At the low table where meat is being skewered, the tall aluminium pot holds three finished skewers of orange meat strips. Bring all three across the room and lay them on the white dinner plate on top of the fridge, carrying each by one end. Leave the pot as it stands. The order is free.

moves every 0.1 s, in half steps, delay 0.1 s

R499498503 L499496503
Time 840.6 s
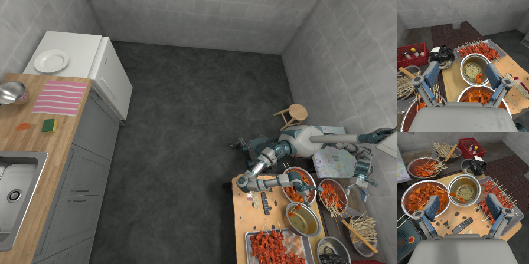C567 R703752241570550449453478414096e607779265 L783754241466530411407504536096e862774326

B496498498
B484494493
B470488486
B458484481
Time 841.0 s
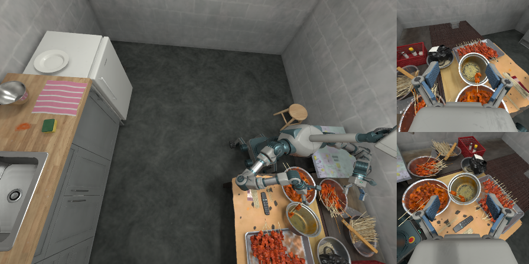C567 R700753245569551449452479415096e605779269 L780754243465530411407503538096e860774327

R489496505 B452481478
L494498501 B450481477
B456484479
B466488483
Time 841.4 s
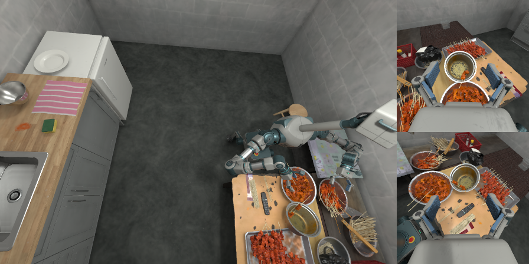C567 R679752266566550444447478418096e587779294 L759753259459530414410504544096e846774335

B480493490
hold
hold
hold
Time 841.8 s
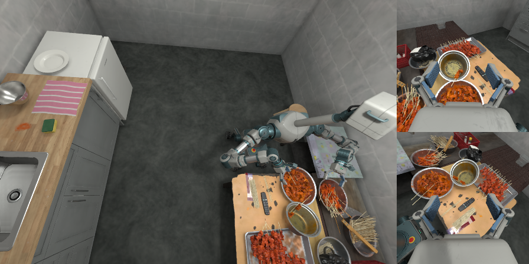C567 R673753273565550442445479420096e581779307 L752754264457530415411504546096e840774341

hold
hold
hold
hold
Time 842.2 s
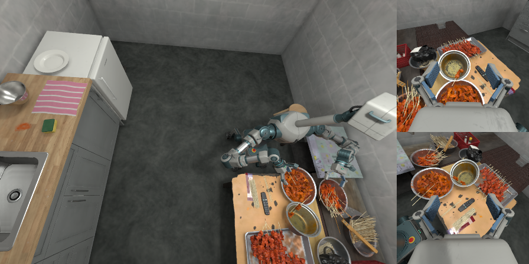C567 R674752273564550442445478420096e581779307 L753754264457530415411504546096e841774340

hold
hold
R501504497500496504460 L502506499505502496460
R503512492499494512460 L503518496508502489460
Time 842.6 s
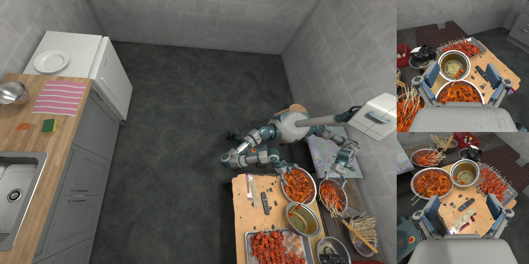C567 R674753273565550442445478419096e580779307 L753754264457530415411504546096e840774340

R507520486498490519460 L506534495512504483460
R509528481496484524460 L509544491518506476460
R510534478496482529460 L512552488520506473473
R509536476497482530464 L512554488521506470500
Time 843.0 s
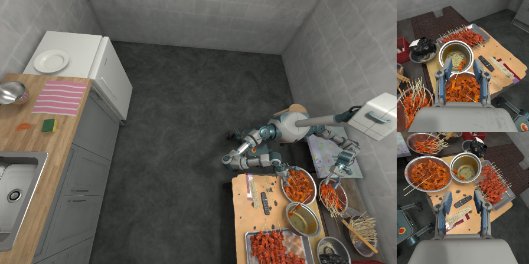C567 R675758269562559447457469415040e583780304 L755762262460545421414512550041e840773339

R509536476497482532500 L513556490523506469500
R509534476497482532500 L512556488523508469500
R509536476497482532500 L512556488521508470500
R509536476495480531500 L512554488521506470500
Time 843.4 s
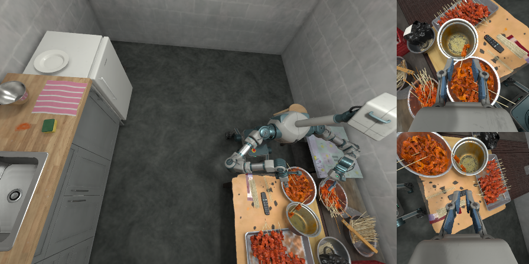C567 R677767263553571454479459411012e588779299 L757776259468566432421521558040e838773333

R507534477495480531500 L513554490521506470500
R507536477497482532500 L511554490523506469500
R509536476497482532500 L513554490523506469500
R508536474495482531500 L512554488521506470500
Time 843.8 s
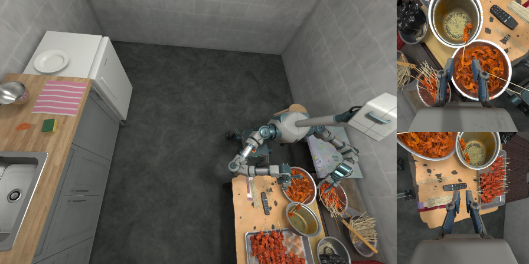C567 R679776257541581459502454411012e593779294 L760788256482582446430527566040e833773326

R508534474495480531500 L510550489520506473500e481480469
R509534476497480530500e524486480 L507544492518506476500e489442476
R509534476497482530500e518474483 L506530495513504481500e494432483
R507534477495482531500 L505516497507502488500e495448489
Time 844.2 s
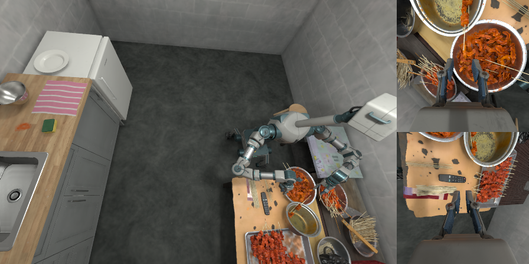C567 R682784251527588461527455415012e599777289 L762800254497591460439530573040e830768320

R506534475495482531500 L504506500e498472496
R508534474497482530500e528486480 L501500502502500499500
R510530478496482529500e523474483
R507526481497484526500e524480485
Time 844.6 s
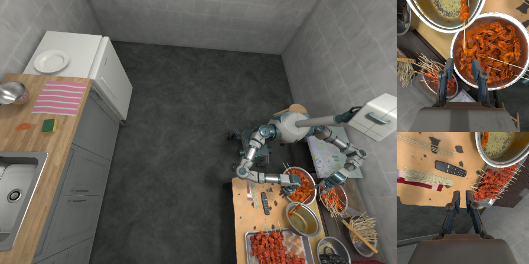C567 R683792245511591461548461422012e604773285 L763801253500593462441530574040e829760319

R505518487498488519500
R502510490499492512500
R501504497498496505500
hold
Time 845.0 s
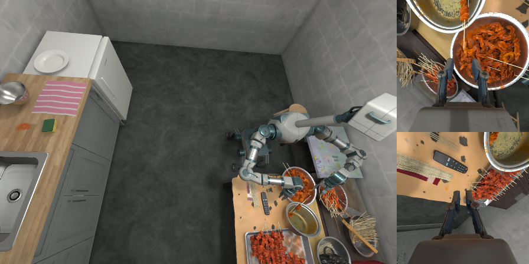C567 R685797242502592460559467427012e608770282 L763801253500593462441530574040e829760319

hold
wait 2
R497496504 L499494503
hold
hold
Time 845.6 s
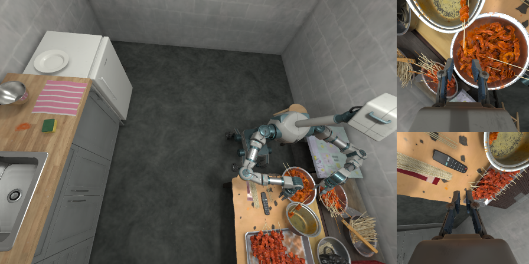C567 R684797242502591459559466427012e608770282 L763801253500593462441530574040e829760319

R499496503
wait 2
L493512494
L488528484500502500500
L485546472e481512478
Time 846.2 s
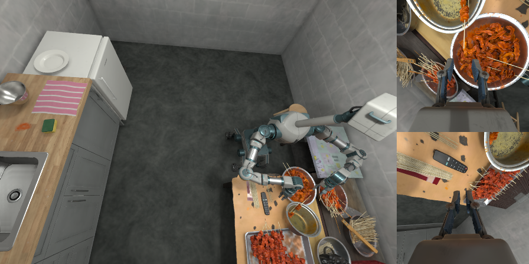C567 R684796243502591459559466427012e608770282 L763802253500593462441530574040e829761318

L483554468e481506478
L487550473e482508480
L492542479498502501500e487510486
L497536484e491508491
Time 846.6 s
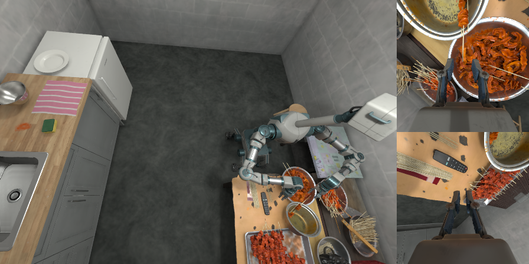C567 R684796242502591459559466427012e608770282 L760814246500593463441530575040e825762314

L499528489e492506493
L500514496
L498502501
hold
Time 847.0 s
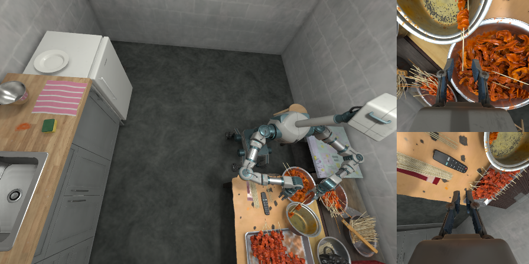C567 R684796242502591459559466427012e608770282 L759820243499593462442530575040e824763313

L499496503500500500460
hold
hold
hold
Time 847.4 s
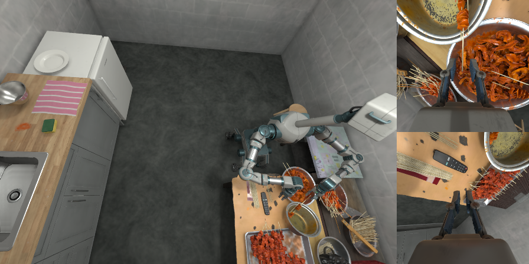C567 R684796242502591459559466427012e608770282 L759821243499593462442530575022e824764313

hold
hold
hold
hold
L502484510
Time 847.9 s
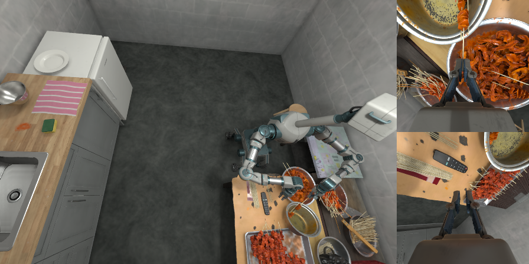C567 R684796242502591459559466427012e608770282 L759820243499593462442530575002e824764313

L508468518
L512450521
R501496502 L512438521e510460511
R511500499 L510426517e505430511
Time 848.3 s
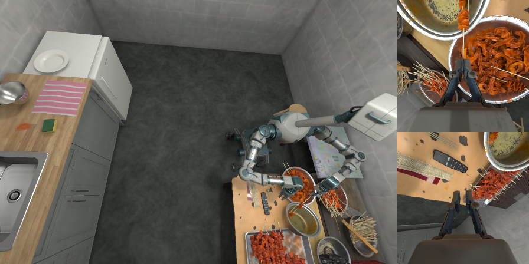C567 R684796242502591459559466427012e608770282 L761813247499593462442530575002e826761315

R522504499 L510418513e500404515
R539508497 L513406509497494504500e500398524
R558516497 L516398506494488507500e505432529
R577524495 L519404498490480511500e507462525
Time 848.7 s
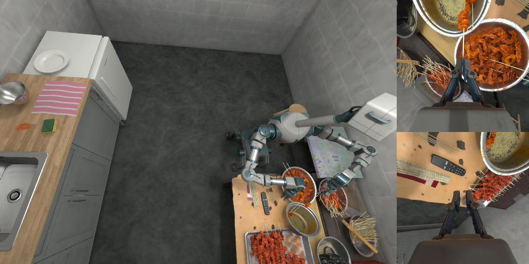C567 R691798242502591460559466427012e613770280 L764795249499592460439531573002e828742320

R589524492500500500500 L519424489487474515500
R593526492 L517438485486472518500
R596524493 L515440484484470518500
R596526493 L515442484482470519500
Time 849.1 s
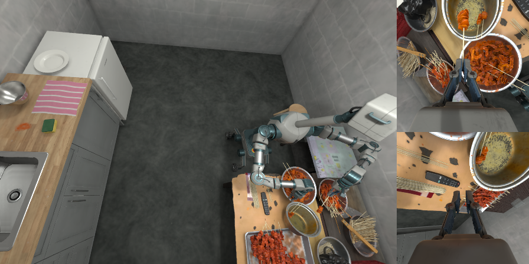C567 R710805240502592460559467426012e630773275 L768779246497588452423529557002e830737325

R593528492499500498500 L513444485482470519500
R587536488 L513444485483470517500
R580546482 L512442483483472517500
R565554478 L512442483483472517500
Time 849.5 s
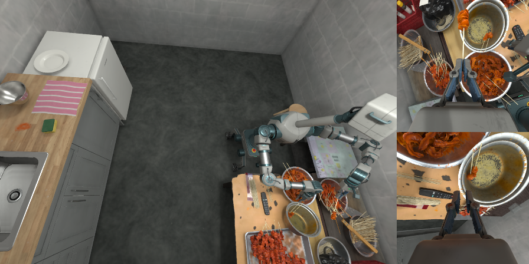C567 R730812238501592461559467426012e649774274 L772768243498580441409523534002e832735328

R549558477 L515444484484470518500e498486505
R533550480 L515442484484470518500
R519534489 L511442486483472517500
R510518493 L511446486483472517500
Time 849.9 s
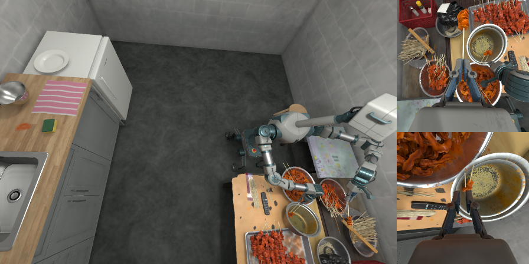C567 R741824233501592460559467426012e662779276 L775756239502573432401512511002e831733330

L511450486485472516500
L510458489488478512500
L506468493491486509500
L504480498495492504500
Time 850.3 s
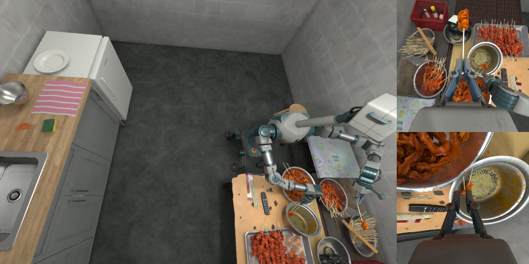C567 R742826232502592460559467427012e663780277 L778747236508566425400502492002e830730330

hold
L496496502498498501500
L496496502
hold
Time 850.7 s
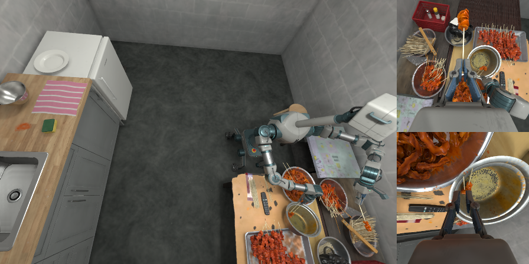C567 R742826232502592460559466427012e663780277 L779745235509565425401500489002e830730330

hold
R510510502
R520524504
R521532503
R519532498
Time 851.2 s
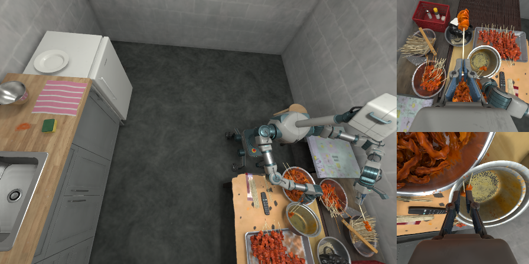C567 R744829233502592460559467427012e665781278 L779745235509565425401500489002e830730330

R511528495
R501522493
R497510495
hold
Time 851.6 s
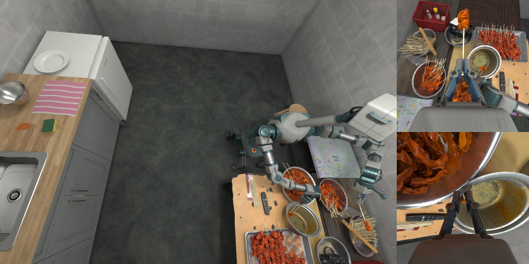C567 R747836231502592460559467426012e669783279 L779745235509565425401500489002e830730330

hold
R496496502499500498488
hold
hold
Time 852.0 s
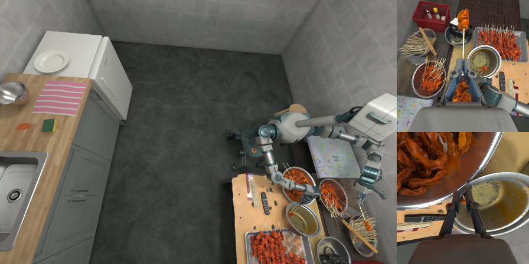C567 R747836231503592460559466427010e669784279 L779745235509565425401500489002e830730330

R499496503
hold
hold
hold
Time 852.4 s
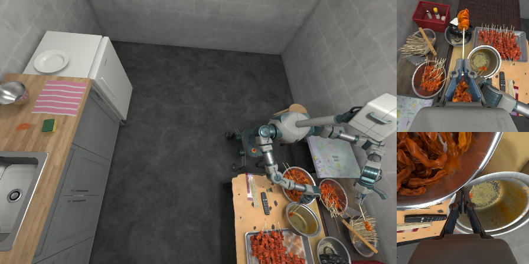C567 R747836231503592460559466427002e669784279 L779745235509565425401500489002e830730330

hold
R503484512
R509470520
R512456521
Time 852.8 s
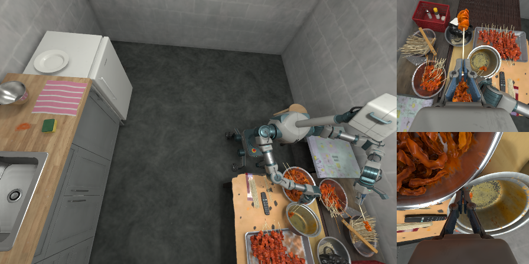C567 R747836232503592460559466427002e669783279 L779745235509565425401500489002e830730330

R514446520
R518428514
R519408507499498503500e529460502
R509398505497494504500
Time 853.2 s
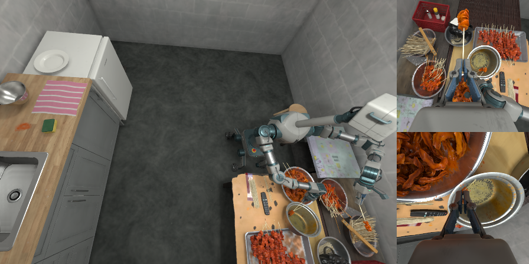C567 R751824235503591460559466427002e671778278 L779745235509565425401500489002e830730330

R490396502496490506500
R463404497495484509500
R439416493493478512500
R423422492492474515500
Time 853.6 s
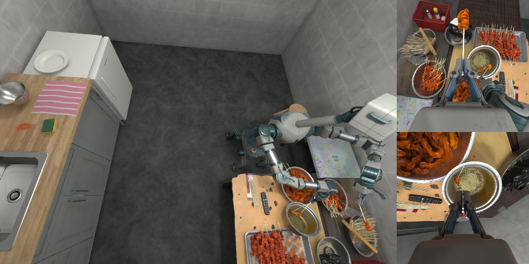C567 R749803235502590457566467432002e670767277 L779745235509565425401500489002e830730330

R418428490491474518500
R415430489491474518500
R416432491491474518500
R413430490491472518500e429470500
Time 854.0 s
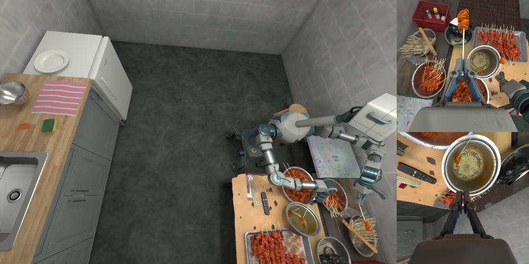C567 R732788233501587451581471450002e654758273 L779745235509565425401500489002e830730330

R413430490491472518500
R416430491491472518500
R416432491491472518500 L496498502
R415432489491474518500 L482498500
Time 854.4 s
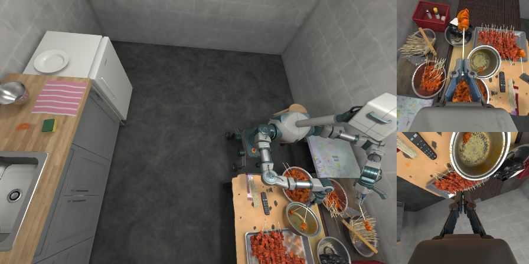C567 R715773230502583444593479470002e638751274 L779745235509565425401500489002e830730330

R416430491490474516500 L464496499
R416430491490472516500 L446496497
R416432491490472516500 L429496495
R423436492490476516500 L425496495e455478459
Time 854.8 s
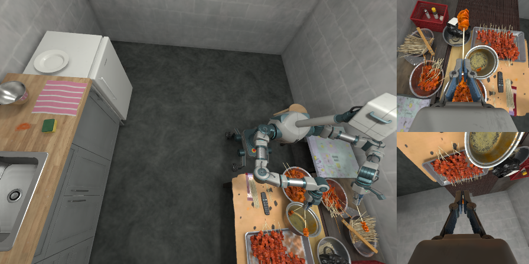C567 R697758227504579439599489492002e621744279 L772745234509565425401500489002e827728326

R432442492491480513500 L429496495500502500500e454478462
R451456494493484510500 L444496498e464486470
R469470499496490506500 L460496499
R485486500497496504500 L480498500
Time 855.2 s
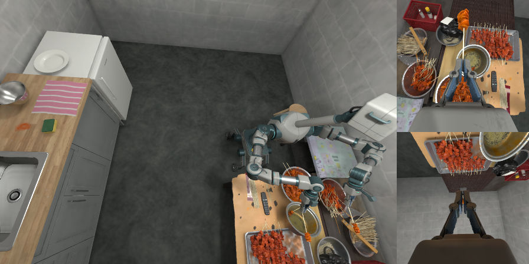C567 R683747225507575435600498509002e610740284 L757745233509565425401501489002e818723319

hold
hold
hold
hold
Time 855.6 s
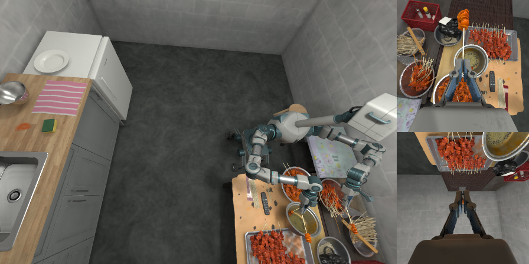C567 R681745225507575434599500511002e609740284 L755745232508565425401500489002e817723317

hold
B500497498
B500492493
B501486489
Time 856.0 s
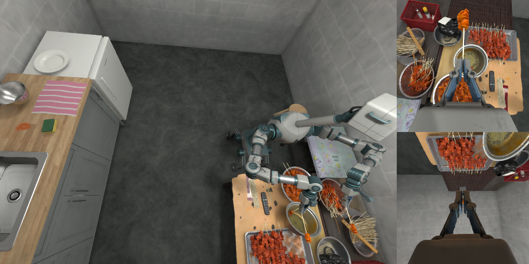C567 R680745225506575434599501510002e608740285 L754746232508565425400500490002e816723317

B501481485
B501475480
B501470475
B501465470
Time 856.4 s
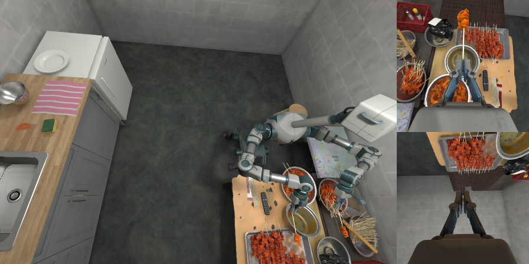C567 R662745225503575434600500505002e595740288 L737746228504565424400500495002e804723310

B501461466
B501456462
B501452459
B500448455
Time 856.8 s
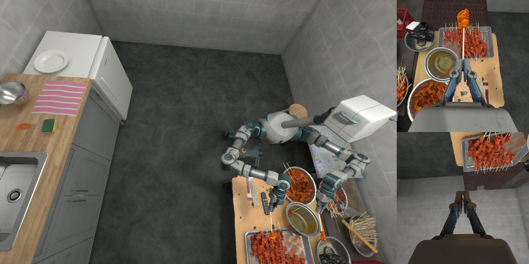C567 R627745228496575434600500494002e569740298 L701746223496565424400500506002e779723298

B500444451
B500440449
B501437447
B500434444
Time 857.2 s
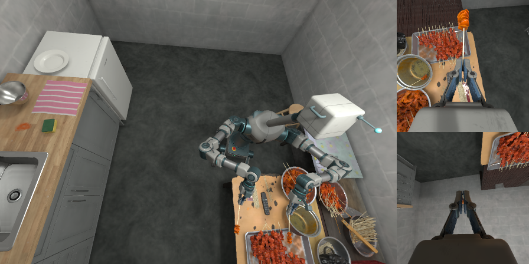C567 R579745239486575435598500479002e533740316 L652746223484565426402500521002e742723286

B500432441
B500430440
B500428439
B500427438
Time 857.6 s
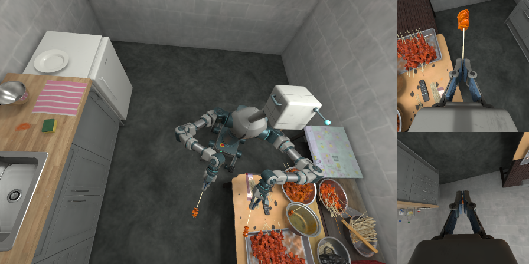C567 R525745261475575439593500462002e494740344 L593745232471565430407500538002e694723278

B500427437
B499426437
B499426437
B500426437
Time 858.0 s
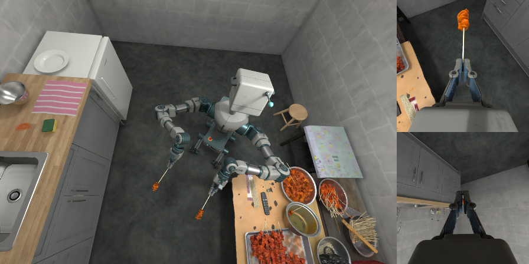C567 R471745294464575445584500445002e458740381 L534746254459565437416500555002e642723280

B500428438
B500429439
B500431441
B500432442
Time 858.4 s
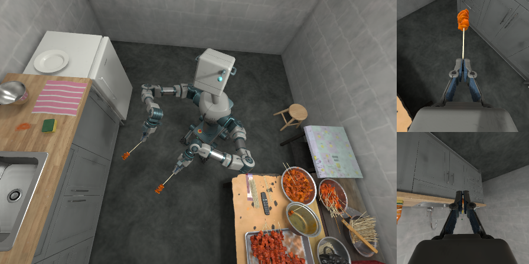C567 R426745337454575452572500431002e429740425 L480746285448565445428500570002e591723290

B500435444
B500438446
B500442450
B500445453
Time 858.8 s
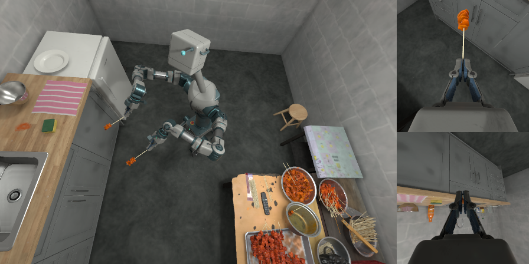C567 R394746382447575461559500419002e411740469 L438745322439565455441501581002e547723308

B501449457
B501453460
B501457463
B501462467
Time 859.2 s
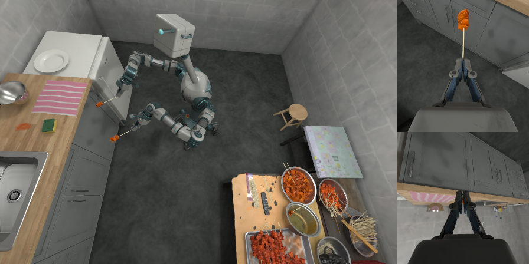C567 R374746420442575468548500412002e402740505 L410746354434565463452501588002e516723328

B501468472
B501472477
B501477481
B500483485
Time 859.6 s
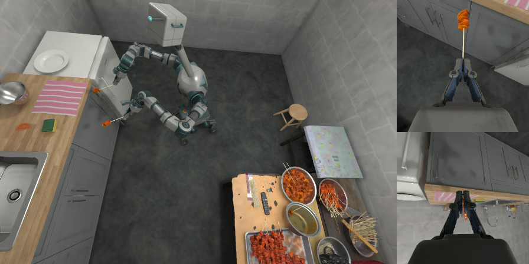C567 R364745445440575473541500409002e399740529 L395745377431565468459501591002e497723342

B500489490
B500494495
B502497497
B507497495
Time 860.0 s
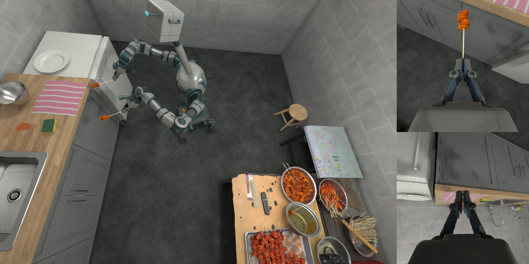C567 R362745453439575474539500408002e398740538 L390745384430565470461501592002e490723348

B515494491
B524490485
B532486480
B538482476
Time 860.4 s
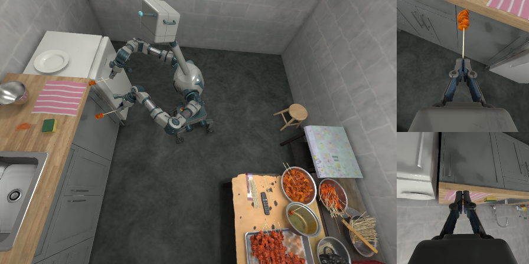C567 R353745457438575477535501406002e394740542 L379745388429565474465500594002e479723350

B544480472
B550478468
B555476464
B559473462
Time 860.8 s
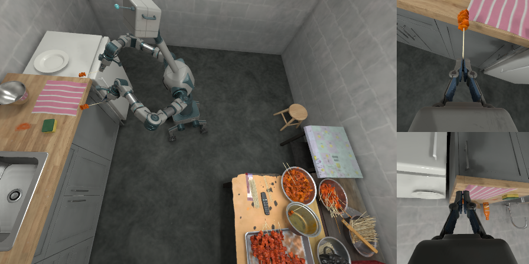C567 R330745474436575482527500404002e379740554 L349745403427565480473500596002e448723355

B562472460
B562471459
B564470458
B563471459
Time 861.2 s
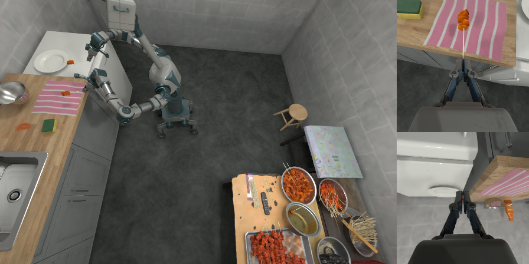C567 R301745500435575490515500401002e360740572 L311746426425565489485500599002e404723367

B562471460
B558473462
B556474464
B551477467
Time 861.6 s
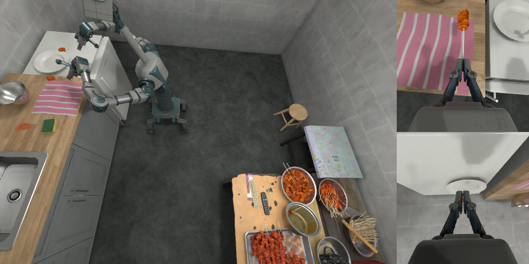C567 R275745528434575498503500400002e343740593 L277746454424565498497500600002e362723384

B545480470
B538483474
B532485479
B525489484
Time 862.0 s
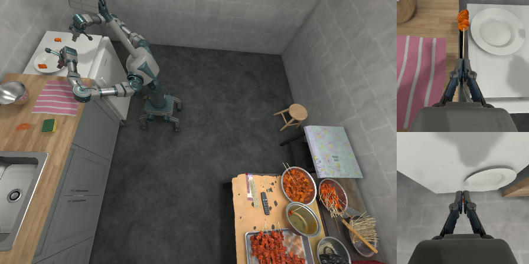C567 R260745551434575504494500400002e332740610 L255746476424565504506501600002e332723400

B518493489
B510496494
hold
hold
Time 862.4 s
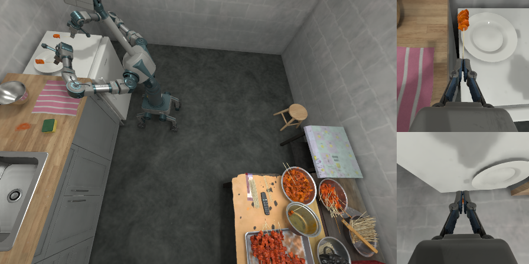C567 R255746559434575506491500400002e327740617 L248746484425565506509501600002e320723407

hold
hold
hold
hold
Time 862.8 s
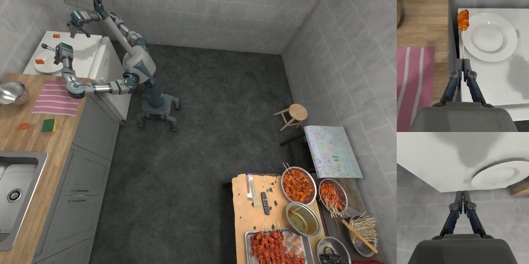C567 R255745558434575506491500400002e328740617 L248746484425565506509500600002e320723407

hold
L495504509500500500500
L483514521
L470528536499500498500
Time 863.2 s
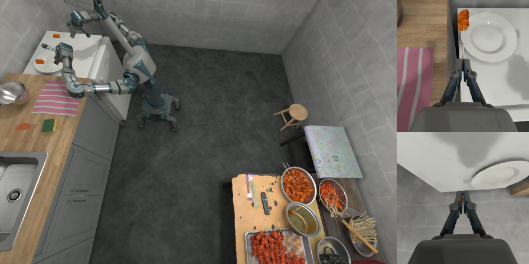C567 R255745558434575506491500400002e328740617 L247746485425565506509500600002e319723408

L461536545500500496500
L455542554500500496500
L450544559500500496500
L452544558
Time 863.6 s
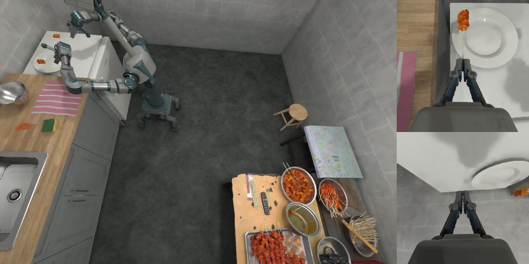C567 R255745558434575506491500400002e328740617 L238755495428569506509500600002e313726418

L456542552501500497500
L469538537
L483534521500500500500e485516534
L493532510
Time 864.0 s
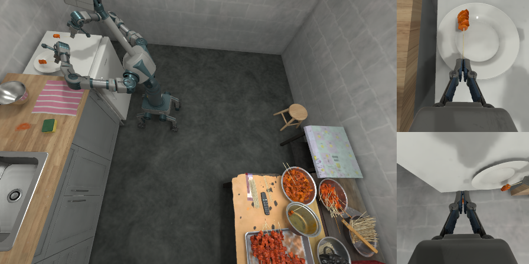C567 R255745558434575506491500400002e328740617 L229765505429571506508500600002e306731430

L499528503
L502528499
L503524496
L504512498
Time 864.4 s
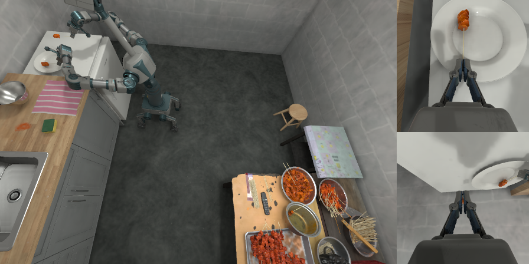C567 R255745558434575506491500400002e328740617 L228772506429570506508500600002e305733431

hold
hold
L501498497501500497500
hold
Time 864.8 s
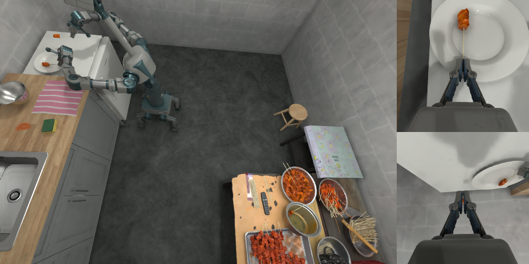C567 R255745558434575506491500400002e328740617 L228773506429570506508500600002e305734431

hold
L502496499
hold
hold
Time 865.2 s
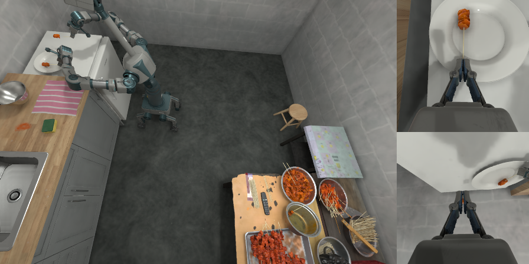C567 R255745558434575506491500400002e328740617 L228773506430571506508500600002e304734431

L503494496
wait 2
L502496499
hold
L502496499501500502514
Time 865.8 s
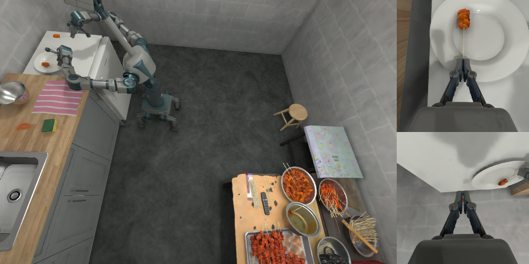C567 R255745558434575506491500400002e328740617 L228773506430571506508500600001e305734431

hold
hold
hold
L505490497
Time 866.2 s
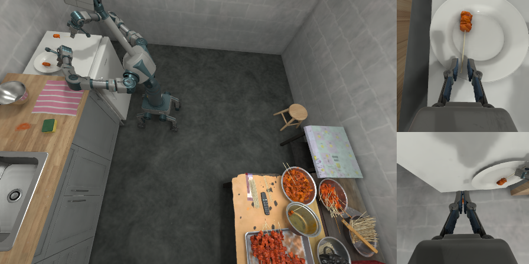C567 R255745558434575506491500400002e328740617 L228773506429570506508500600020e305734431

L512478497
R498500492 L519460493
R492506479 L527442487
R481514460 L532438470500500500540
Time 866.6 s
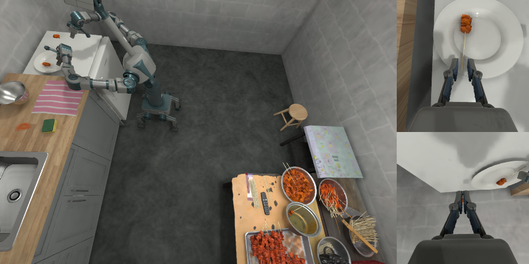C567 R254746557434575506491500400002e327740617 L231767505429570506508500600020e306732430

R468522442 L535448442500500500540
R462528427 L535460420499500498540e531486430
R457532418 L534466411499500498540e533492429
R456532415 L534466411e535500428
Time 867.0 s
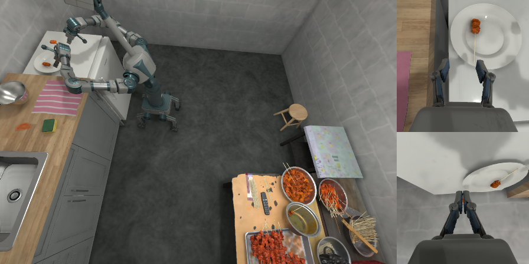C567 R247752544434575506491500400002e321741607 L238757492429570506508500600069e311727419

R454534416 L534468411e537504432
R456534419 L532470417e539502438
R456532421500498504500 L528474427
R465530435 L522478443
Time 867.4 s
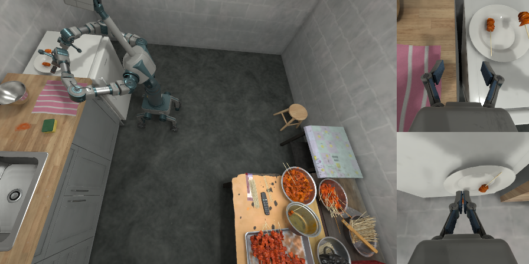C567 R237760526434575506491500400002e313743591 L245751474429570506509500600079e321727403

R476530454 L517484461
R485532474 L510490480
R494532492
R500532500 L503496501
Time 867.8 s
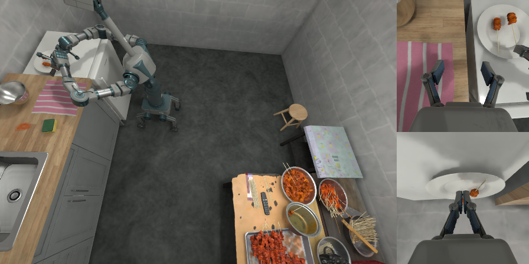C567 R232767516433574506492501400002e310745580 L248749466429571506509500600079e326728396

R503526501
R504518503
R504506503
hold
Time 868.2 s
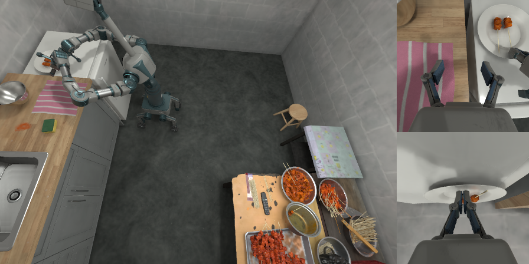C567 R232773516433574505492500400002e310749581 L248749466430571506508500600079e326728396

hold
hold
hold
R503498501499500498500 L502498504
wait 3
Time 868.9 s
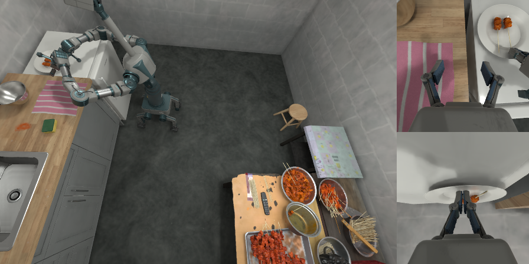C567 R232773516433574505492500400002e310749581 L248749467430571506508500600079e326728396

R503496501500500500514
hold
hold
hold
R505490502
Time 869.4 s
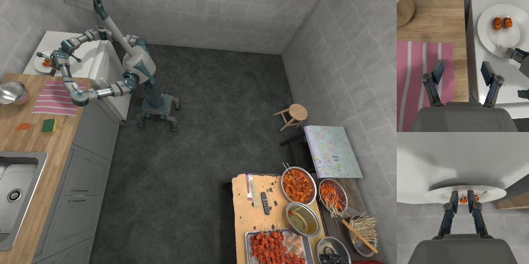C567 R232773516433574505492500400020e310749581 L248749467430571506508500600079e326728396

R510478502
R517460503
R527442505
R539436517
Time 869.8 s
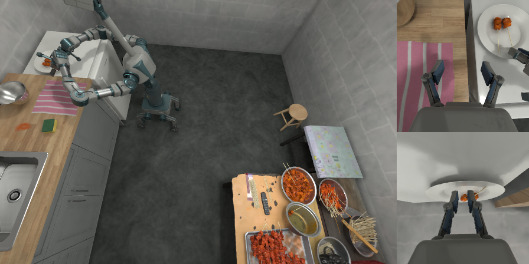C567 R234769516433574505492500400020e310746581 L248749467430571506508500600079e326728396

R552440535
R558448553
R561452560
R558458559
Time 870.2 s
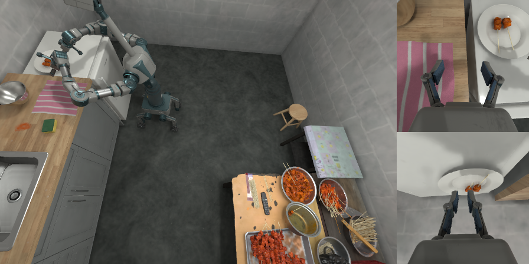C567 R243756523433574505492500400020e313740590 L248749467430571506508500600079e326728396

R553464552
R541472540
R529480528
R518488516e502508510
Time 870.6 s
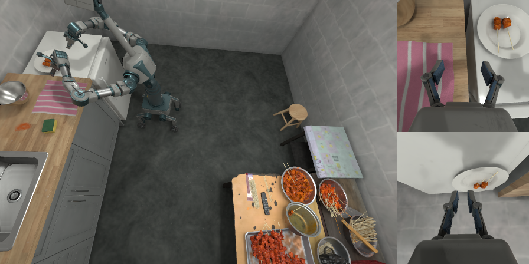C567 R254749534433574505492500400020e318738601 L248749467430571506508500600079e326728396

R508494507
hold
hold
hold
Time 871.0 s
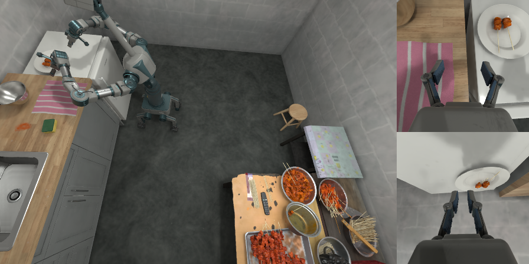C567 R256748536433574505492500400020e319738602 L248749467430571506508500600079e326728396

B499501501
R503498501 B496505506
B491510512
B485515519
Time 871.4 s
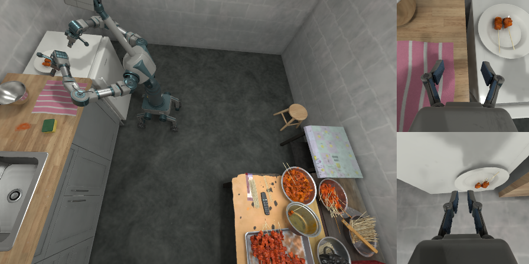C567 R256748535433575505493500400020e319738601 L248749465430571505507500600079e327728394

B480519526
B476524532
B471528537
B467532543
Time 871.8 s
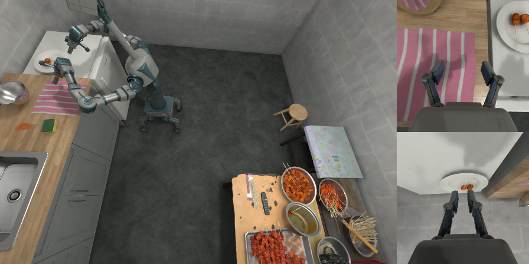C567 R262748514433574500500500400020e320738585 L260749445429571500500500600079e344728379

B463535548
B459538553
B455541556
B452543560
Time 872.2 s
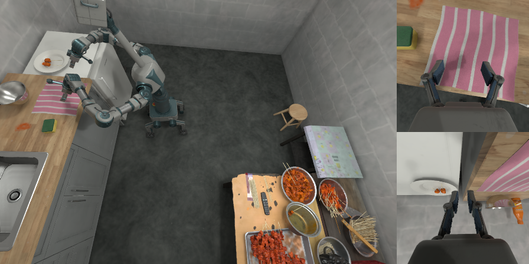C567 R278748477434575490514500401020e324738555 L285749407430571490486500599079e377728355

B450545564
B449547566
B448548566
B447548567
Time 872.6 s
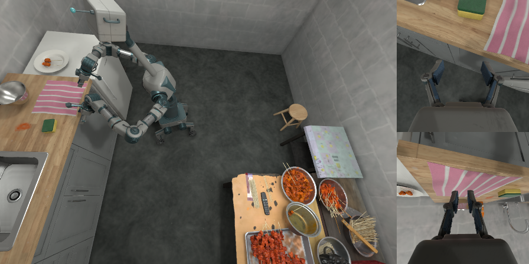C567 R306748431437575478533500406020e337738517 L327749365433571477467500594079e427728331

B447548568
B447549567
B448548565
B449546565
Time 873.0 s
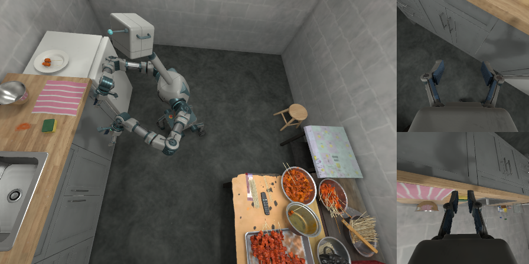C567 R347748389443574466551500414020e359738480 L380749328439571464449500586079e485728316

B452544562
B454542558
B457540555
B461537551
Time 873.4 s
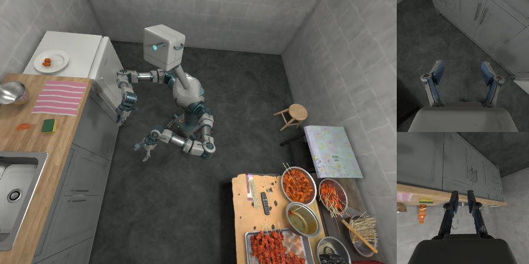C567 R390748359450575456567500425020e385738451 L435749305447571453434500575079e539728313

B464534546
B468530541
B473526535
B477522530
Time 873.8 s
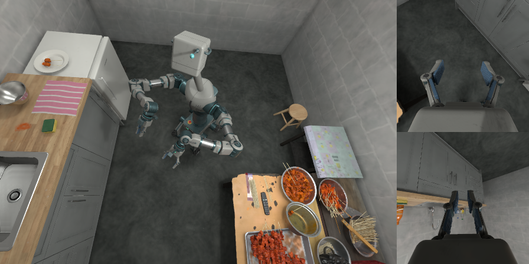C567 R427748342457574449577501436020e408738432 L479749295454571446424500564079e580728318

B482517523
B487512517
B493508510
B498504505
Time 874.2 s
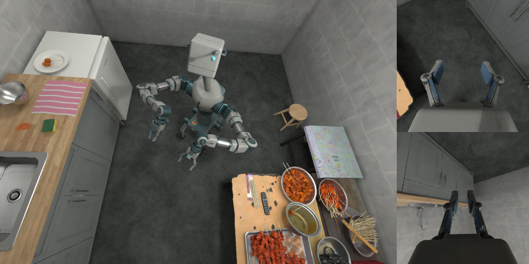C567 R447748335461574446581500442020e421738424 L502749292458571443419500559079e601728323

B501504504
B503509509
B505517516
B506525523
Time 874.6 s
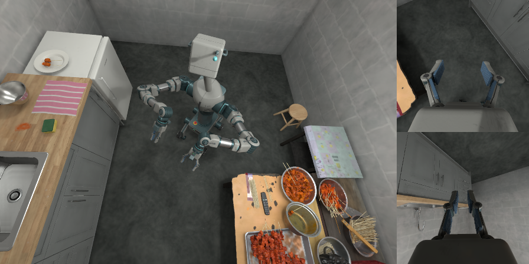C567 R449748332463574445582499443020e424738420 L505749291460571442418501557079e607728322

B508531529
B510537535
B511542541
B511547545
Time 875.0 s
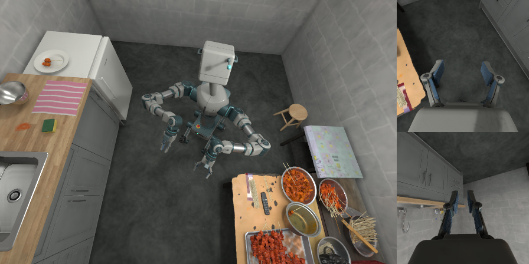C567 R470748313467574442587500451020e437738397 L529749277465571438413500549079e628729318

B512551550
B513556555
B514561559
B514564562
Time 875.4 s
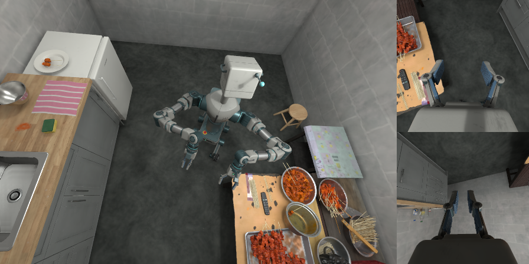C567 R507748286476574438593500464020e462738364 L572749259475571434407500536079e663729314

B515566564
B515569566
B515570567
B515571568
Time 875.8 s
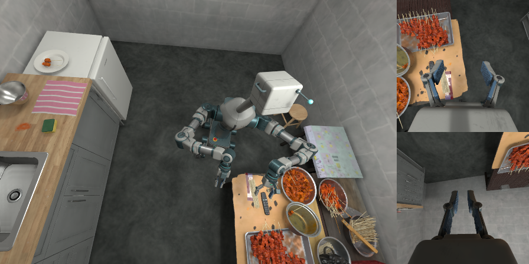C567 R562748259489574434599500483020e502738327 L630749245488571430401500517079e708729317

B515570568
B515569567
B515568567
B515566564
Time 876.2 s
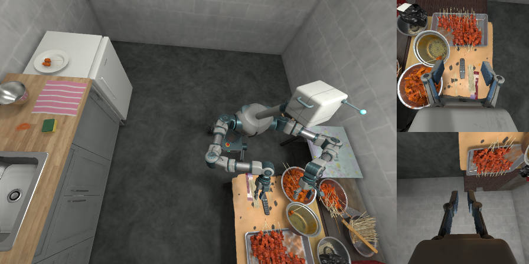C567 R623748243502575433600500504020e550738298 L693749243503571429400500496079e755728329

B514563561
B514560558
B513555554
B512551550
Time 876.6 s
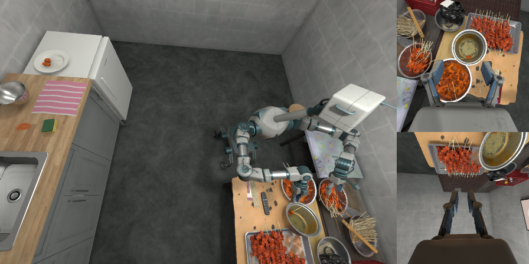C567 R682748240515575435597500522020e599738279 L750749252515571431402500478079e794728349

B511547545
B510541540
B508535534
B507528527
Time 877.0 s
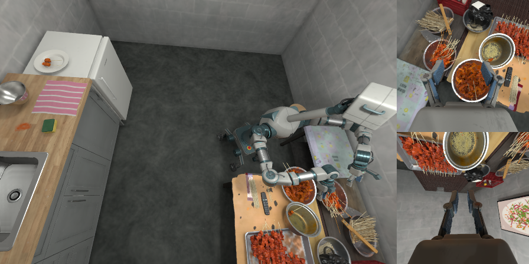C567 R725748244524574438593500536020e637738272 L791749266525571434407500465079e820728367

B506522521
B504515515
B502508508
hold
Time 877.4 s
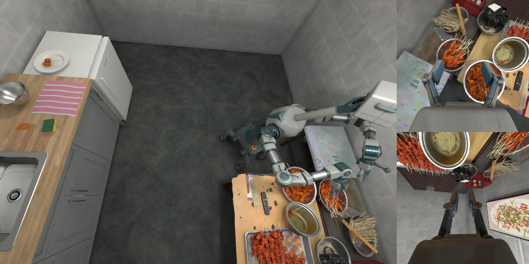C567 R745748249528574439591500542020e655738270 L810749275529571436409500458079e832728377

hold
hold
hold
hold
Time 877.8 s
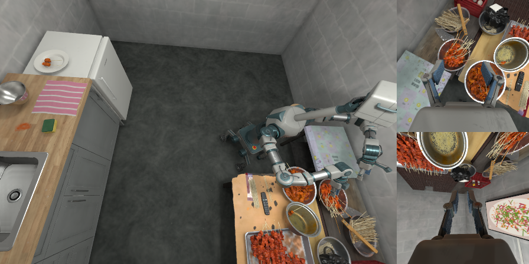C567 R745748248528574440591500542020e656738270 L809749276530571436409500458079e832728378

hold
hold
hold
hold
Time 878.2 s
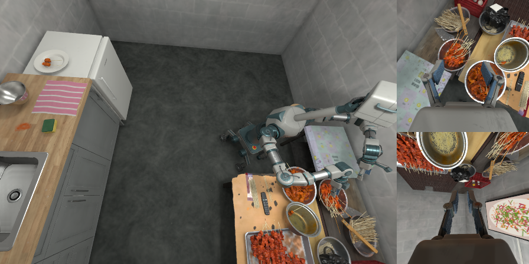C567 R746748249528574439591500542020e657738271 L810749276530571436409500458079e833728379

R497504499501506497500
R499514498504512494500
R501524497507518490500
R502532495507524488500
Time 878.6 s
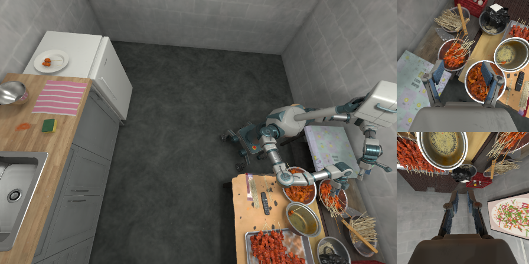C567 R746750248527575439592498538020e658739270 L810749276530571436409500458079e833728379

R503540492507530488500
R503544492509532487500
R503544492510532484500
R503542492510532484500
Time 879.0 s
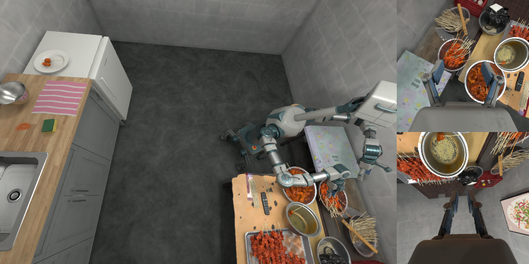C567 R747758247521576439598487518020e660743269 L810749276530571436409500458079e833728379

R503542492508532485500
R503544492508532485500
R503544492509532487500
R504542494511532486500
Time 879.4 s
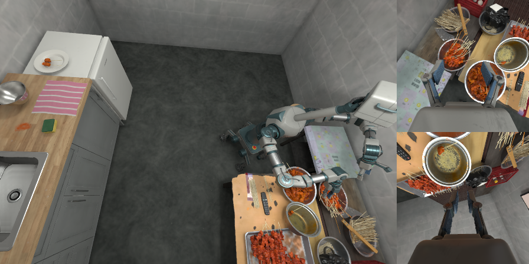C567 R749768245516579440597475493020e664749269 L810749276530571436409500458079e833728379

R504542494510532484500
R503544492508532485500
R503542492508532485500
R504542494508532485500
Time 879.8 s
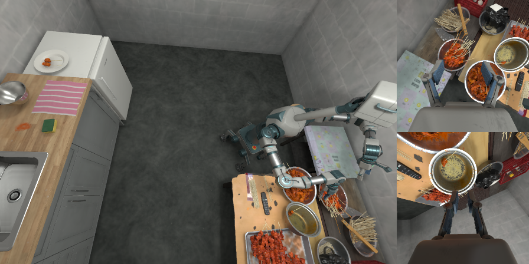C567 R750779243510582443588467467020e667756269 L810749276530571436409500458079e833728379

R504542494508532485500
R504544494508532485500
R504542494510532484500
R503542492510532484500
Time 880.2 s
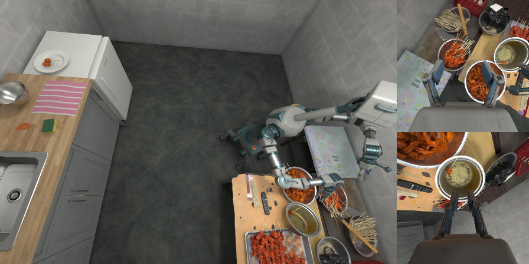C567 R751789241505585447573461444020e670762269 L810749276530571436409500458079e833728379

R503542492508532485500
R504542494508530485500
R504542494508532485500e515538508
R503546492508532485500e515540508
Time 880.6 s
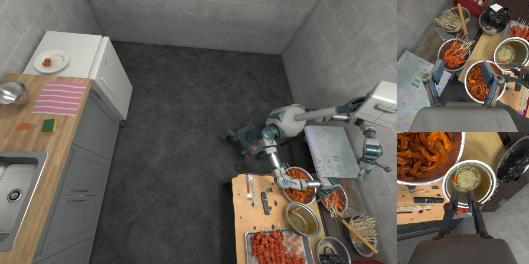C567 R753799239503588453553459426020e673769270 L810749276530571436409500458079e833728379

R503556488509530487500
R504568480507526488500
R501572473503516492500
R499572470
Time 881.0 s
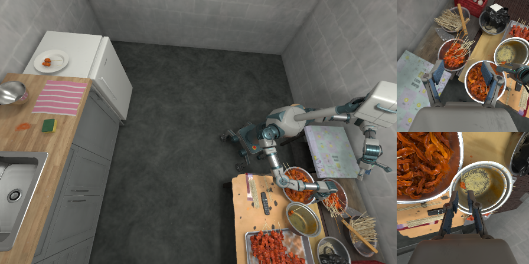C567 R754812236502591459530460413020e675777272 L810749276530571436409500458079e833728379

R498556477499500498500
R498534486
R497514493
hold
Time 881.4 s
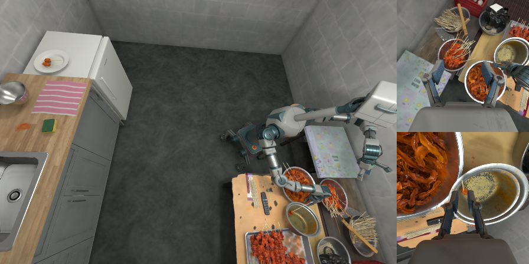C567 R755824231502591460527461412020e675782273 L810749276530571436409500458079e833728379

hold
hold
hold
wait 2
R509510500
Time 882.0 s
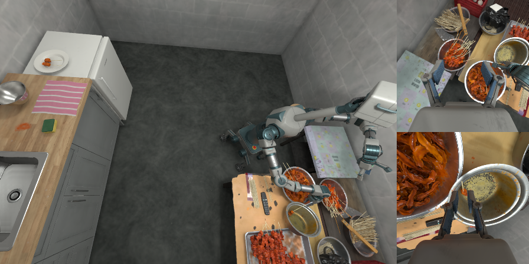C567 R755825230502591459527460412020e675782273 L810749276530571436409500458079e833728379

R519522498
R522530496
R517530494
R508528494
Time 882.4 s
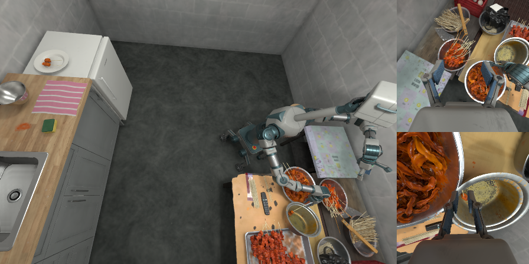C567 R759831229502591459527460412020e680783275 L810749276530571436409500458079e833728379

R501522493
R498512496
hold
hold
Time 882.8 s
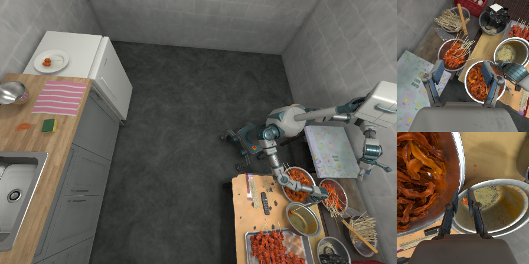C567 R760835228502591459527460412020e682785277 L810749276530571436409500458079e833728379

R497498499502500499480
hold
hold
R496498502
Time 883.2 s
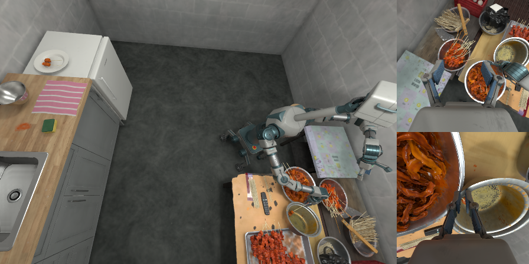C567 R760835228502592460527461412003e682785277 L810749276530571436409500458079e833728379

hold
hold
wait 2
R504484509
R509468515
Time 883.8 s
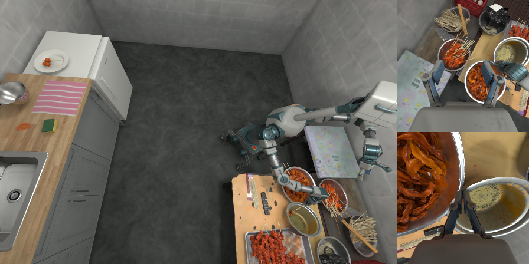C567 R760835228503592460527461412002e682785276 L810749276530571436409500458079e833728379

R512450516
R513438514
R519418507
R518402500498498501500
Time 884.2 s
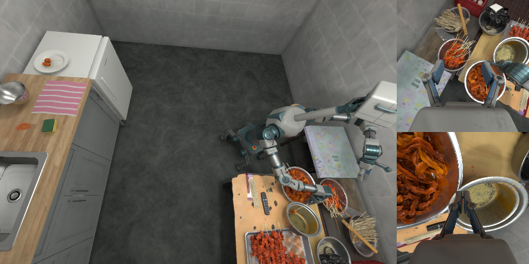C567 R762826231503592460527461412002e683781276 L810749276530571436409500458079e833728379

R509394500497490504500e525450502
R496396502494482507500e512452497
R485416505493476512500e493462494
R472438506490470516500
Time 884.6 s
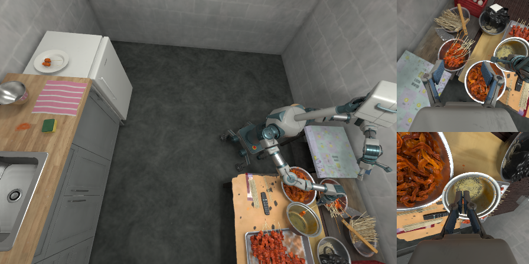C567 R765804231503591458534459415002e686770275 L810749276530571436409500458079e833728379

R466452507490468516500
R466454507492468515500
R466454507492468515500
R467454509490466516500
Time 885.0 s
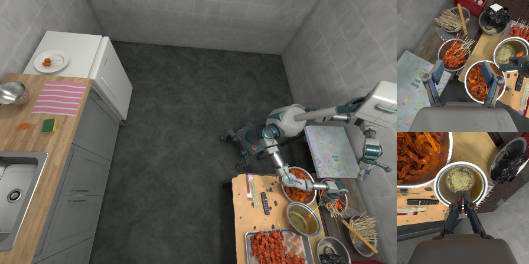C567 R759793232504587452557458429002e679764272 L810749276530571436409500458079e833728379

R468456508490466516500
R468456506490468516500
R466454507490468516500
R467454509492468515500
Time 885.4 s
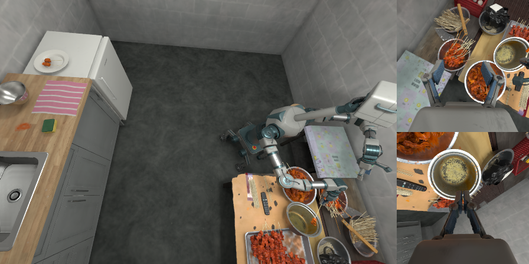C567 R752784233507584446578461450002e670759269 L810749276530571436409500458079e833728379

R467452509492468515500
R466454507490468516500
R468454506490468516500
R468456508490468516500
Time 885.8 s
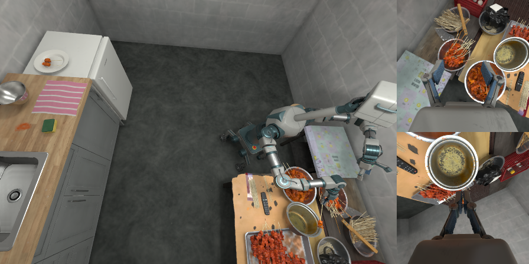C567 R745774235511580442591468474002e662754268 L810749276530571436409500458079e833728379

R468454508490468516500
R467454509490468516500
R467454509492468515500
R468454508492468515500
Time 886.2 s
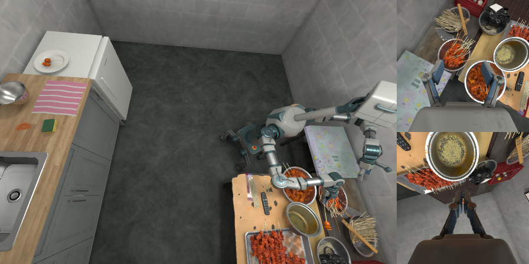C567 R739765236517577439598479500002e653748268 L810749276530571436409500458079e833728379

R468454506490466516500
R466456507489468514500
R469458510491470513500
R473462508493474512500
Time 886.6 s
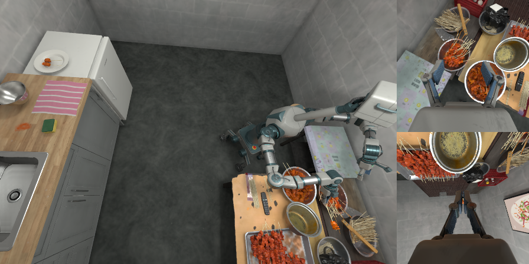C567 R732756238524575438596491526002e644744269 L810749276530571436409500458079e833728379

R480470505493480510500
R486480504496486506500
hold
R496494502
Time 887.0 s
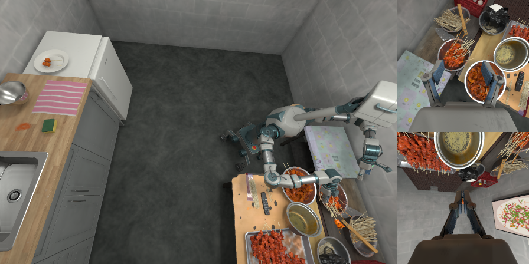C567 R728750239528574439591500541002e639742270 L810749276530571436409500458079e833728379

hold
hold
R499498503497500499500
hold
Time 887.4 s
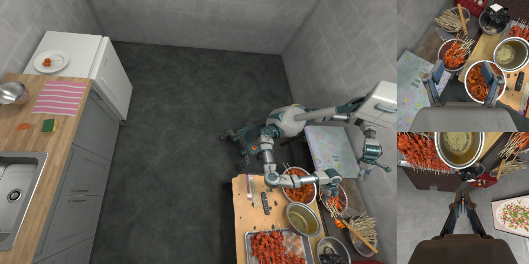C567 R727749239528574439591500542002e638742270 L810749276530571436409500458079e833728379

B500499499
B498495495
B496489490
B495482484
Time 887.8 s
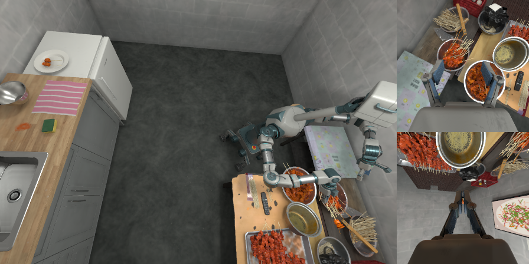C567 R725750239527573438591500541002e637742271 L808749275529571436409499459079e832728378

B493476479
B490470474
B488465468
B487461463
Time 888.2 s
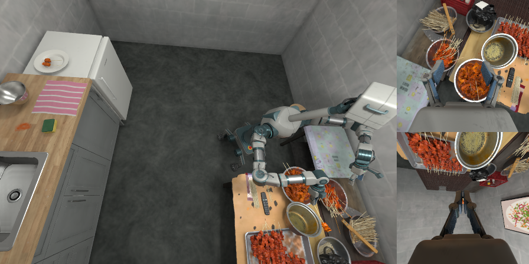C567 R702750235523573436594500534002e618742274 L787749266524571434406500465079e820728368

B485456459
B483452455
R496496502500500500500 B482448451
B480443447
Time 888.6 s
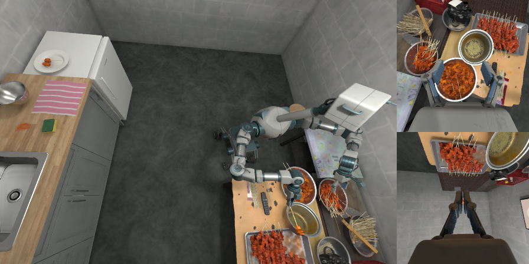C567 R660750234515573434598500522002e583742282 L748749253516571431403500478079e795728351

B479440445
B477437441
B476435439
B476434438
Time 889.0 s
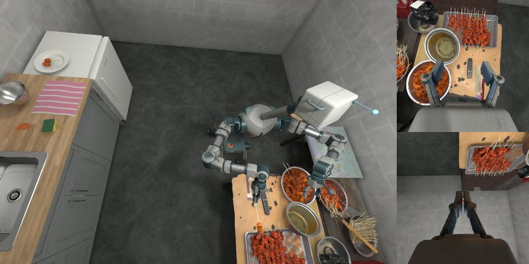C567 R604750241503574432600500505002e538742301 L694749244504571430400500495079e759728333

B476433437
B475431435
B475432436
B475432436
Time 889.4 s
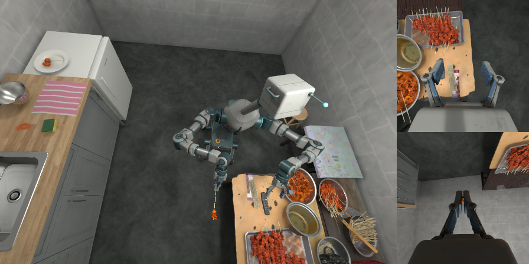C567 R543750260490574433599500485002e491742331 L633749246490571430401500514079e714728321

B475433437
B475433437
B476435439
B478437442
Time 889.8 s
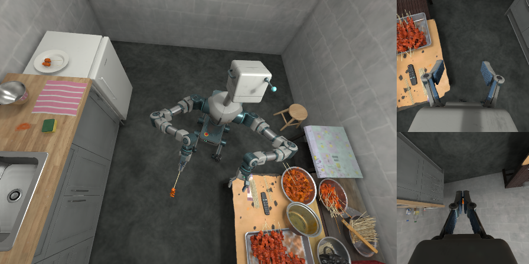C567 R489750290478573436594500467002e451742370 L574749259477571433405500533079e668728317

B479440444
B480443447
B481448451
B483452455
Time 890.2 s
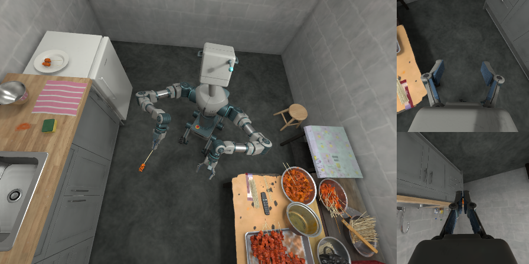C567 R446750324468573440588500452002e422742410 L524749280466571438412500548079e626728321

B485456459
B487461464
B488466468
B490471473
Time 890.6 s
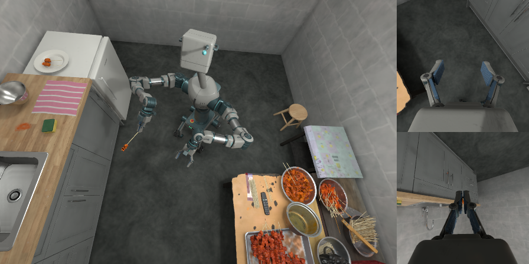C567 R419750353461574445581500442002e405742442 L492749299459571442419500558079e597728329

B492476478
B494482484
B497489489
B499495494
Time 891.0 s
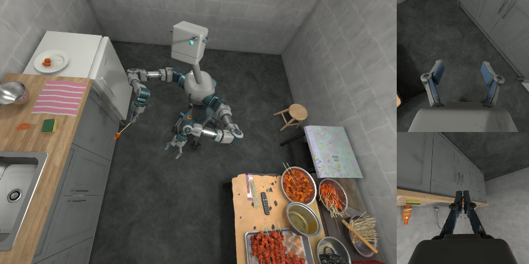C567 R407750369457573447577500437002e398742461 L477749311456571445422500563079e581728335

B501497497
B506495494
B512489487
B518483480
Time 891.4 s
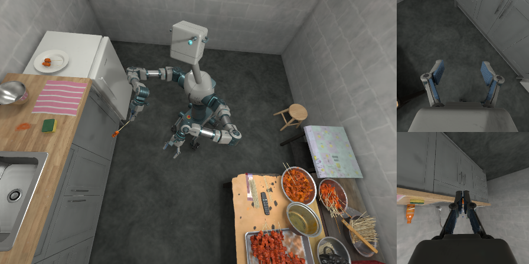C567 R404749371455573449576501435002e396742465 L473749311454571446424499565079e577729335

B523477474
B528473468
B532469463
B537465457
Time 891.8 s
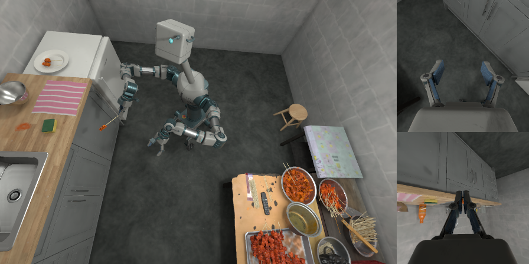C567 R381750382452573453570500429002e382742475 L444749317450571450430500571079e552728331

B540461453
R499498503 B543457449
B545454446
B548452443
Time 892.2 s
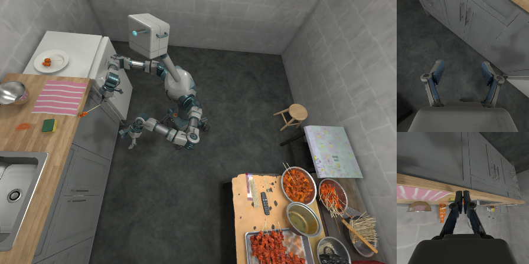C567 R345750403445574460559500419002e361742495 L397749330443571458441500580079e508728328

B549451441
B550450440
B550449440
B550450440
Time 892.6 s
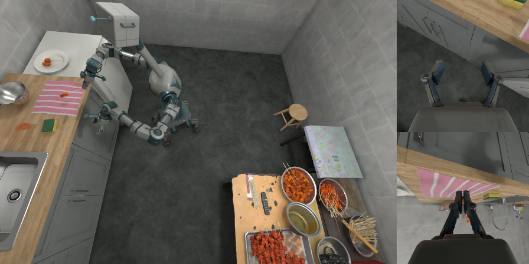C567 R306750437439574471544500410002e338742524 L344749355437571469456500590079e454728333

B549451441
B547452444
B545454446
B542458450
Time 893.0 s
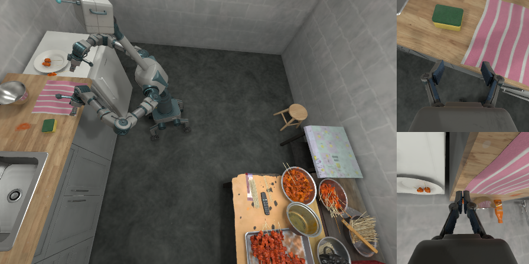C567 R274750476435574482527500404002e321742556 L297749389432571481472500596079e401728348

B539462454
B535465458
B531470463
B527474468
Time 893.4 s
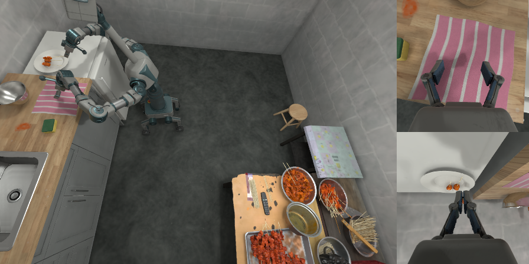C567 R254750511433574491514500401002e311742584 L266749421430571490486500599079e362728367

B521479475
B516484481
B511490487
B505495494
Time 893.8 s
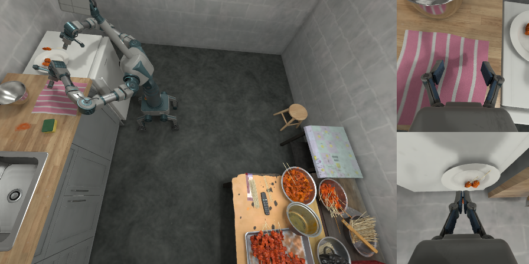C567 R246750530432573495507500400002e308742600 L251749440430571495493500600079e341728380

hold
hold
hold
hold
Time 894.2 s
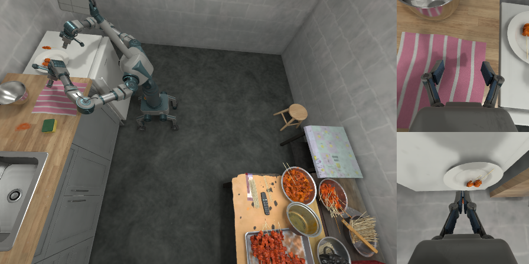C567 R246749531432573496506500400002e307742602 L250749440429571495494500600079e338728381

hold
hold
hold
hold
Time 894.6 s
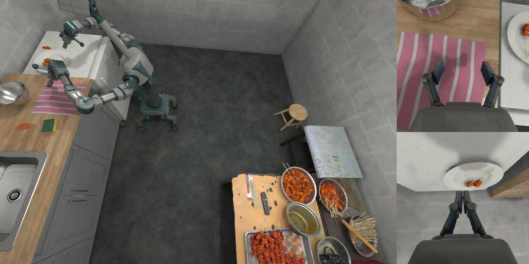C567 R246750531432574496506500400002e307742602 L250749440429571495494500600079e338728382

R492510497500504500500
R479524492499508498500
R465542487500512496500
R456552485500516496500
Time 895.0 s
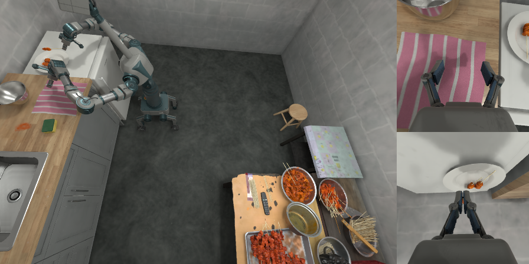C567 R242754530433574499502500400002e306743601 L250749440429571495493500600079e338728382

R463552486499514498500
R476542491500510500500
R489538496500506500500
R496536497
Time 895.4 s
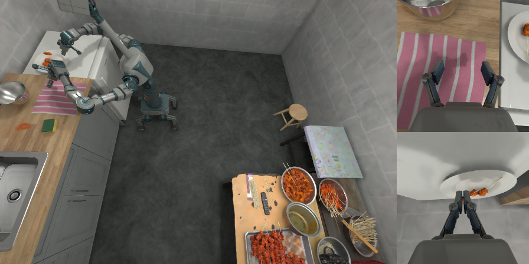C567 R235765527435576505492500400002e302747594 L250749440429571495493500600079e338728382

R500532500
R501526502
R503512501
R503502501
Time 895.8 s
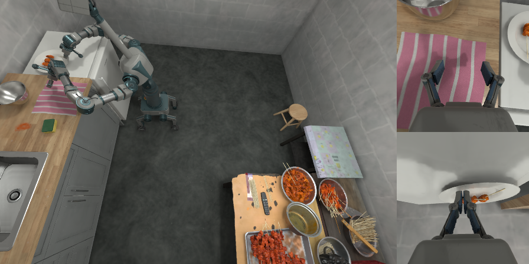C567 R234772526435576505492500400002e302751595 L250749440429571495494500600079e338728382

hold
hold
R503496501500500500514
hold
hold
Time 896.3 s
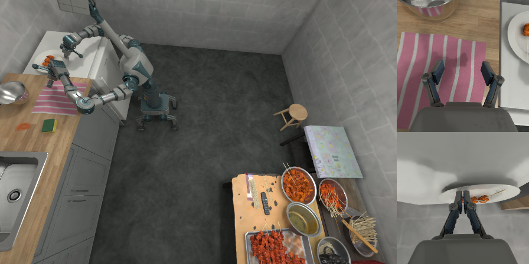C567 R234772526435576505492500400007e302751595 L250749440429571495493500600079e338728382

hold
R503494501
R507484501
R513470500
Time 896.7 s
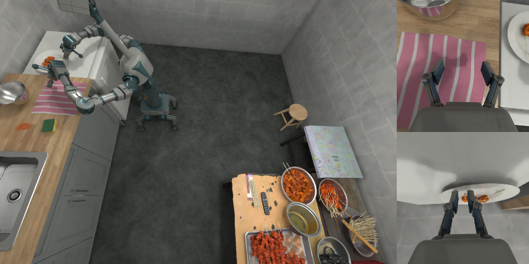C567 R234772526435576505492500400020e302751595 L250749440429571495493500600079e338728382

R524450500
R535436499500500500540
R554434497500500500540
R568438495500500500540
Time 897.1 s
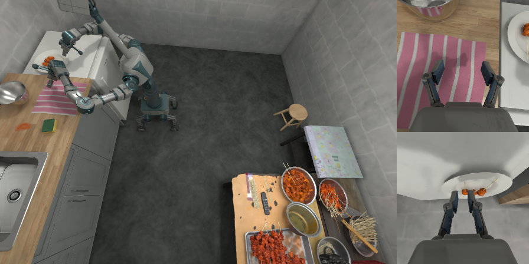C567 R240761526435576505492500400026e303746595 L250749440429571495494500600079e338728382

R570450494499502498540
R562460495499502498529e512460503
R547470498e516456506
R531480501e513470505 Le495500504
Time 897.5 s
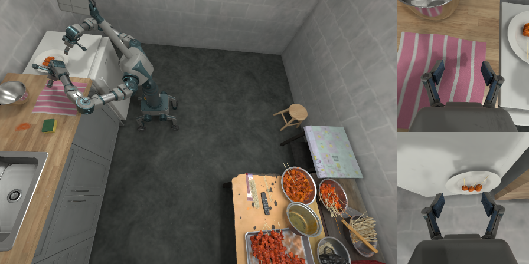C567 R254751525435576505492500400080e305738596 L250749440430571495494500600079e338728382

R516490501
hold
hold
hold
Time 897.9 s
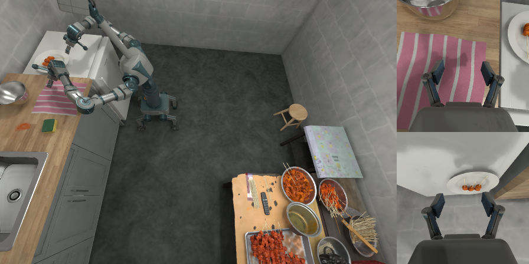C567 R256750525436576505492500400080e307734597 L250749440430571495493500600079e338728382

hold
hold
hold
hold
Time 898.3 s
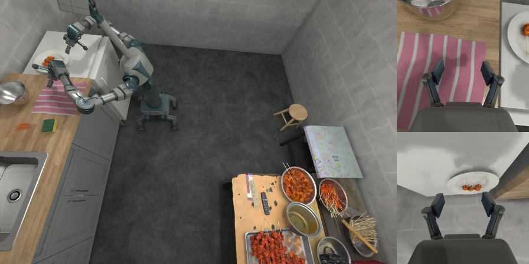C567 R257750525436576505492500400080e307734597 L250749440429571495494500600079e338728382

hold
hold
hold
hold
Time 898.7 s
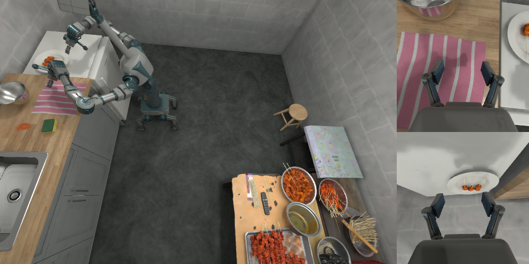C567 R257749525436576505492500400080e307734597 L250749440429571495494500600079e338728382

hold
hold
hold
hold
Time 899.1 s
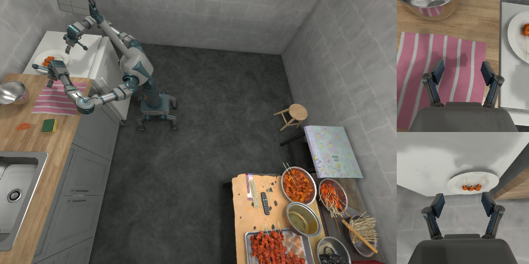C567 R257749525436576505492500400080e307734597 L250749440429571495493500600079e338728382

done
